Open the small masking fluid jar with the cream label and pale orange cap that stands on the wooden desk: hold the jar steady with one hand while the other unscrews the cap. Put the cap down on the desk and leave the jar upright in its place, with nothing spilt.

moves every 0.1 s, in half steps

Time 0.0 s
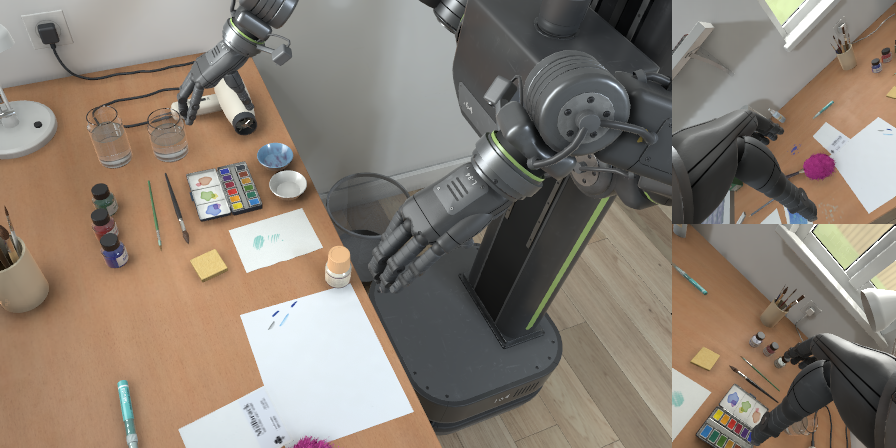C551 R461659433500600500407500463081t513490603i518589604m503590605r489590602l476588586e499611516 L529620335500600500593499537081t513510603i518411604m503410605r489410602l476412586e622597336

R501498501 L501498501
R501494501 L501494501
R501484501e499486499 L501484501e497484500
R501468501e499470499 L503468503e499468499
R501450501e499452499 L503450503e499450501
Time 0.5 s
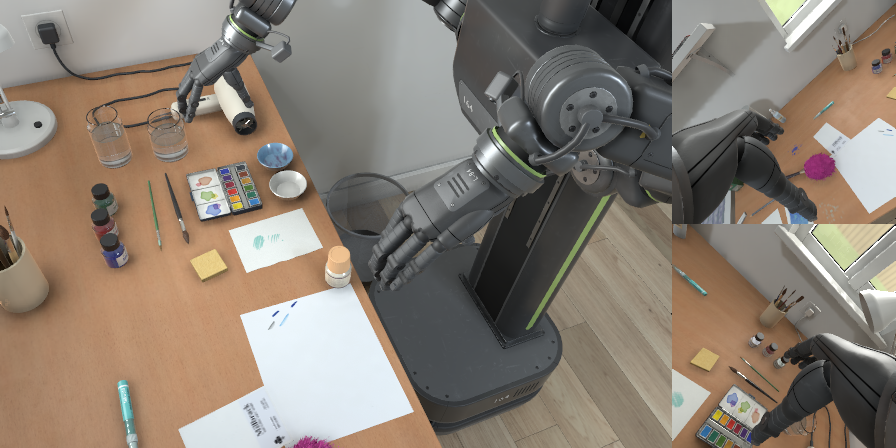C551 R461658433500600500407500463081t513490603i518589604m503590605r489590602l476588586e499609516 L529618335500600500593499537081t513510603i518411604m503410605r489410602l476412586e622595336

R503436503e501444499 L503434503e497440503
R503432503e501442499 L503432503e496438504
R503436503e501444499 L501436501e497440503
R501442501e499446499 L501442501e497444500
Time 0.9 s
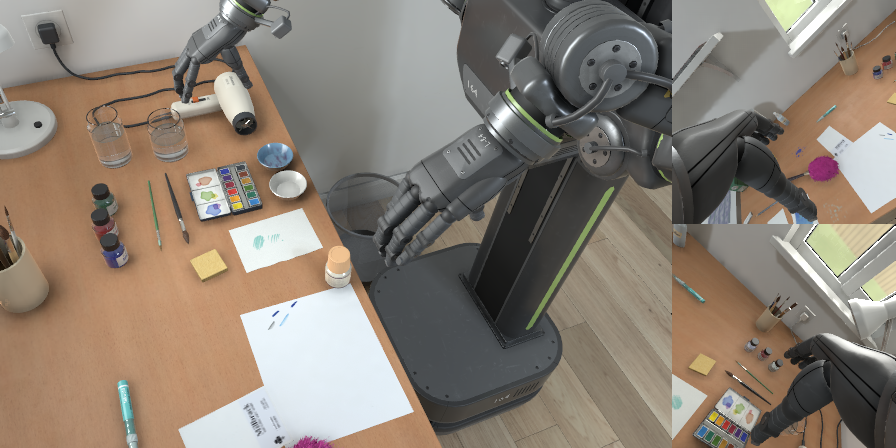C551 R461647433500600500407500463081t513490603i518589604m503590605r489590602l476588586e499600516 L529607335500600500593499537081t513510603i518411604m503410605r489410602l476412586e622586337

R501444501e499446499 L501444501e497444500
R501444501e499446499 L501444501e497444500
R501444501e499446499 L503444503e497444500
R501444501e499444499 L503444503e497444500
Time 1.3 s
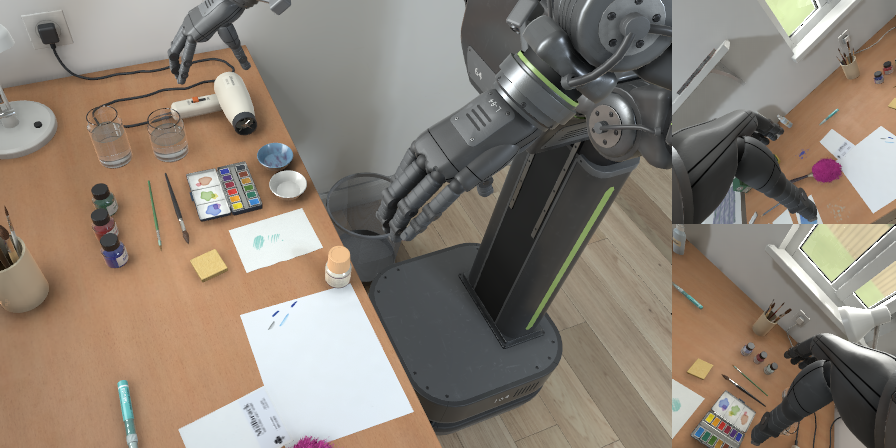C551 R461638433500600500407500463081t513490603i518589604m503590605r489590602l476588586e499591516 L529598335501600500593499537081t513510603i518411604m503410605r489410602l476412586e622577337

R501444501e499444499 L503444503e499444499
R501450501e499446499 L501450501e499446499
R501464501e497456500 L501462501e500456497
hold
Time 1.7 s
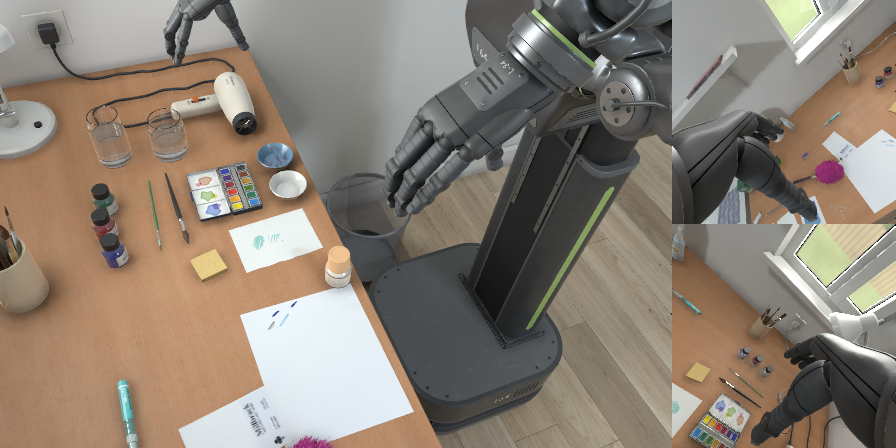C551 R461630433500600500407500463081t513490603i518589604m503590605r489590602l476588586e499582516 L529591335500600500593499537081t513510603i518411604m503410605r489410602l476412586e622569336

hold
hold
hold
R512508495500504500500t500501501i500499501m500498500r500498500l500499501 L500516508505496506500
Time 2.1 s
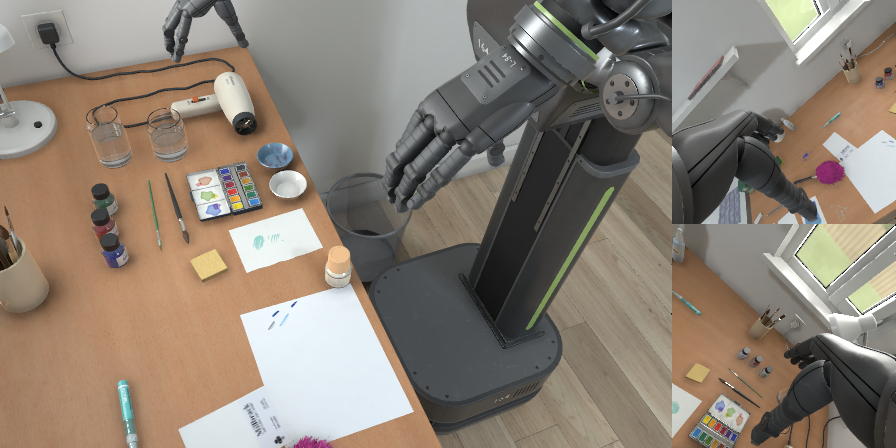C551 R461629433500600500407500463081t513490603i518589604m503590605r489590602l476588586e499581516 L529590335500600500593499537081t513510603i518411604m503410605r489410602l476412586e622567336

R522520489500510500500t500507501i500493501m500493500r500493500l500495503 L495538515512494513500
R534532481500516500500t500511501i500488501m500488500r500488500l500491504 L492562521521490521500
R541540474500518500500t500513501i500490500m500488500r500488500l501491504e495486459 L487580525528488526500
R547550469500522500500t500505500m500495500r500495500l501493503e497476446 L486592529532484530500
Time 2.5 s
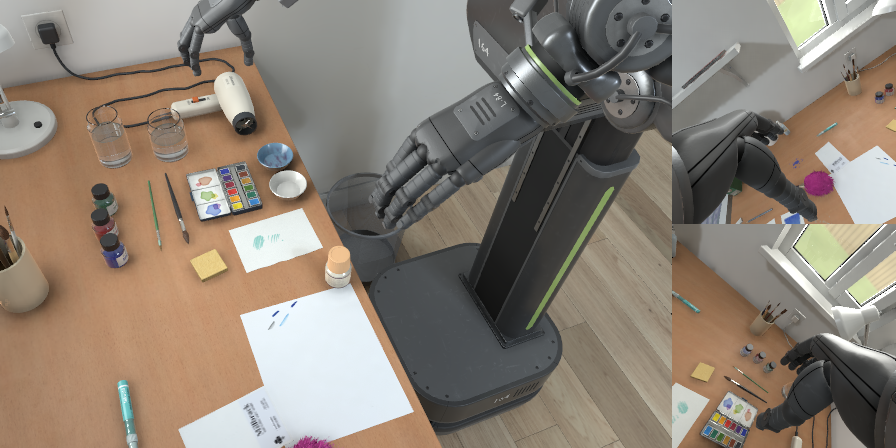C551 R466634429500600500404500471062t513502605i518576606m503577605r490577602l477578590e498580512 L526600338489599511590505543081t513510603i518411604m503410605r489410602l476412586e625574332

R552556465500524500500t500505500i500500499m500495500r500496500e501468432 L484600533534484532500
R556560464500526500500t500505500i500500499m500498500l500498501e502468421 L484604536535484533500
R557564462500528500500t501520499i500491500m500494500e501478414 L484604539536484532500
R557564462500528500500t500504500i500497500m500499500e506478404 L482606540538484533500
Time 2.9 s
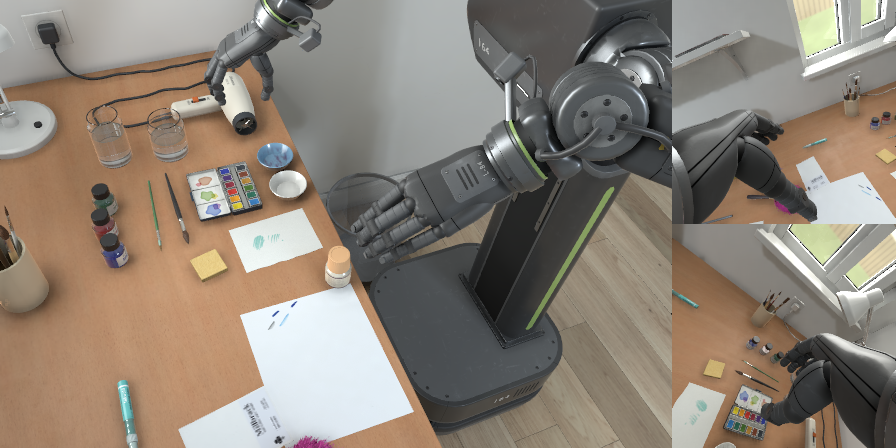C551 R473643424500600500401500483051t513510605i518573605m503574605r490575602l477576591e498575501 L523614343472593526585511551081t513510603i518411604m503410605r489410602l476412586e628592325

R557566462500528500500t500495500i500501500e509484399 L482606543536484535500e469754477
R559564461500528500500i500503500e518482391 L479606543536484535500e468762507
R559566461500528500500e518492391 L481606541536482535500e485734540
R559564464499530501500 L482606537536482535500
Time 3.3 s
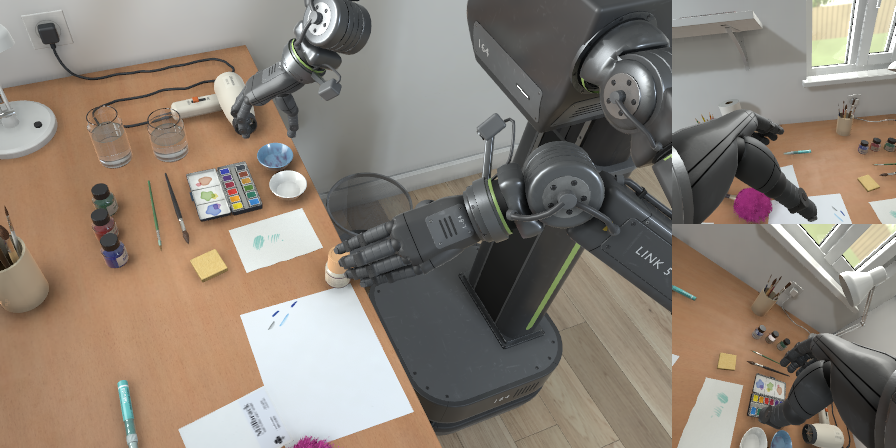C551 R483655416500600500400500501055t513505605i518573605m503573605r490574602l477576591e500573484 L519634350451577542577515562081t513510603i518411604m503410605r489410602l476412586e624631324

R560564465499530501500 L486606539535482533500
R560564462500528500500 L490614543532482530500
R559566461500528500500 L496620549530484527500
R557564462500526500500e506558417 L507626558521488521500
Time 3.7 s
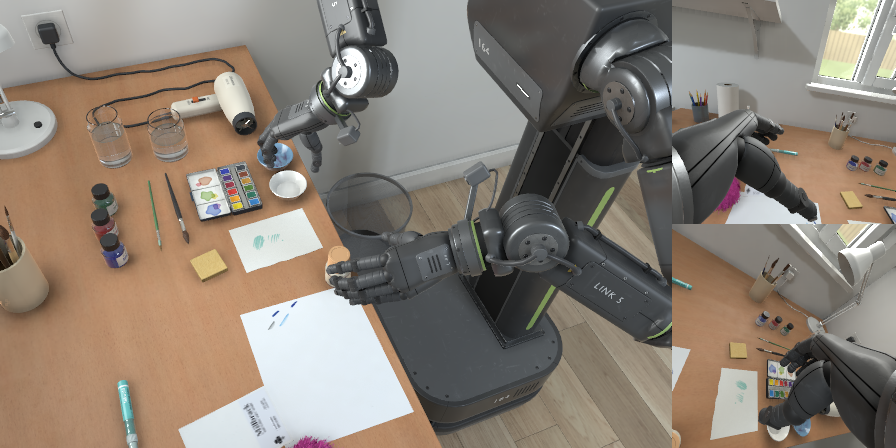C551 R492666410500600500402500517056t513505605i518573605m503574605r490574602l477576591e502578468 L516651357435559549568515572081t513510603i518411604m503410605r489410602l476412586e628659339

R556562464500526500500e507562424 L518628565515492514500
R553558466500526500500e513558427 L527626570509494508500
R551554468499524501500e523548426 L530626570505496506500
R548550470499522501500e528538432 L531622568504498504500
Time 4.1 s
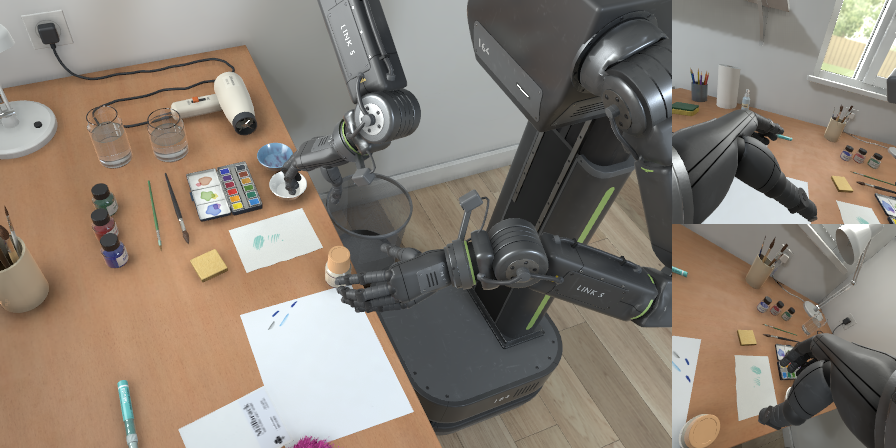C551 R501675404500600500405500531056t513505605i518573605m503574605r490574602l477576591e504587456 L520672368430552550564515575081t513510603i518411604m503410605r489410602l476412586e637672360

R544546471499520501500e532532437 L529618565503498503500
R540544475499520499500e530532444 L528608561504498502500
R535540477499518499500e530530449 L525600558504498502500
R534538478499516499500e530526455 L522588552
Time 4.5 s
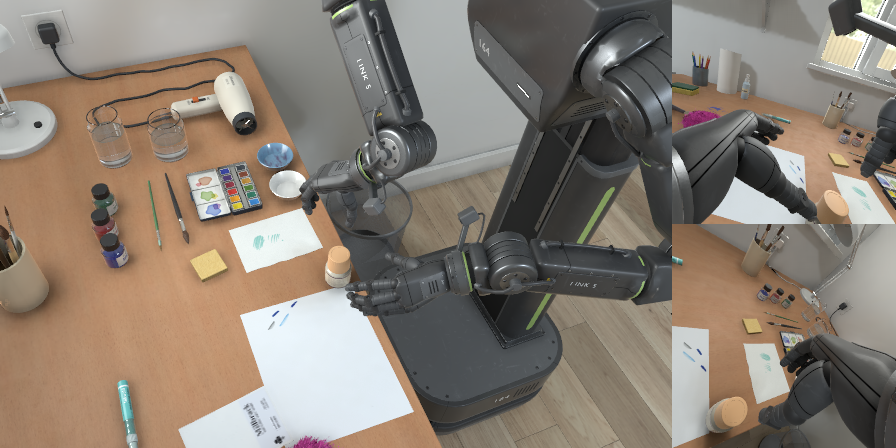C551 R507683399500600500409500541056t513505605i518573605m503574605r490574602l477576591e509592446 L524689377429550550563514576081t513510603i518411604m503410605r489410602l476412586e644675375

R531534481500514500500 L520578546503500503500
R528528483500512500500 L519566539
R525524486500510500500e522524470 L515556532501500501500
R516516491499508501500e517514480 L510538523
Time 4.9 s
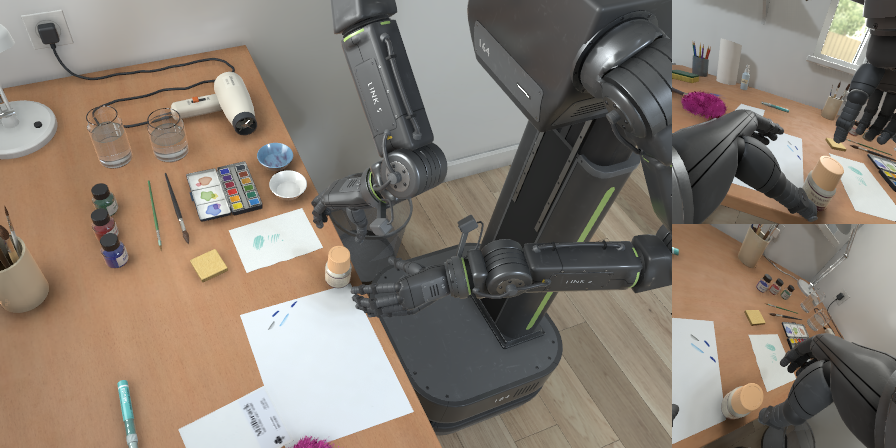C551 R511687396500600500412500547056t513505605i518573605m503574605r490574602l477576591e513596441 L526700383428548550563514576081t513510603i518411604m503410605r489410602l476412586e647675383

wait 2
R501498501500500500500
hold
L501498501
hold
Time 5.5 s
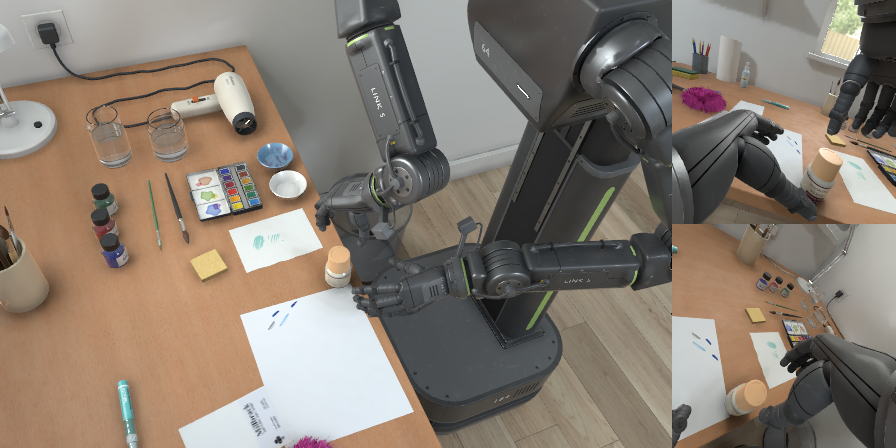C551 R512688396500600500413500549056t513505605i518573605m503574605r490574602l477576591e514597439 L527702384428548550563514576081t513510603i518411604m503410605r489410602l476412586e647676385

hold
R501500504
R502498506 L503498503
hold
R501498504
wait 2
R500508500t500501500r500496500l500496500 L484512515t500496501i500505501m500505500r500505500l500503502
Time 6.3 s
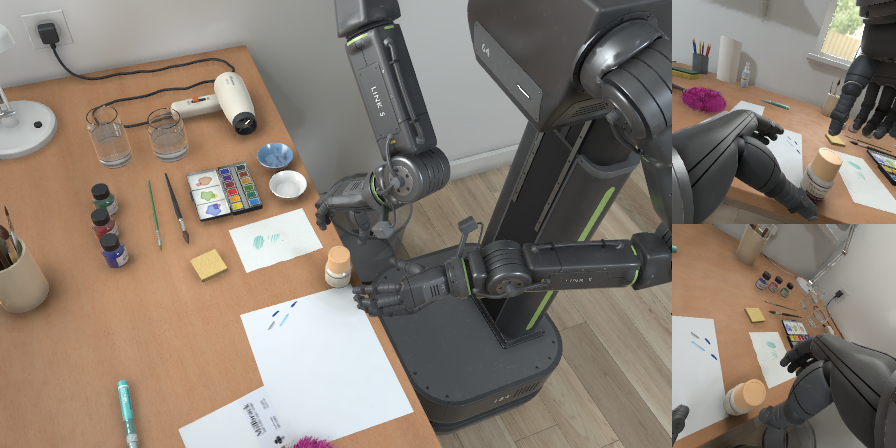C551 R512688396500600500413500548056t513505605i518573605m503574605r490574602l477576591e514597439 L527702384428548550563514576081t513510603i518411604m503410605r489410602l476412586e647676385

R500518500t500505500i500497500m500498500 L467528526501500501500
R500528497t500501500i500498500r500499500l500499500 L454540536t500496501i500506501m500505500r500505500l500503502
R499532499t500503500i500498500r500499500l500501500e498534494 L448546541t500494500i500505500m500505500r500505500l500504502
R501534499t500510499i500494500m500496500e496538496 L449540542t500494500i500505500m500505500r500505500
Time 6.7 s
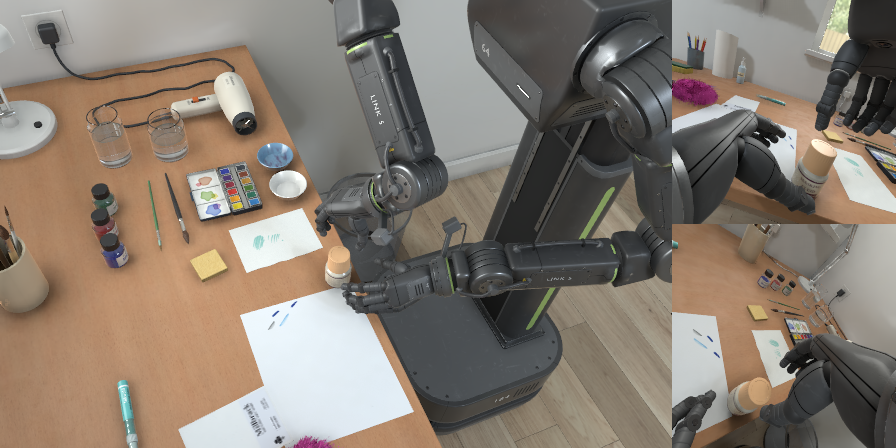C551 R512691396500600500413500548051t513508605i518571605m503572605r490571602l477573592e514600438 L522706388428548550563514577077t513506604i518417606m503416605r490416602l476415588e641680389

R500532500t500502500i500499500m500499500l500499500 L452532540i500504500m500505500r500505500l500503502
R501532501t500498500m500499500 L460520536t500495500i500504500m500505500r500505500
R501530501 L467514529t500494500i500504500m500505500r500505500l501503501
R501528501 L479506521i500504500m500505500r500505500l500505502
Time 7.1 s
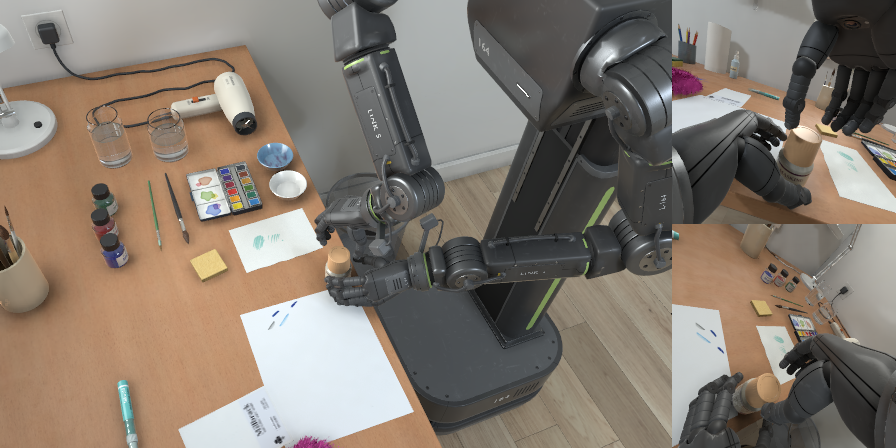C551 R512697396500600500413500549047t513510605i518570605m503570605r490571602l477572592e514605438 L514711393428547551563514576063t513499604i518423605m503422605r490422602l477420590e633683395

R501526501e497530500 Lt500495500i500504500m500505500r500505500l500506501
R501524501 Lt500495500i500504500m500505500r500505500l500505501
R500522503 Lt500495500i500504500m500505500r500505500l500504500
Lt500495500i500504500m500505500r500505500l499501499
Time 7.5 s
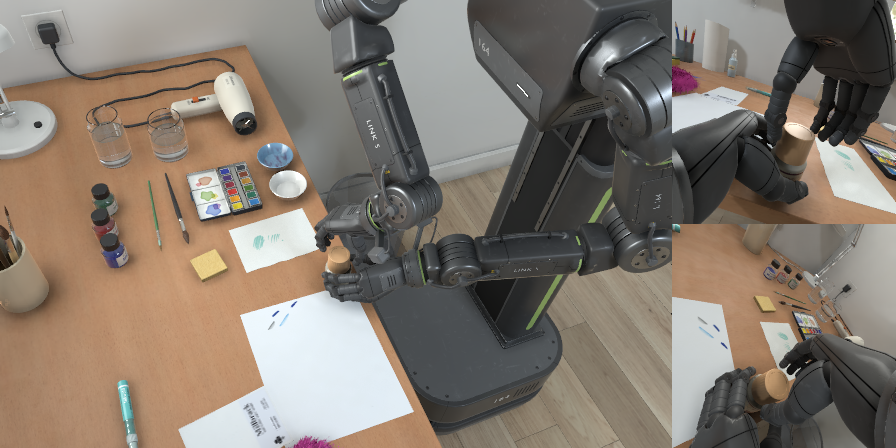C551 R512701395500600500413500548049t513509605i518570605m503570605r490571602l477572592e514609438 L512712395428548551563514576050t513492604i517429605m504429605r490429602l478431593e632684396

Lt500496500i500505500m500505500r500505500l499498499
R501502501 Lt500496500i500505500m500505500r500505500l499497498
Lt500496500i500505500m500505500r500505500l499497498
Lt499500500i500501500m499500500r500505500l499498498
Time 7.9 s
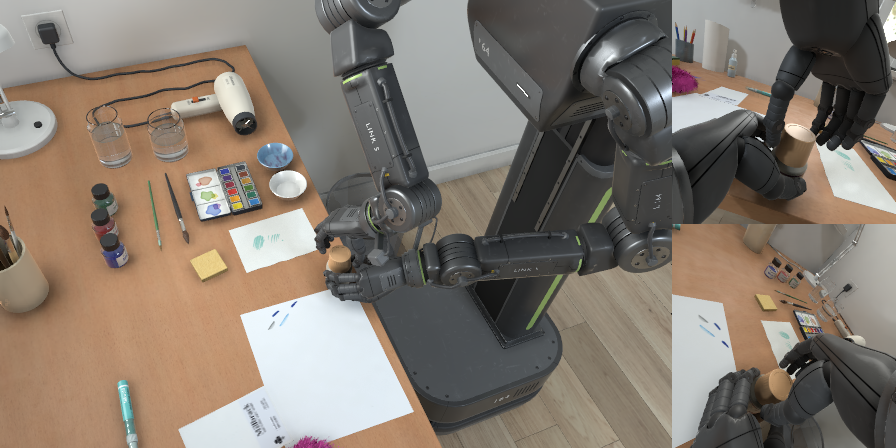C551 R512702395500600500413500548049t513509605i518570605m503570605r490571602l477572592e514610438 L512712395428548551563514576042t513489605i518434606m504435605r490436602l478432593e632684396

Lt500493499i500503499m500501499l499503498
Lt501485498i500506499m500502499l500506498
Lt501481497i500509499m500505499
Lr500503499
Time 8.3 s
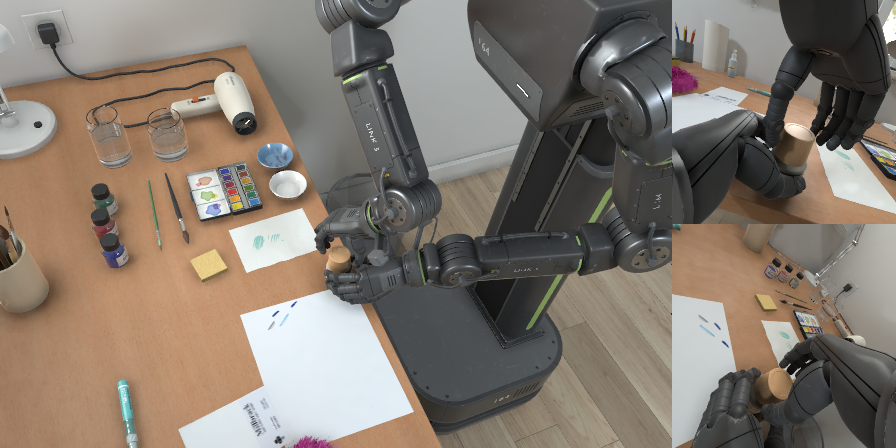C551 R512703395500600500413500548049t513509605i518570605m503570605r490571602l477572592e514610437 L512712395428548551563514576039t513486604i518434605m503434605r490438602l477437591e632684396

Lt500482497i499511499m500507499l500503500
hold
Li499510498
Lt500482496m501507499
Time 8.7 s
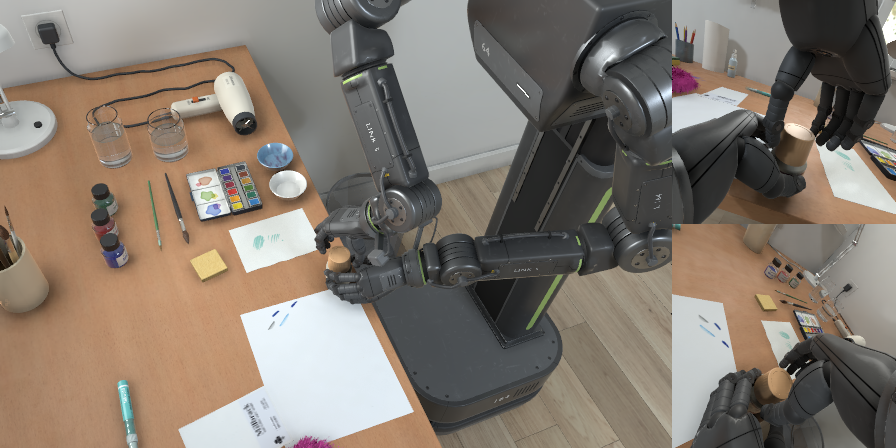C551 R512702395500600500413500548049t513509605i518570605m503570605r490571602l477572592e514610437 L512712395428548551563514576039t513486605i518435606m503435605r489439602l477439591e632684396

hold
Rt500502500i500497500m500497500r500497500l500497500 Lt500477494i499512498m501508498
R503498503499500499500t500505500i500495500m500495500r500495500l500495500 Lt502464487i499520496m501512497r501505499
Ri500495500m500495500r500495500 Lt504456481i499524493m501514496r501506499
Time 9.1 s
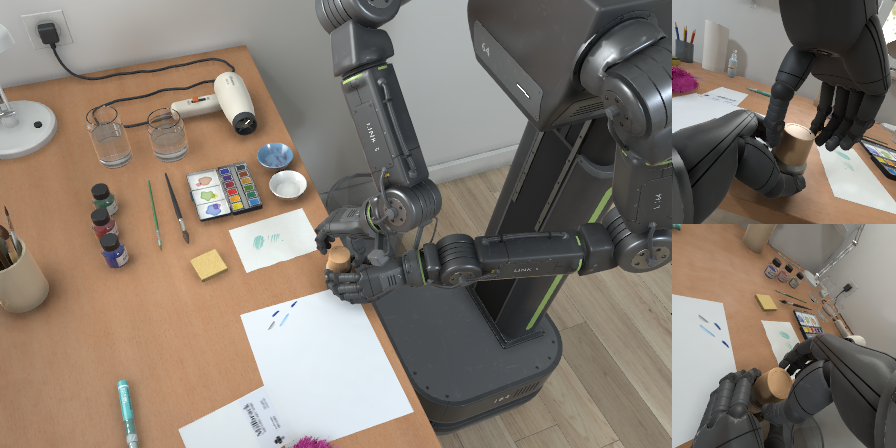C551 R512702395500600500413500548046t513509605i518569605m503569605r490569602l477570592e514610438 L512712395428548551563514576038t513486605i518435605m503435605r489439602l477439591e632684396

Rt500504500i500495500m500495500r500495500l500496500 Lt504457480i499525492m501515495
Rt500504500i500495500m500495500r500495500l500495500 L500502503t504456479i499526492m501517495l500502500
Rt500504500i500495500m500495500r500495500l500495500 Lt503456479i498526492r500507499
R503500503500498500500t500504500i500500499m500495500r500495500l500495500
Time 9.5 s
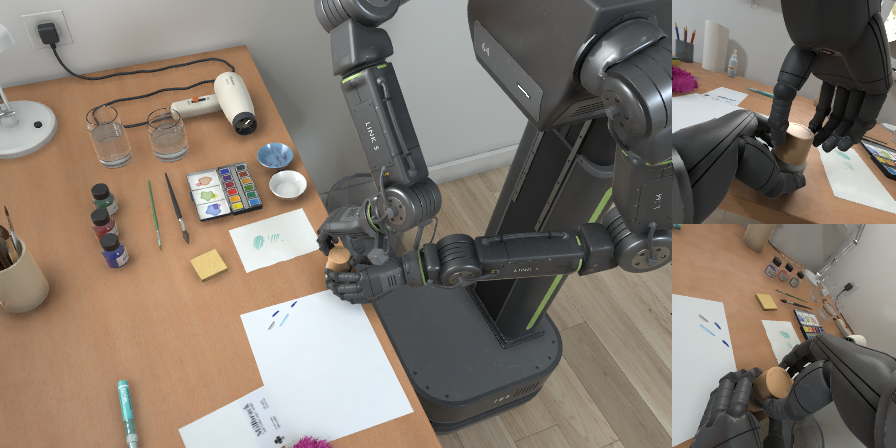C551 R512702395500600500413501548034t513516605i518563606m503561605r490562602l477563592e513610438 L512712395428548551563514576036t514484604i519436605m504435605r489439602l477441591e632684396

Rt500504500i500501500m500495500r500495500l500495500
Rt500501500i500499500m500499500r500495500l500496500
Rt501517496i500488498m500495498l500497500
R501502501t503532488i499480495m500491496
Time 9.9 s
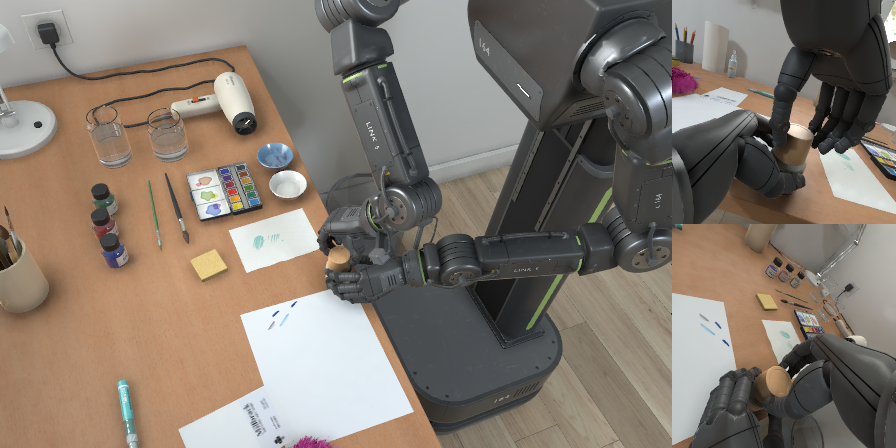C551 R512702396500600500412500548032t513517605i518564605m503560606r490556602l477558592e513610438 L512712395428547550563514576036t514484605i518436605m503435605r489439602l477441591e632684396

R500504503500498500500t504537483i499477493m500489495
R500506503500494500500t503535484e494510505
R500506503500488500500t504537483i499474492m501487496r500499500l500498500e490512509 Lr502508498
R500506503500478500500t505540479i499471490m501485495e484512515
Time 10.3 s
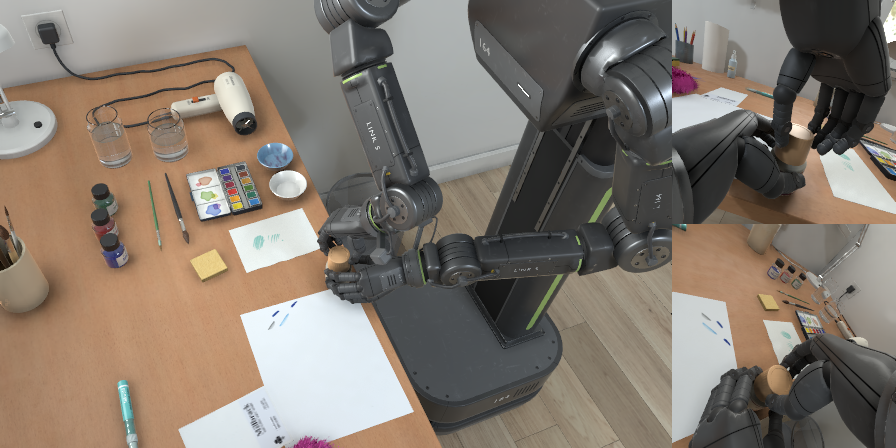C551 R512703396500600500411500545028t513521604i517563605m503559605r490555602l477557592e513611438 L512712395428547550563515576036t514484605i518436605m503435605r489439602l477441591e632684396

R499504501500452500500e471510528 L500502500
R499504501500428500500e458518549
R500504503499410499500t504540479e445528565
R500504500499400499500e439542581
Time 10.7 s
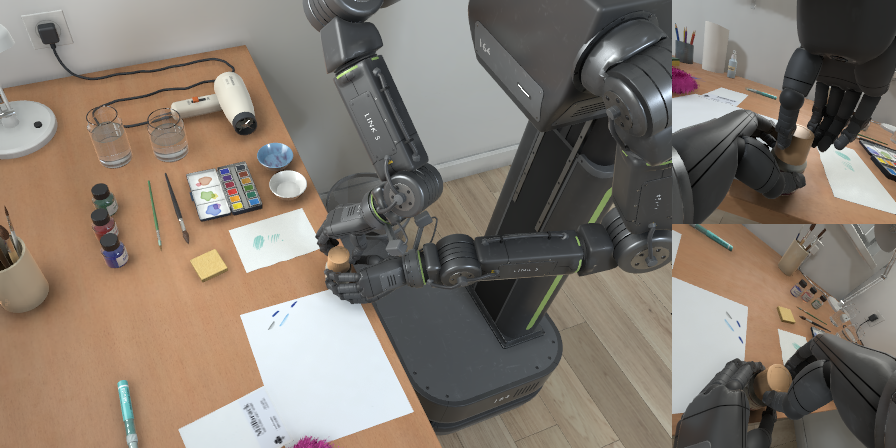C551 R512703396501600501401501515026t519522604i512563605m501557605r490554602l477555592e507613444 L512712395428547550563515576036t515484605i518436605m503435605r490439602l477441591e632684396

R500504500499398499500t497539480m503488496e439548591
R501504499497400500500t492538480i505470490e448536586 L501502504501500499500t501457479m501518495r501507499
R503506497497426500500t488536480i505469489
Rt484536480i505468488
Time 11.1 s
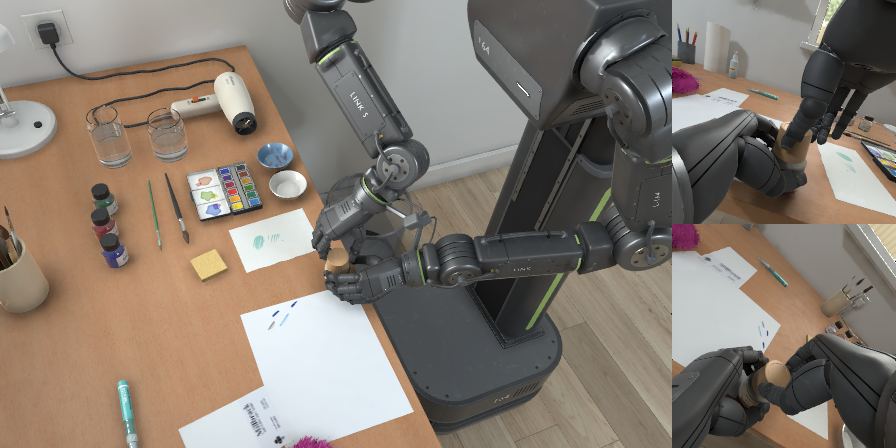C551 R511703396500600501406501465022t527524603i513564605m501555604r490554602l477555592e499618457 L512712395427548550562514577036t517483604i518435605m503435605r490440602l477441591e632684397

Lt498457479i499527491
R506506498499490499500t490538480i496470490
Rt508534483i492475491m501483493
Rt516532485
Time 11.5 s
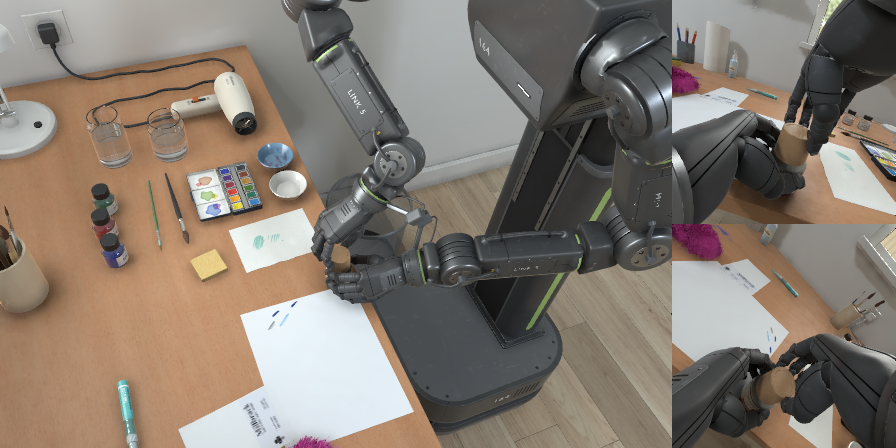C551 R512703395500600500410500457022t497526600i521560605m503561606r490554602l477555592e498618459 L512712395428547550562514577036t513485604i518437605m503436606r490439602l477441591e632684397

R502502506501496499500t518530488i496478493m501485495 L501504501t500458481i499523493m501515495
R502500506501484499500t517524492i496482495m502488496 Lt499465487i499519495m501513496r501506499
R503500503501464499500t516521494i496484496m502489496e486498529 Lt498469490i499516497m501512497r501505499
R501500501500428497500t515519495i495485496m501489496e472516568 Lt498473492i499514497m501511497
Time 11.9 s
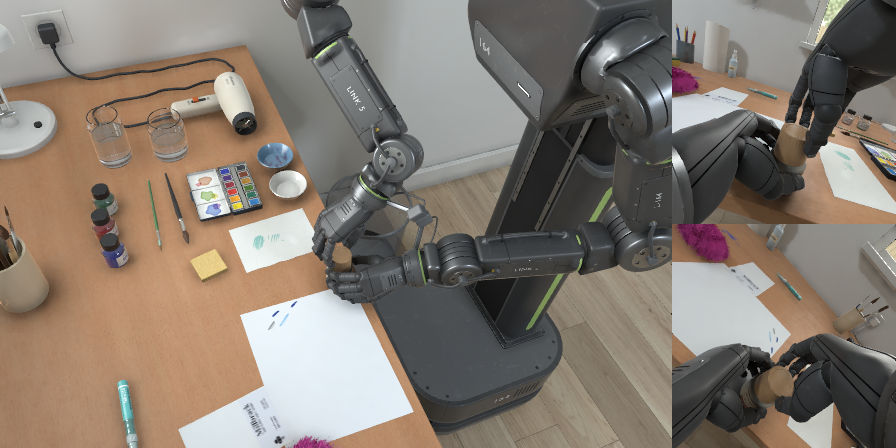C551 R512703396500600500413500450025t504523603i521562605m503559605r490554602l477555592e497618460 L512712395428548550563514577037t512485604i518437605m504435606r490439602l477441591e632684396

R503500500500396497500t513517495i496485496m501490496e466538600 Lt498475493i498513497r501505499
R503500500499372499500t511517496i496486497m501492497e467520602 Lt497477494i498512498m500510498r500504499
R503502500497360500500t507516496i497486497m502494498 Lt497478495i498511498m500509498
R506502500497354500500t505515496 L498504504t498478495i499510498
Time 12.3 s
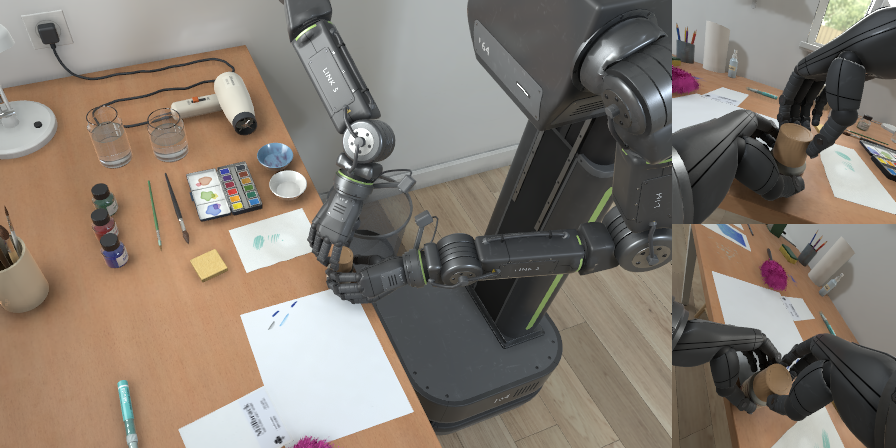C551 R512703396501600502450502414027t512521604i519564606m502557605r490554602l477555592e492619474 L512712395428548550563514577038t512486604i518437605m504436605r490439602l477441591e632684396

R509502498497358500500 Lt498479495i499509498m501508498r501503500
R506500498496382498500t504514497 Lt499479496i499508499
R501498499496412498500m502494498 Li499506500m500506499
R500498500499434499500m501495499e535450434 L496504501
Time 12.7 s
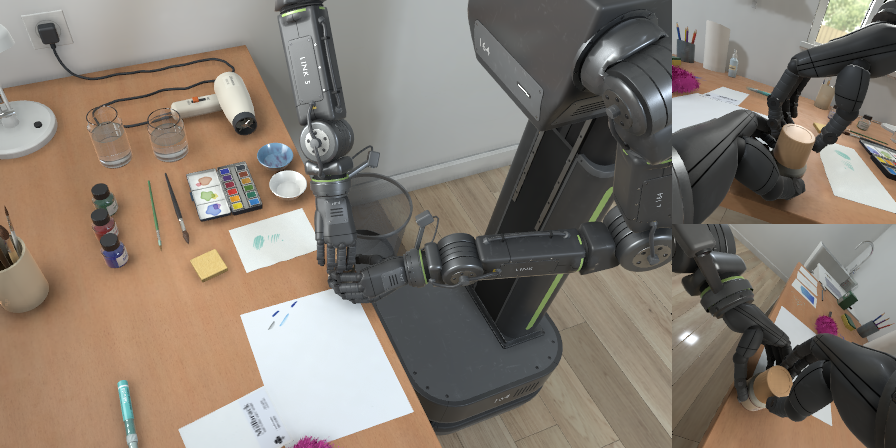C551 R512703395500600501520501402029t512519604i517562605m503558605r490554602l477555592e496602464 L513712395428548550563514577038t511488604i518438605m504437605r490440602l477441591e632684396

R501498501499444499500i500488498 Lm500505499
R502500506501448499500t504517496i500489498m501496499e511498479 Lt499479496
R502500506501440499500e505512488
R504500504500414500500e502534485
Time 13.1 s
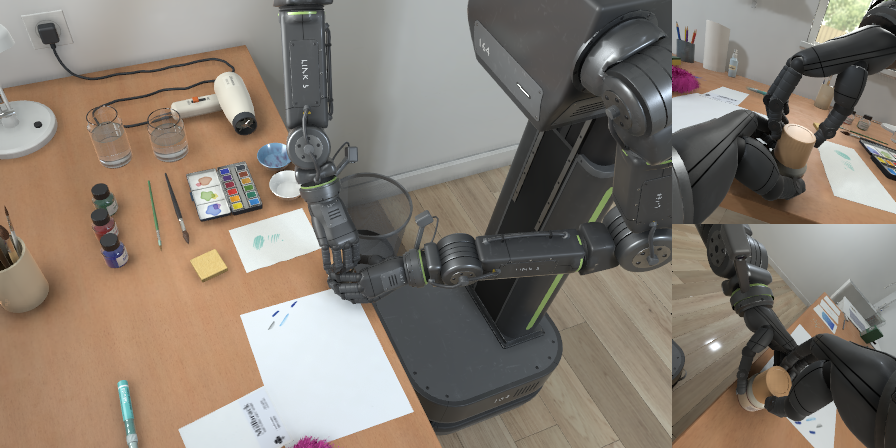C551 R512702395500600500553500415029t513518604i517562605m503557605r490554602l477555592e499600459 L513712395428548550563514577038t512488605i518438606m504437605r490440602l477441591e632684396

R504500504501400501500e499552487
R501502507503420500500
hold
R501502507
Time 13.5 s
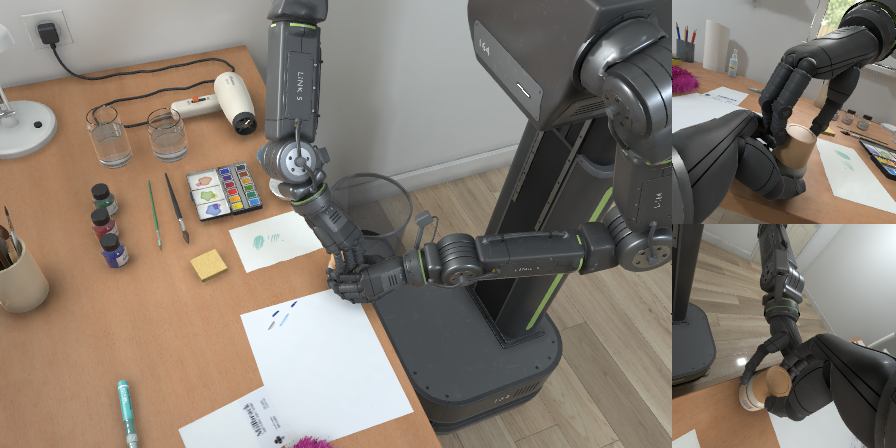C551 R512702395500600500584500445029t513518604i517562606m503557605r490554602l477555592e499607457 L513712395428547551563514577038t512489605i518438606m504437605r490440602l477441591e632684396

Lt500479496i498507498
hold
R502502506500498500500
Rt502511498i500492499m500497499
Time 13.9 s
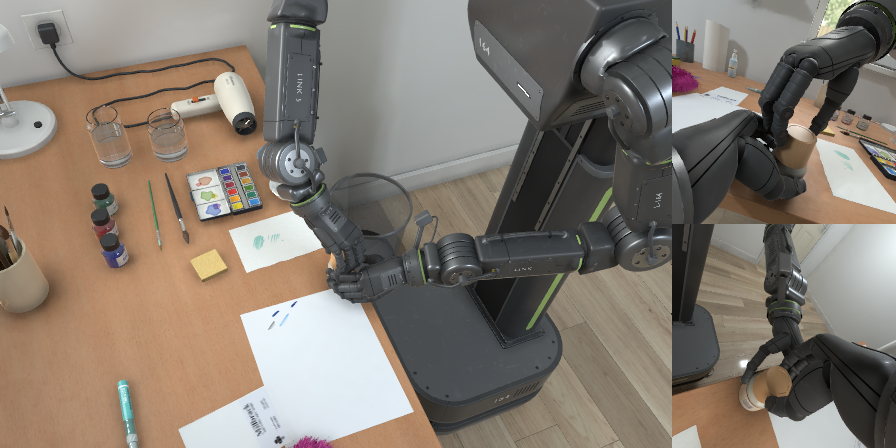C551 R512702395500600500585500448029t513518604i517562606m503558605r490554602l477555592e499607457 L512712396428547551563514577038t513489605i518438605m504437605r490440602l477441591e632684396

R502500506500500500500t501502500i500498500m500499500
R502498506500502500500t500499500i500501500m500501500l500501500
R502496506500508500500t501499500i500501500m501501500r500502500l500502500e494498514
R502494506500522500500t501498500i500502500m501502500r500503500l500503500e487498525
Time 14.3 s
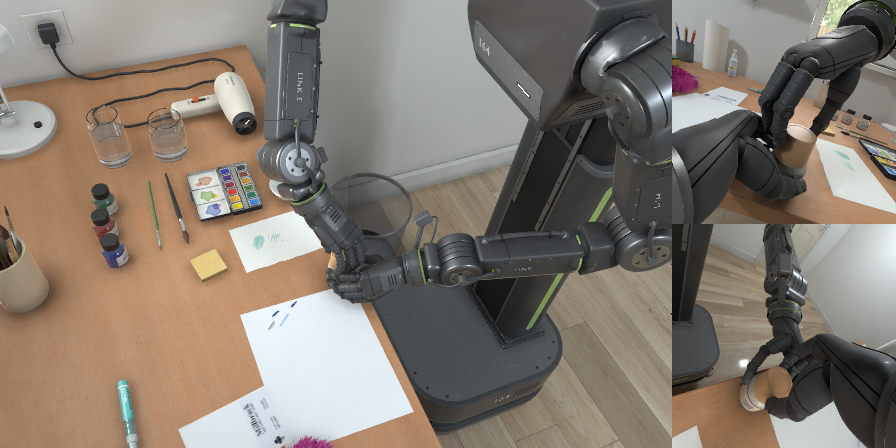C551 R512702396500600500585500447033t512516604i517564606m503560606r490555602l477556592e498607458 L512712396428547551563514577038t513489605i518438605m504437605r490440602l477441591e632684396

R503494503500558500500t501498500i500502500m501502500r500503500l500503500
R503496503500592500500t501494500i500506500m500508500r500509500l500509500
R501496501500618500500t500492500i500508500m500512499r500513500l500514500
R500498503500630500500i501505499m500509499r500513500
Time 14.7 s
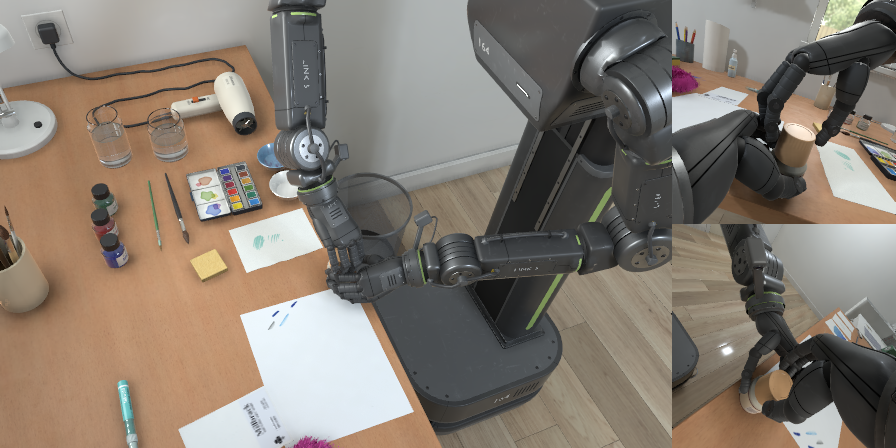C551 R513702396500600501556501417045t513511605i517570606m503567606r490564602l476566592e496603462 L512712395428548550563514577038t513488605i517437605m504437605r490440602l477441591e632684396

R499498501497634500500
R499498501499634501500m499504500l500503500e498500504
R497500503499634501500m499504500e485542522
R497500505501634501500m500502500e478594533
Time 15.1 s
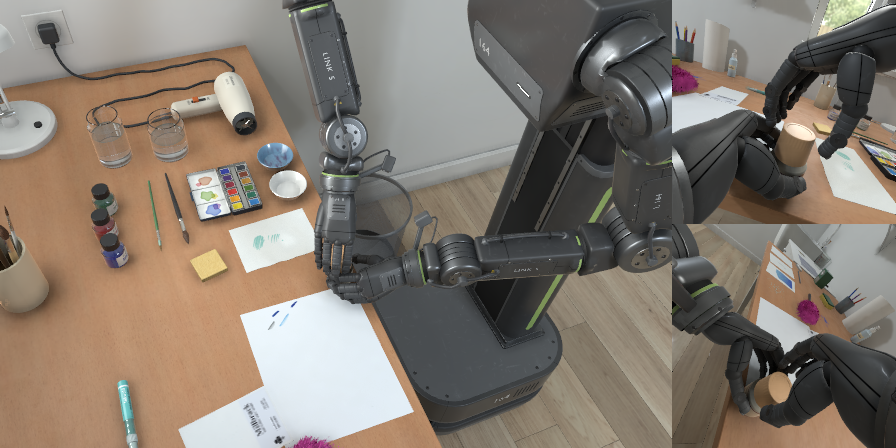C551 R513701395501600498485498401051t513507604i518569605m503573605r490572602l476574592e496601464 L512712395428547551563514577038t513488605i517437605m504437605r490440602l477441591e632684396

R497502508503634500500i500502501m500499501e483626532
R498502510504634499500
R500502508504634499500m500498500e519594467
R501502504503634500500e538540423
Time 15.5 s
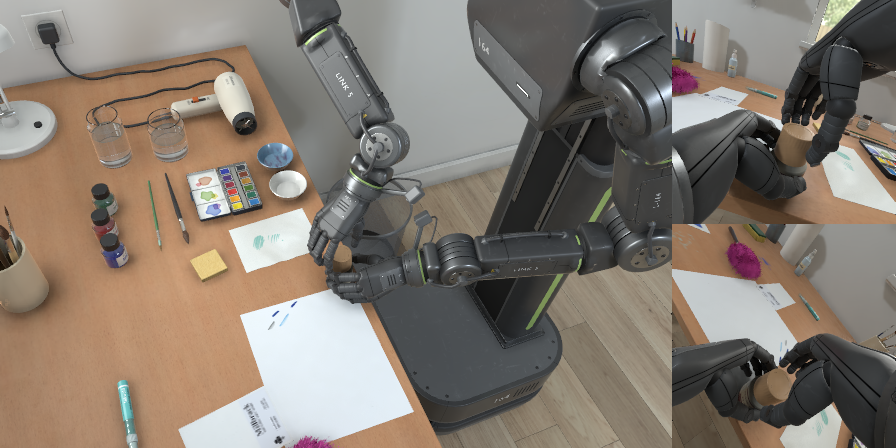C551 R512701396501600499428500430052t513507604i518572606m503572606r490572602l476574592e495619466 L512712395428548550563514577038t513488605i517437605m504437605r490440602l477441591e632684396

R504500502501634501500e561478382
R503498500501622504500e569444377 Le499500499
R501496499501586504500e558448406
hold
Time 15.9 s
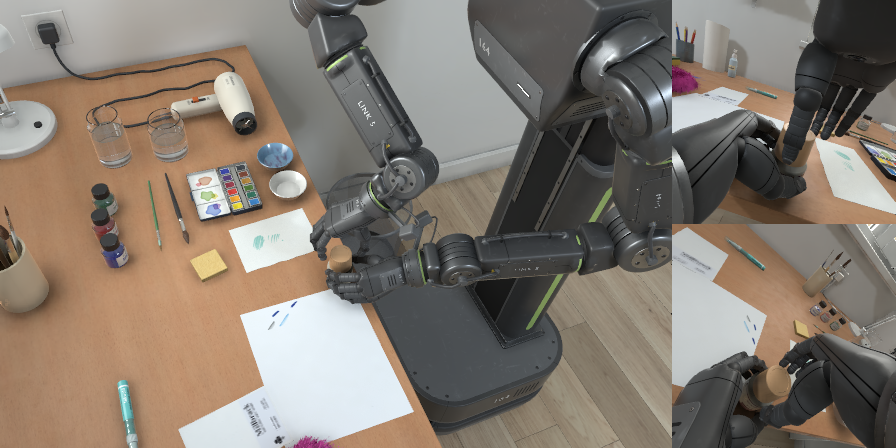C551 R513702396501600500400501499051t513507604i518571606m503571605r490572602l476574592e503614449 L512712395428547550563514577038t513488605i517437605m504437605r490440602l477441591e632684396

hold
hold
R499498499
hold
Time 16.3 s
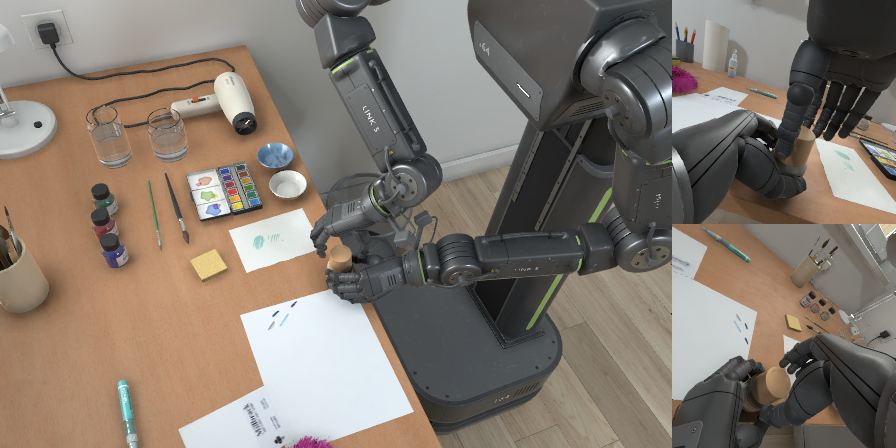C551 R512702396500600500400500507051t513507604i518571606m503571605r490572602l476574592e505613446 L512712395428548550563514577038t513488605i517437605m504437605r490440602l477441591e632684396

Rt500504500i500498499m500496500r500496500l501497500
R500500500t500505500i500497499m500495500r500495500l501496500
R499500499t500505500i500496500m500495500r500495500
R499502499t500504500i500495500m500495500r500495500l500497499
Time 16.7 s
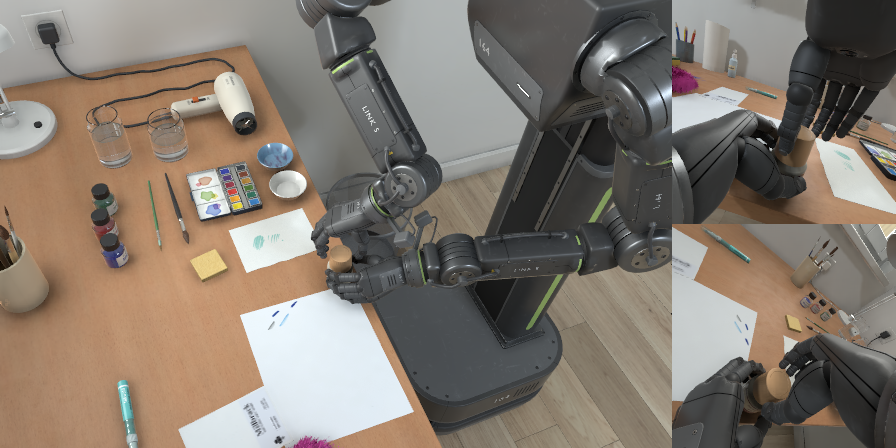C551 R512702396500600500400500507044t513511604i518569605m503567605r490568602l477570592e506613446 L512712395428548550563514577038t513488605i517437605m504437605r490440602l477441591e632684396

R499502496499498501500t500504500i500495500m500495500r500495500l500497500
Rt500504500i500495500m500495500r500495500l500496500
R500500500499496501500t500504500i500495500m500495500r500495500l500495500e495504507
R501498501500496500500t500504500i500495500m500495500r500495500e494506508
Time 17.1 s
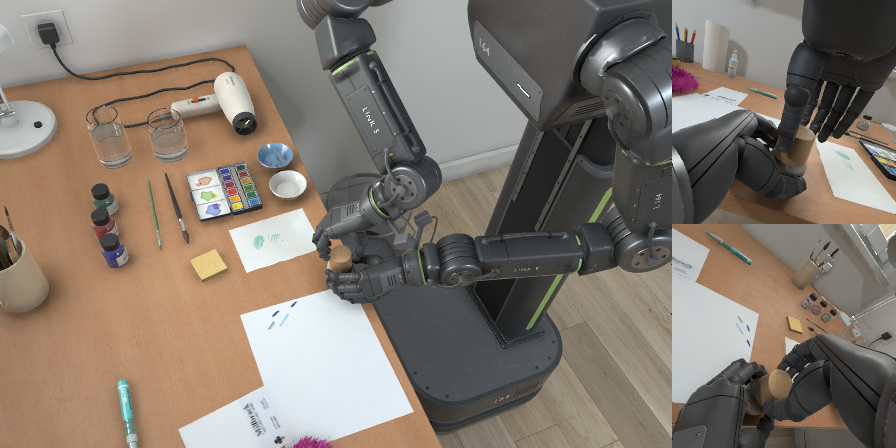C551 R512702395500600500400500506034t513515605i518562605m503561605r490561602l477565592e506613446 L512712395428548550563514577038t513488605i517437605m504437605r490440602l477441591e632684396

R501498501500492500500t500499500i500495500m500501500r500495500l500496500e494504508
R501500501500488500500t500504500i500499500m500499500r500496500l500494500e492506509
R501500501499472499500t500509498i499497499m500498499e482508524 Le497502503
R501500501499438499500t501512498i499496499m500497499e461522559
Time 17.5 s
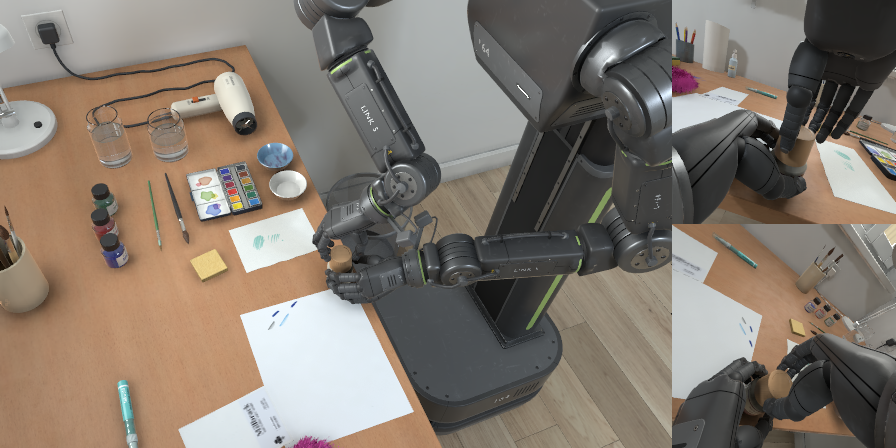C551 R512702395500600500400500499032t513516605i518561605m503561605r490556602l477558592e504614448 L512712395428547550563514577038t513488605i517437605m504437605r490440602l477441591e632685396

R500500503500406500500t500509498e448530586
R500498503500382500500t499509498i500493499m501495499r500499500l500498500
R500498503499372501500t499511498i500492499
R501498501499368501500t499512498e465460572
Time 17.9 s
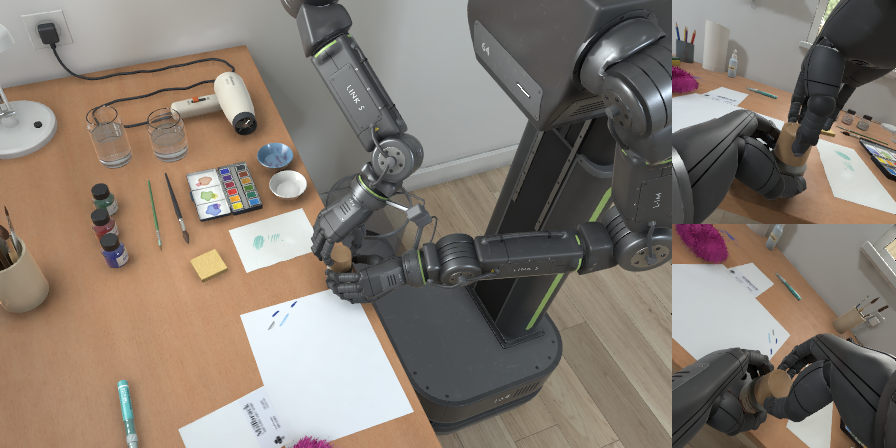C551 R512702395500600500416501445031t514517604i517561605m503560605r490555602l477556592e497616461 L512712395428548550563514577038t513487605i517437605m504436605r490440602l477441591e632684396

R501498501497368500500t499514497
R501498501500368500500e487440536
R500498503500366500500
R500498503499366499500
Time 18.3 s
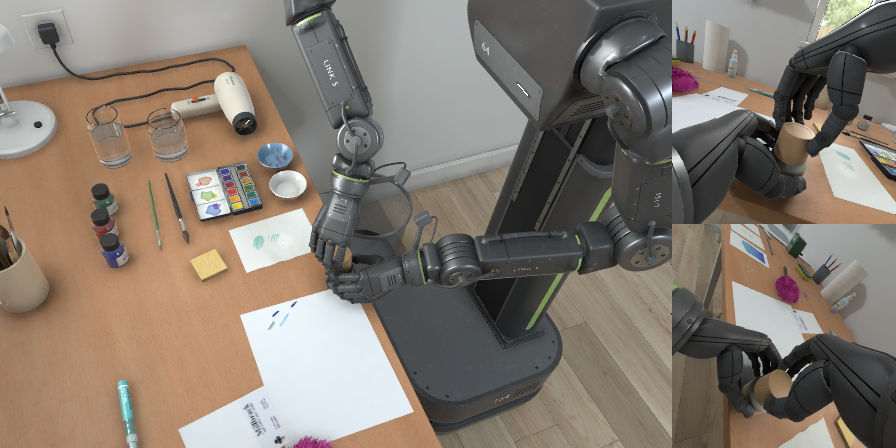C551 R512702395500600500465500406031t513517604i517560606m503560605r490555602l477556592e494608468 L512712395428548550563514577038t513487605i517437605m504436605r490439602l477441591e632684396

R500498503499366499500
R500496503499368499500e529462445
R500496500499368499500e523494453 Lt498480496i500508499r500504499
R500498503500366500500e512532468
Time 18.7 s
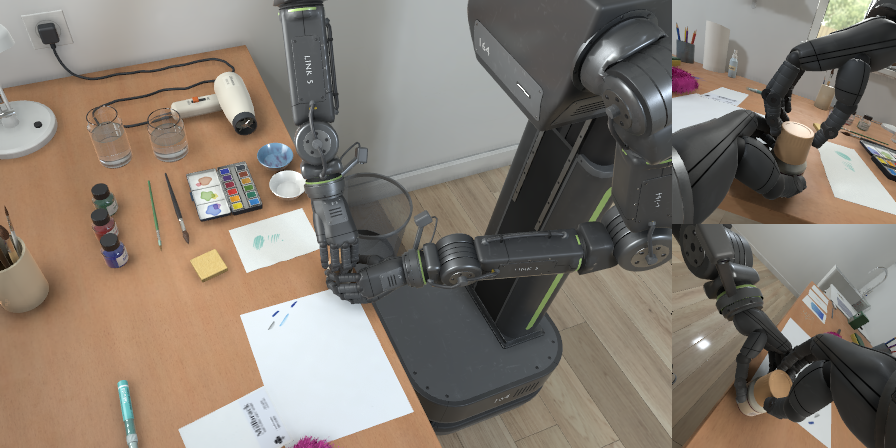C551 R512701394500600498545498411031t513516604i517560606m503560606r490555602l477556592e497601461 L512712395428548550563514577038t514487604i518436605m504436605r490439602l477441591e632684396

R498500507504378502500e504556480
R497500508504416502500
R495500507
Rt498513498m500496499
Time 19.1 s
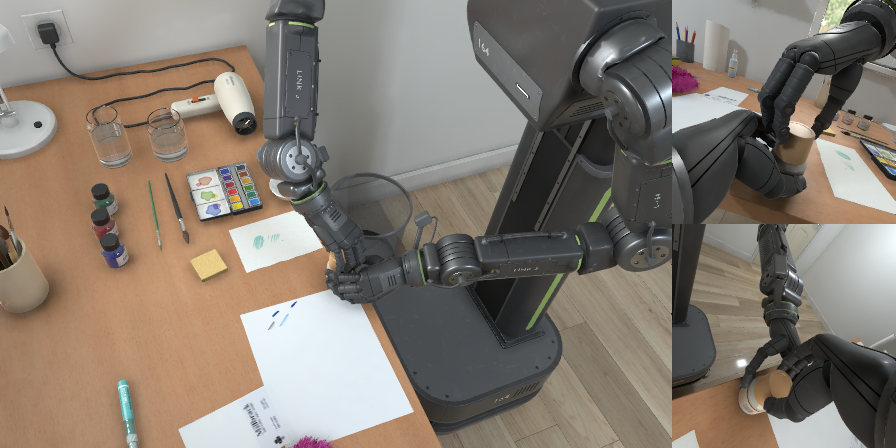C551 R512702395501600500583499444031t513516604i517560606m504560605r490555602l477556592e498608459 L512712395428548550563514577038t514487605i518436605m504436605r490439602l477441591e632684397

Rt498509499i500495499m500497499
Rm500496499
hold
hold
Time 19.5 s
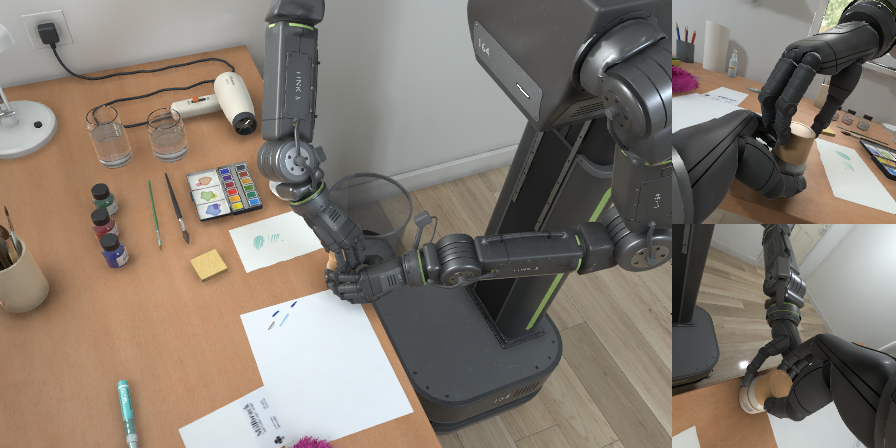C551 R512702395501600500585499448031t513517605i518561606m503560605r490555602l477556592e498608459 L512712395428548550563514577038t514487605i518436605m504436605r490439602l477441591e632684397

Lt496481496m501507499
R500500500
hold
hold
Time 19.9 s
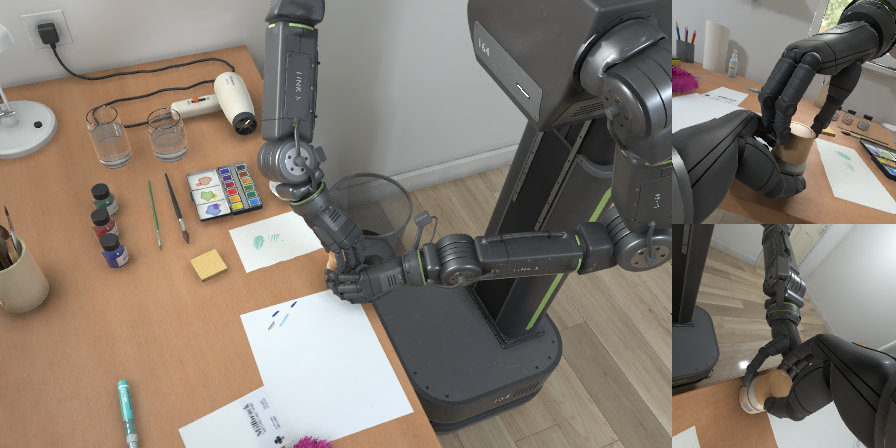C551 R512702395501600500585500448031t513517605i518561606m503560605r490555602l477556592e498608459 L512712395428548550563514577038t513487604i518436605m504436606r490439602l477441591e632684397

R501500501m500497499
R501498501500502503500t499504500i500498500m500498500e497500505
R503498503500506503500t500499500i500501500m500501500e494502511
R501496504500516503500t500499500i500501500r500501500l500501500e491500516
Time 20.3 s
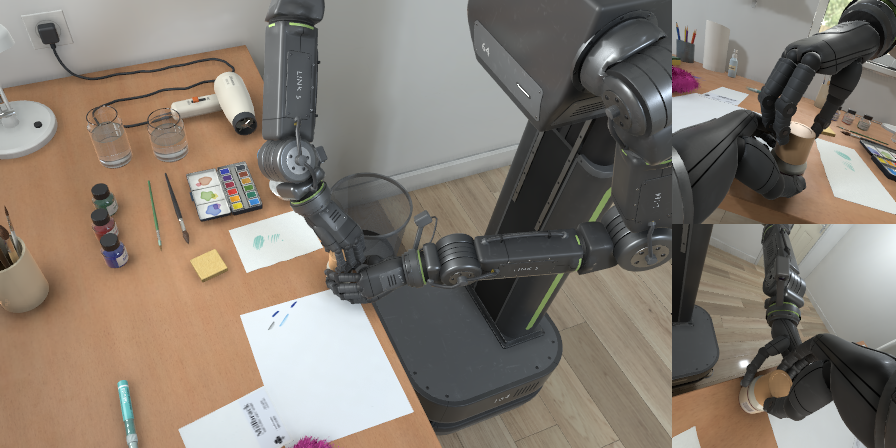C551 R512701395500600500585500447033t513516605i518562606m503561606r490555602l477556592e497608459 L512712395428548550563514577038t513487604i518436605m504436606r490439602l477441591e632684397

R500498503501550501500t500498500i500502500m500502500r500502500l500502500e485490535
R501498501500586500500t500498500i500502500m500502500r500503500l500503500
R503496500500614500500t500496500i500504500m500504500r500505500l500505500
R503496500499628499500t500492500i500508500m500509500r500513500l500515500
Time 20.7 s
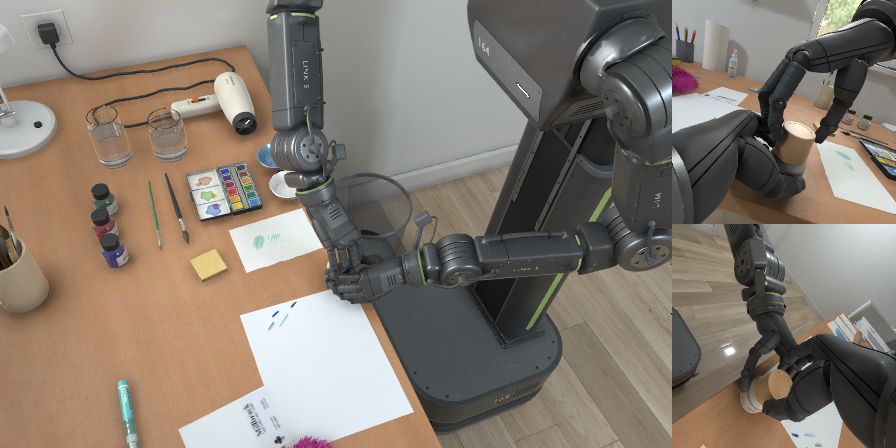C551 R512701395499600501566501425037t513514605i518564606m503563606r490557602l477558592e496605464 L512712395428548550563514577038t513487604i518437605m504436606r490439602l477441591e632684396

R501496501497632500500r500513500l500512500
R499498501499634501500t500496499m500507499r500510500e520464471
R494500502499636501500m500506499l500504500e506502486
R494502505501636501500e488552508
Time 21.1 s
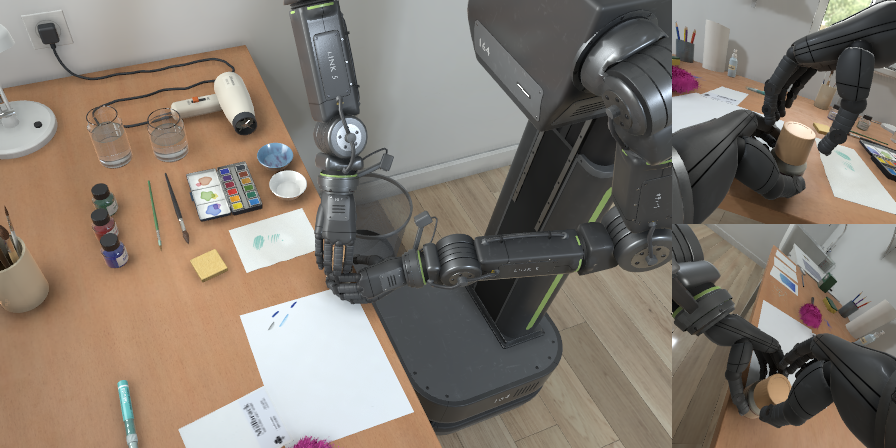C551 R513701394501600499489499401050t513507604i518568606m503572605r490571602l477572592e498598460 L512712395428547551563514577038t513487604i518436605m504436606r490439602l477441591e632684396

R497504508504634502500m500500501e476602527
R498504510506634500500i500504499m500498500e482636524
R499502511507634499500i500501499m500498500e502618493 Lt499481496r500504499
R501502510504634499500e524584457
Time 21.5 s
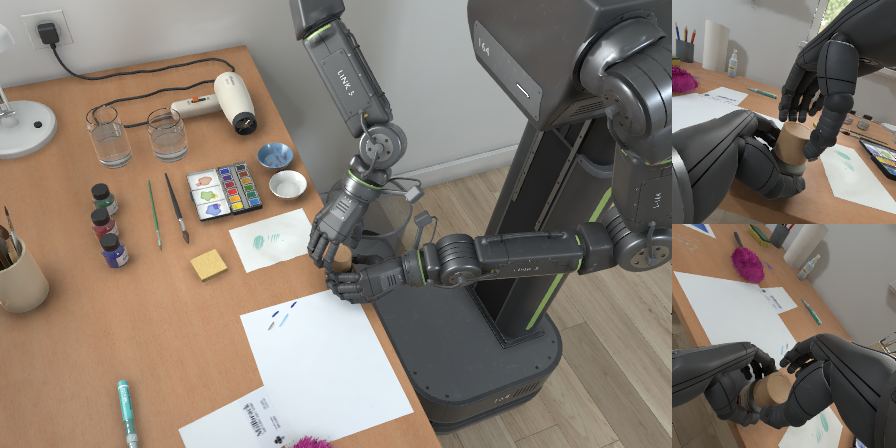C551 R512701395501600500425500434052t513507604i518572605m503572605r490572602l477574592e495614463 L512712395428548550563514577038t513487604i518437605m504436606r490439602l477441591e632684396

R502500506503634500500e549518411
R504500502501628501500e566472388
R503498497500594503500e556460410
hold
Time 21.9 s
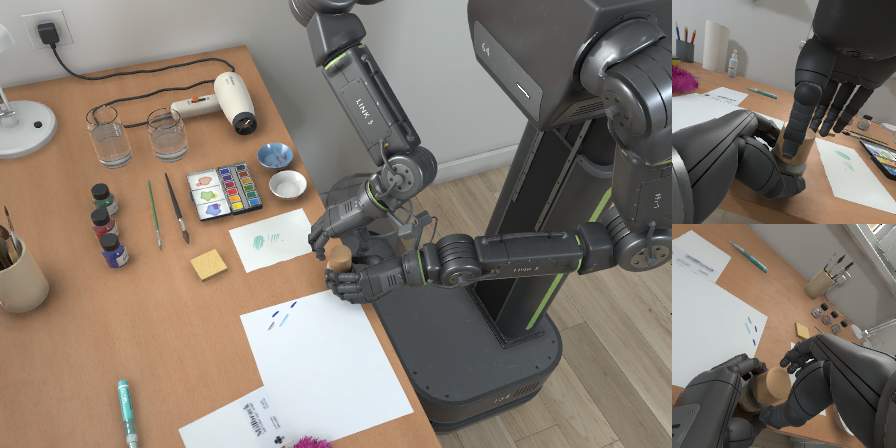C551 R512701396501600500400501497052t513507604i518572605m503572605r490572602l477574592e503614449 L512712395428548550563514577038t513487604i518436605m504436606r489439602l477441591e632684397

hold
R500498500
R499498501
hold
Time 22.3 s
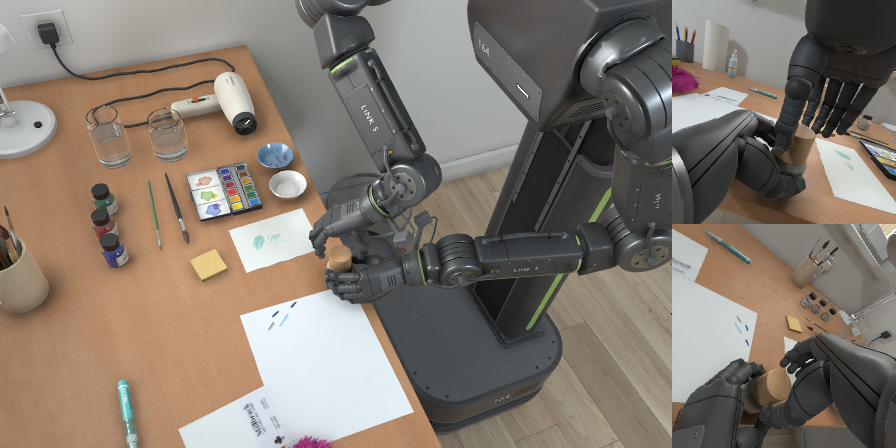C551 R512701395501600500400501507052t513507604i518572605m503572605r490572602l477574592e505613447 L512712395428548550563514577038t513487604i518436605m504436606r489439602l477441591e632684396

Rt500504500i500496500m500497500r500497500l500499500
R501500501t500506500i500494500m500495500r500495500l500497500
R501502501t500506500i500494500
Rt500505500i500495500m500495500r500495500l500497499
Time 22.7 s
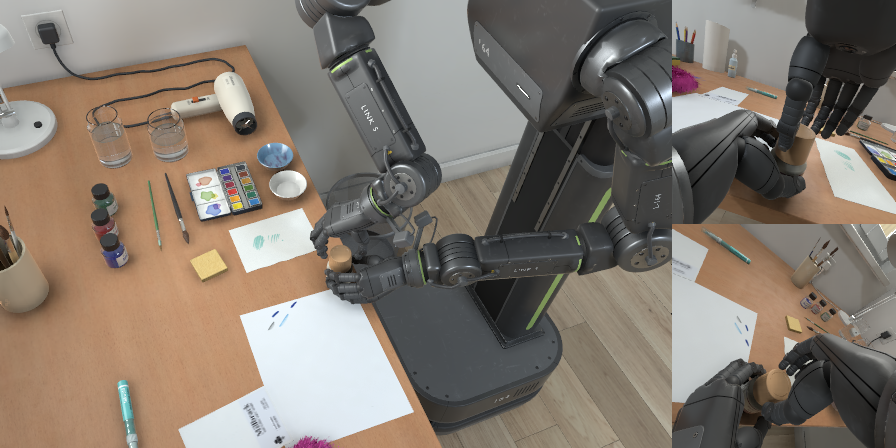C551 R512701395500600500400500507042t513512604i518566605m503568605r490567602l477571592e505613447 L512712395428548550563514577038t513487604i518436605m504436606r489439602l477441591e632684396

R501502501501498501500t500504500i500496500m500495500r500495500l500497499
Rt500504500i500496500m500495500r500495500l500496500
Rt500504500i500496500m500496500r500494500l500495500
R501500501500496500500i500501500m500496500r500494500l500494500
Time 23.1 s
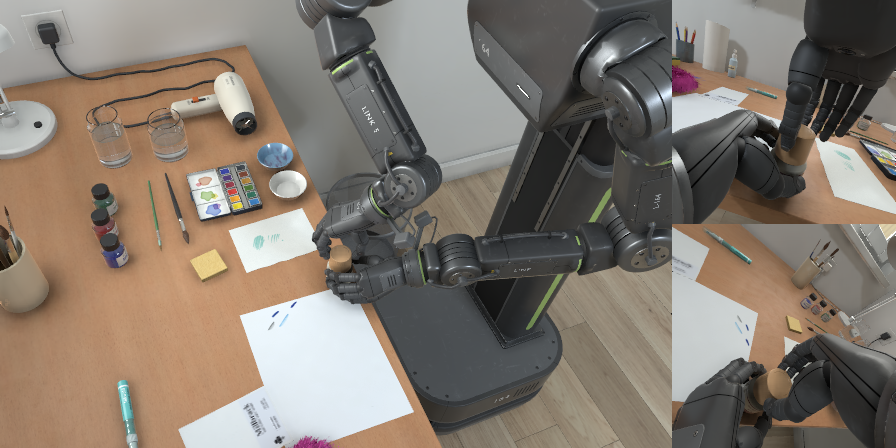C551 R512702395500600501400500506034t513516604i518562605m503562605r490561602l477566592e505613446 L512712395428548550563514577038t513487604i518437605m504436606r489439602l477441591e632684396

R501500501500494500500t500498500m500496500r500494500
R500500503500488500500t499500500i500500501m500501500r500498500l500495500e492502509
R500500503500476500500t500506500i500497500m500499500e485508522 Le499498499
R501500501499444499500t500510498i500494499m500498499e464524553
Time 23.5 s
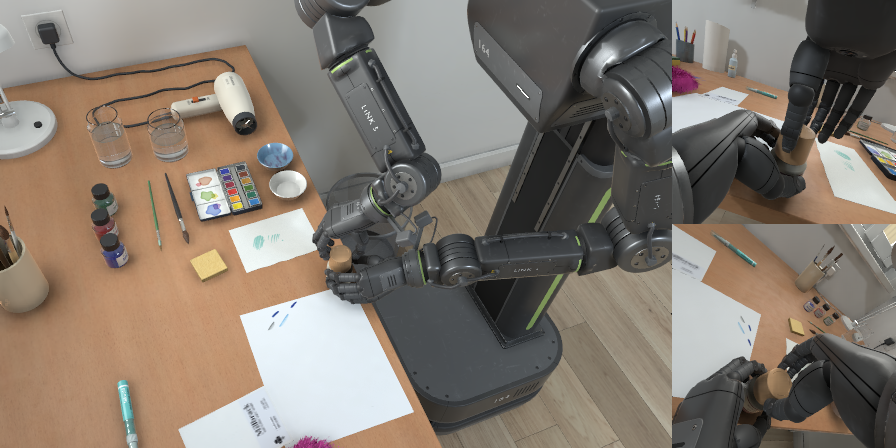C551 R512702395500600501400500500033t513516604i518563606m503561605r490557603l477560592e505613447 L512712395428548550563514577038t513487604i518436605m504436606r489439602l477441591e632685396

R501500501499412499500t500508499i500496499e448532583
R501500501499386499500t500508498i500495499e445522597 Lt500481496i498509499m500508498r501504499
R501498501499374501500t500509498i500494499
R501498501499370501500t500510498m501497499
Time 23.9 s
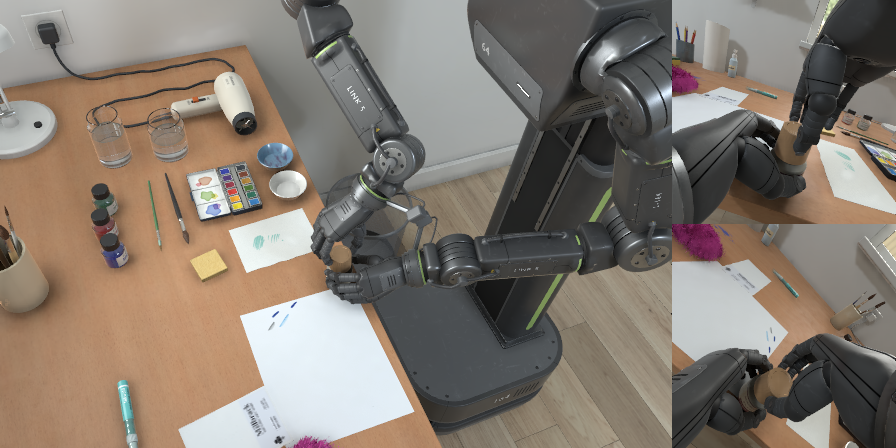C551 R512702395501600501410501456031t513518604i518563605m503561605r490557603l477559592e497616460 L512712395428548550563514577038t513487604i518436606m504436606r490439602l477441591e632684396

R501498501499368501500t500511498i500493499
R503498503497368500500e483448544
R503498503499368499500t500512498i499492499m500496500r500499500l500499500
R503498503499368499500
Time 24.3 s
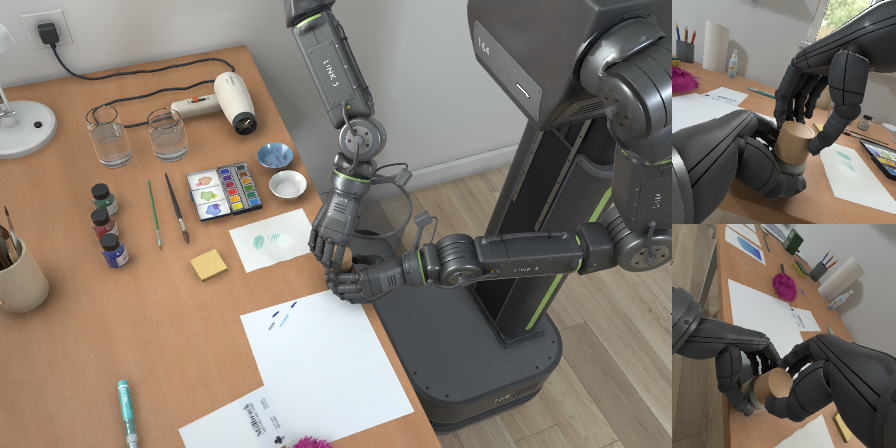C551 R512702395499600501471500404031t512518604i518562605m503560605r490557603l477559592e493609468 L512712395428548550563514577038t513487604i518436606m504436605r490439602l477441591e632684396

R501498501499368499500
R503496500499368499500e530450444
R503496500499368499500e526482448
R503498503501368499500e515522460
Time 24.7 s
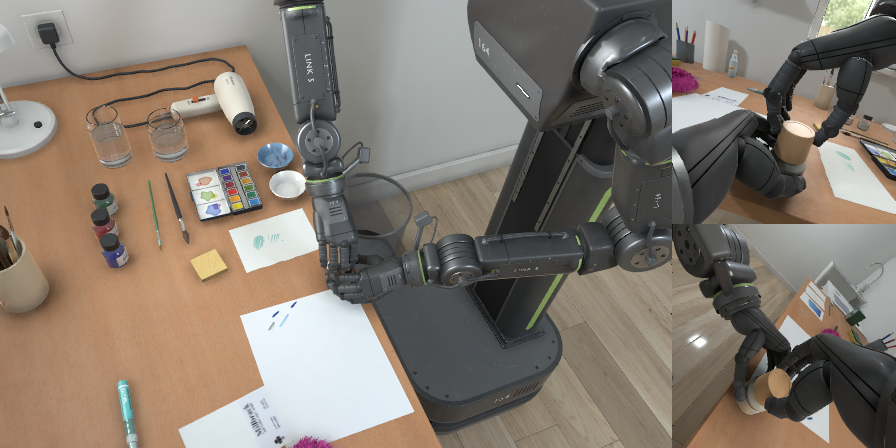C551 R512701395499600498542499409031t512517604i517561605m503560605r490556603l477558592e497600462 L512712395428548550563514577038t514487604i518436606m504436605r490439602l477441591e632684396

R502498506503374500500e507548472
R500496508504408502500e501546489
R501492507
R501490504503480500500
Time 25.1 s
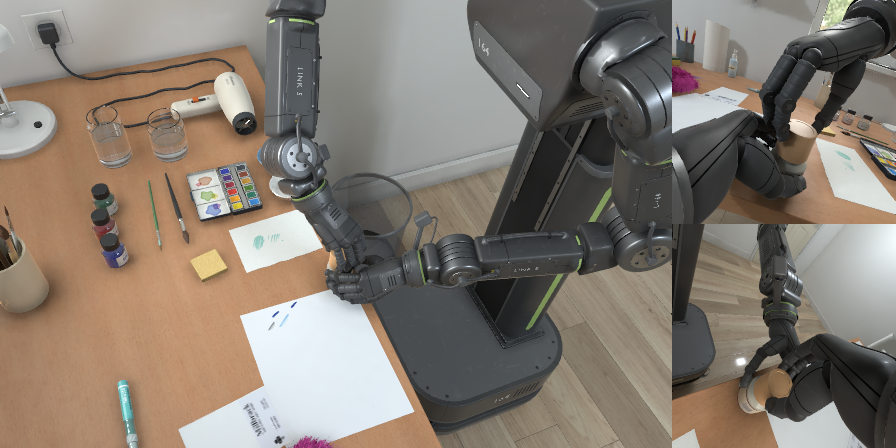C551 R512701395500600499583500444031t512517604i517562605m503560605r490556603l477558592e498606459 L512712395428548550563514577038t514487604i518436606m504436605r490439602l477441591e632684396

R500490503e495508507
Re495506510
hold
hold
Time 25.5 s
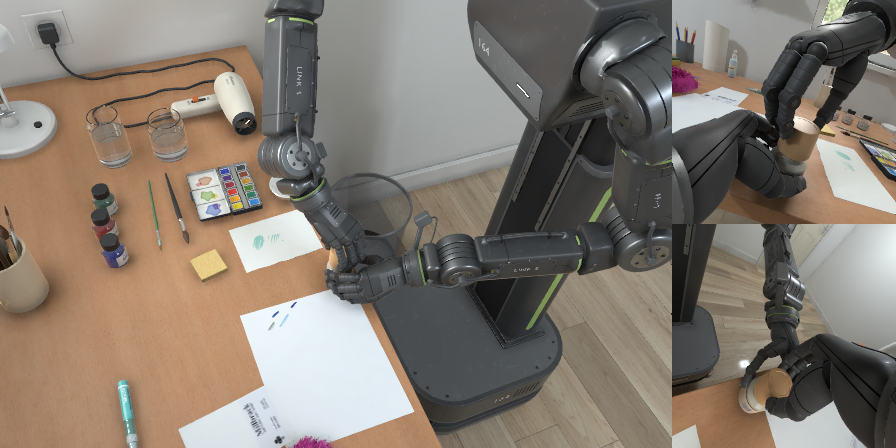C551 R512700396500600500586500448031t512518604i517562605m503560606r490556603l477558592e497607460 L512712395428548550563514577038t514487604i518436606m504436605r490439602l477441591e632684396

Rt502513497m500496498 Lt498481496r500503499
hold
hold
R501482501
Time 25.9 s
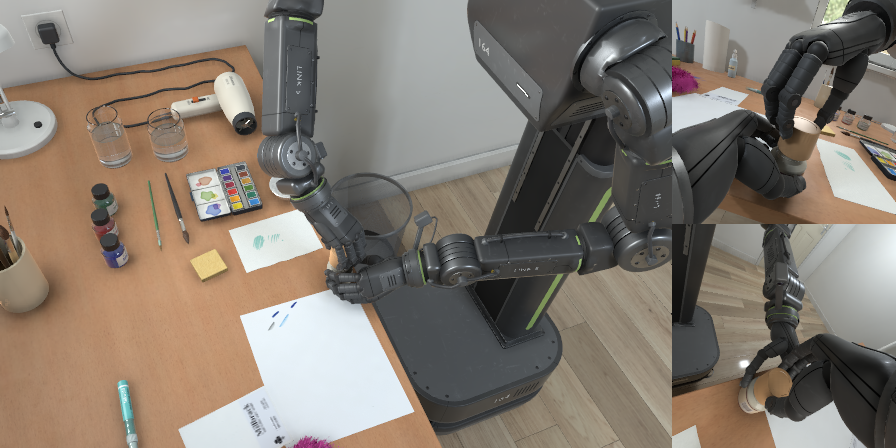C551 R512700396500600500585500448031t512518604i517562605m503560605r490556603l477558592e497607460 L512712395428548550563514577038t513487604i518436606m504436605r490439602l477441591e632684396

R500464500e493486517
R490450498500506500500e490482525
R478448496500514500500e487486533
R456470493500526500500e485506532
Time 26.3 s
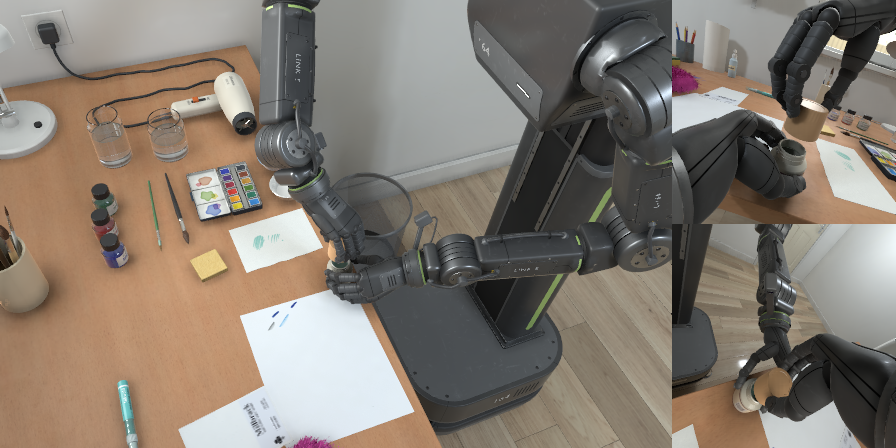C551 R511694395500600500585500447031t512518604i517562605m503560605r490556603l477558592e496604463 L512712395428547550563514577038t513487604i518436606m504436605r490439602l477441591e632684396

R440492489500536500500e484528533
R426512486499542499500e485546532 Lr501502500
R420522485500546500500e487552528
R419526487500546500500e492556524 Le499500499
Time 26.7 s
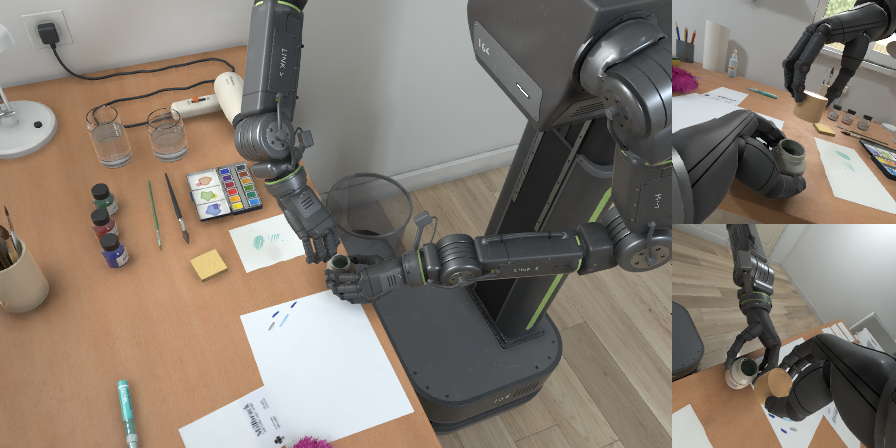C551 R502693393500600500573500432030t512518604i517562605m503560605r490556603l477558592e493610468 L512712395428548550563514577038t513487604i518436606m504436605r490439602l477441591e632684396

R419526487499548501500e493554517
R421526487499546501500e498548513
R426526489499542501500e501542504
R431524489499540501500
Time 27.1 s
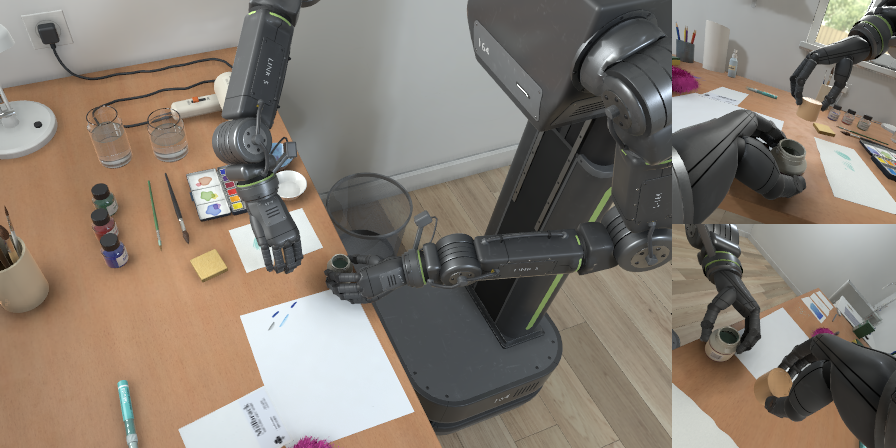C551 R487698391500600500551500414030t512518604i517562605m503560605r490556603l477558592e493618470 L512712395428548550563514577038t513487604i518436606m504436605r490439602l477441591e632684396

R440526489499536501500
R454538493500528500500
R468550494501520501500
R482556498
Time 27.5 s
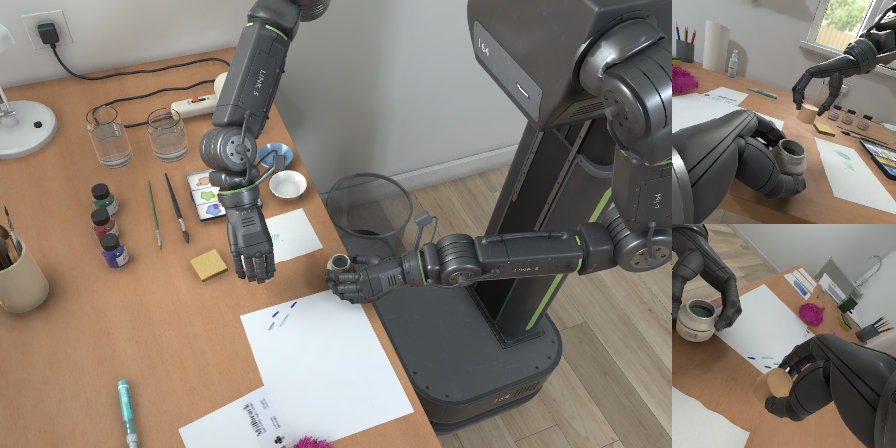C551 R479703389501600500535500406030t512518604i517562605m503560605r490556603l477558592e494623468 L512712395428548550563514577038t513487604i518436606m504436605r490439602l477441591e632684396

R493556498
R499548501499502501500
R501538501
R501524501
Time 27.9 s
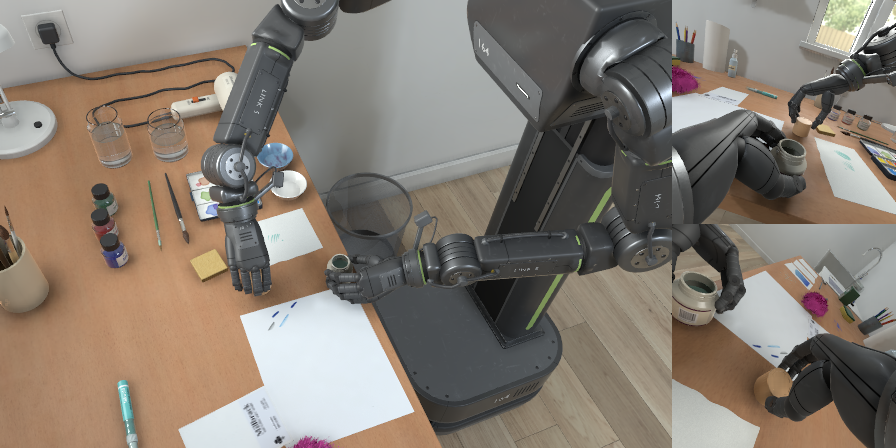C551 R477712389500600500533500406030t512518604i517562605m503560605r490556603l477558592e496630466 L512712395428548550563514577038t513487604i518436606m504436605r490439602l477441591e632684396

R501512501
hold
R501502501
hold
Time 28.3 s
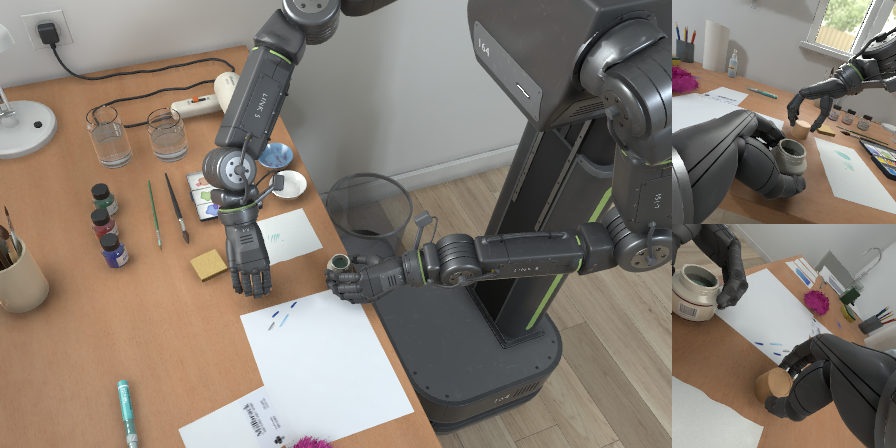C551 R477713389500600500533500406030t513518604i517562605m503560605r490556603l477558592e497631466 L512712395428548550563514577038t513487604i518436606m504436605r490439602l477441591e632684396

hold
R501498501 L500500500500500500500
hold
hold
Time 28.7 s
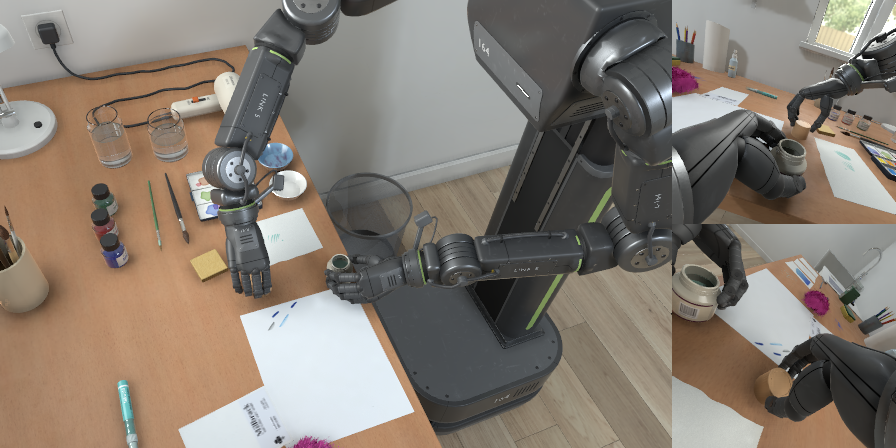C551 R477713389500600500533500406030t513518604i517562605m503560605r490556603l477558592e497631466 L512712395428547550563514577038t513487604i518436606m504436605r490439602l477441591e632684396

L501500501
R501500501t500507499i500495499m500498500 Lt499488498i500505499m500505499r500502500
R501502501t500501500i500499500m500499500 Lt500498500i500501500m500501500r500501500
Rt500499500i500501500m500501500r500501500l500501500 L500502503500498500500t500501500i500499500m500499500r500499500l500499500
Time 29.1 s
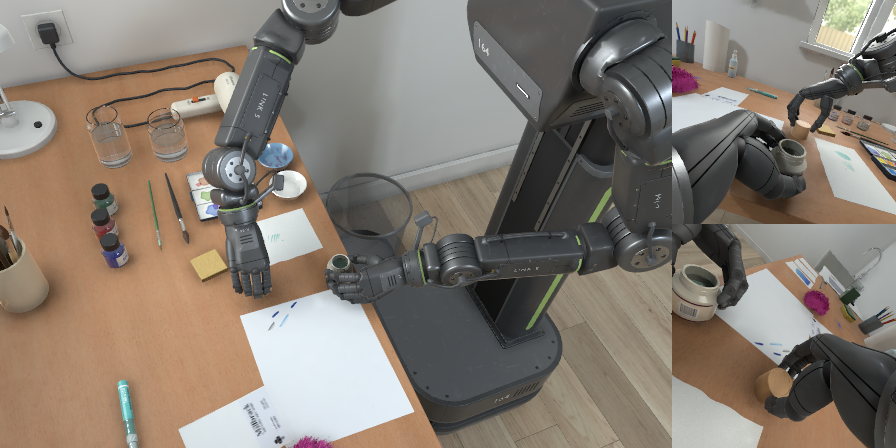C551 R477713389500600500533500406032t512517604i517563605m503561605r490556603l477558592e497631466 L512712395428548550563514577039t513488605i518436606m504436606r490438602l477441591e632684396

Rt500499500i500501500m500502500r500502500l500502500 Lt500501500i499498500m500498500r500498500l500498500
Rt500498500i500502500m500502500r500503500l500503500 L500500503500500500500t500501500i499498500m500498500r500497500l500497500
Rt500498500i500503500m500503500r500503500l500503500 Lt500502500i500498500m500497500r500497500l500497500
R503492500t500493500i500507500m500507500r500510500l500511500 L506496498500500500500t499507500i500493500m500493500r500491500l500489500
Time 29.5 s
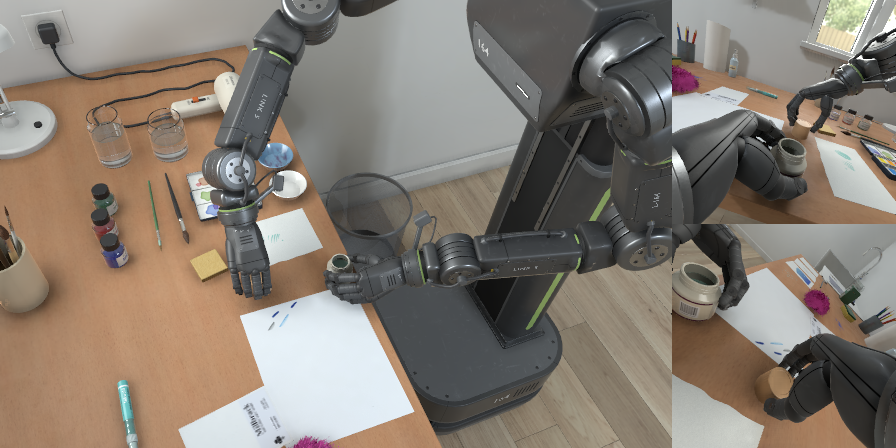C551 R477713389500600500533500406035t512516604i517565605m503563605r490558603l477560592e497631466 L512712395428548550562514577043t513489605i517434606m504433606r490436602l477439591e632684397

R503476500t500488500i500511500m500512500r500514500l500514500 L515494490t499511500i500488500m500489500r500486500l500482499
R503456503t500484500i500514500m501515500r500517500l500516498 L530490479500500500500t499514500i500485500m500485500r500484500l500481497
R505434506i500509500r500514499 L541482468t500512499i500487499m500487499r500487500l500487496
R509418510l500506498 L549470462i500493499r499492500
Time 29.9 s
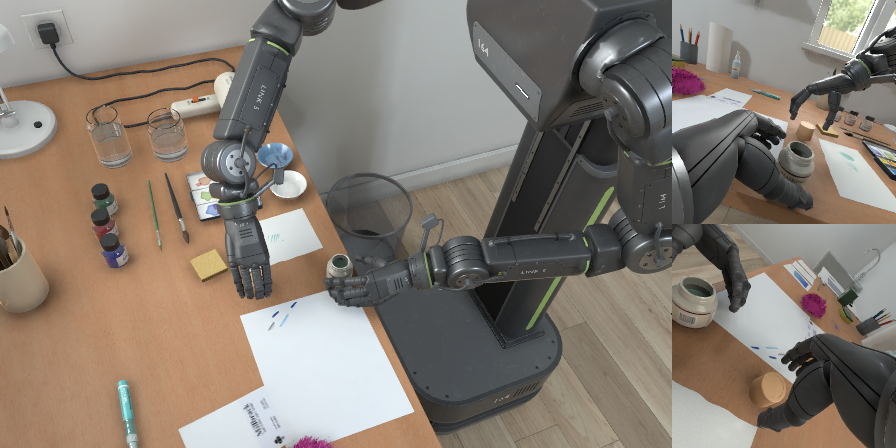C551 R478708389500600500533500406066t512500605i517580606m503578605r490577603l477579590e495627468 L516711393428548550562514577075t512504605i518417606m504417606r490418602l477418589e635683394

R517406519m500502500 L553450458t500503500m500497500
R521400527m500501500e479418551 L552434459
R525402531e483420553 L549422462e536474471
R524414527 L543418467e545466460
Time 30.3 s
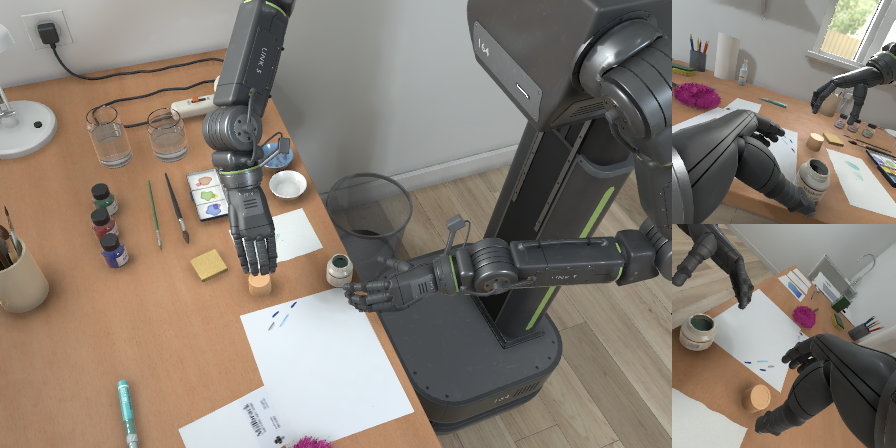C551 R480695392499600500533500406070t512498604i517580606m503580605r490581602l476581589e491613475 L523703386428548550562514577080t512507604i518415605m504414605r489415602l477416588e644678388

R517444519 L539420471
L531430478
L521454487
hold
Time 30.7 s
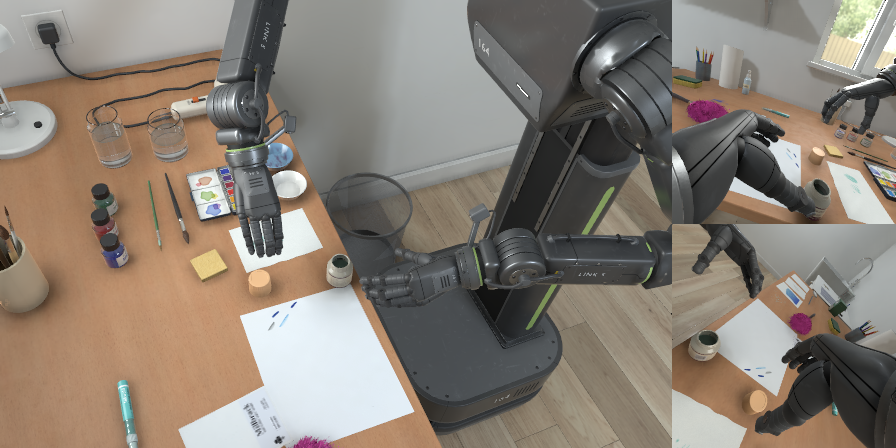C551 R482686394500600500533500406070t512497604i517580606m503580605r490581602l476581589e491607478 L529691382428548550562514577080t512507604i518415605m504414606r489415602l477416588e650673383

L504492499
hold
hold
hold
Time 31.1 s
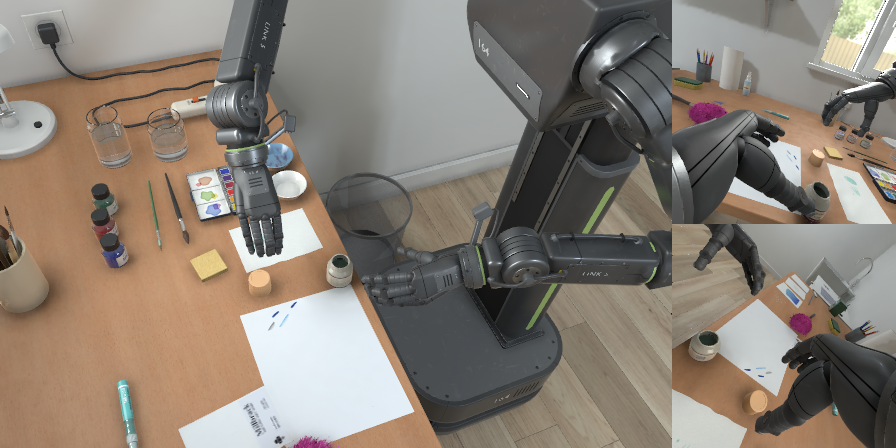C551 R482686395500600500533500406070t512497604i517580606m503580605r490581602l476581589e491607478 L529690381428548550562514577080t512507604i518415605m504414606r489415602l477416588e650672382

hold
hold
hold
hold
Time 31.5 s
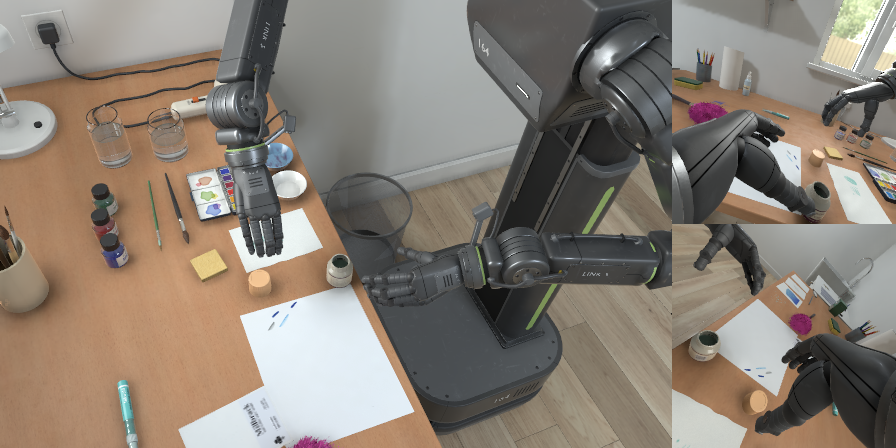C551 R482686395500600500533500406070t512497604i517580606m503580605r490581602l476581589e491607478 L529690381428548550562514577080t512507604i518415605m504414606r489415602l477416588e650672382

hold
hold
hold
hold
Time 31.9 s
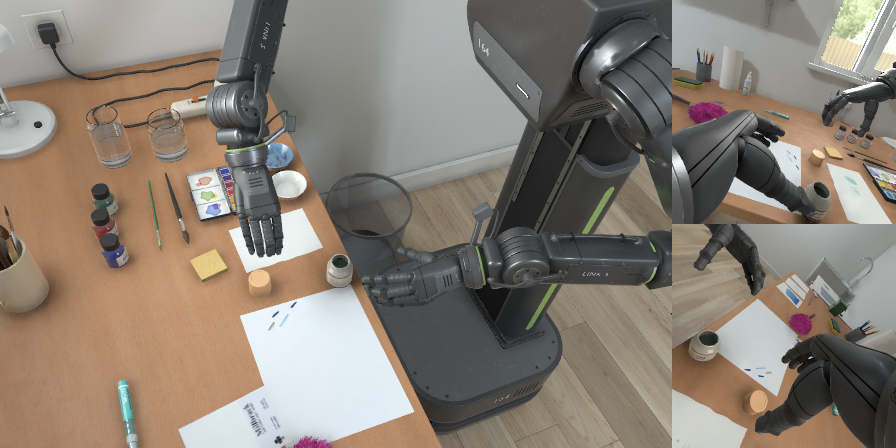C551 R482686395500600500533500406070t512497604i517580606m503580605r490581602l476581589e491607478 L529690381428548550562514577080t512507604i518415605m504414606r489415602l477416588e650672382

done
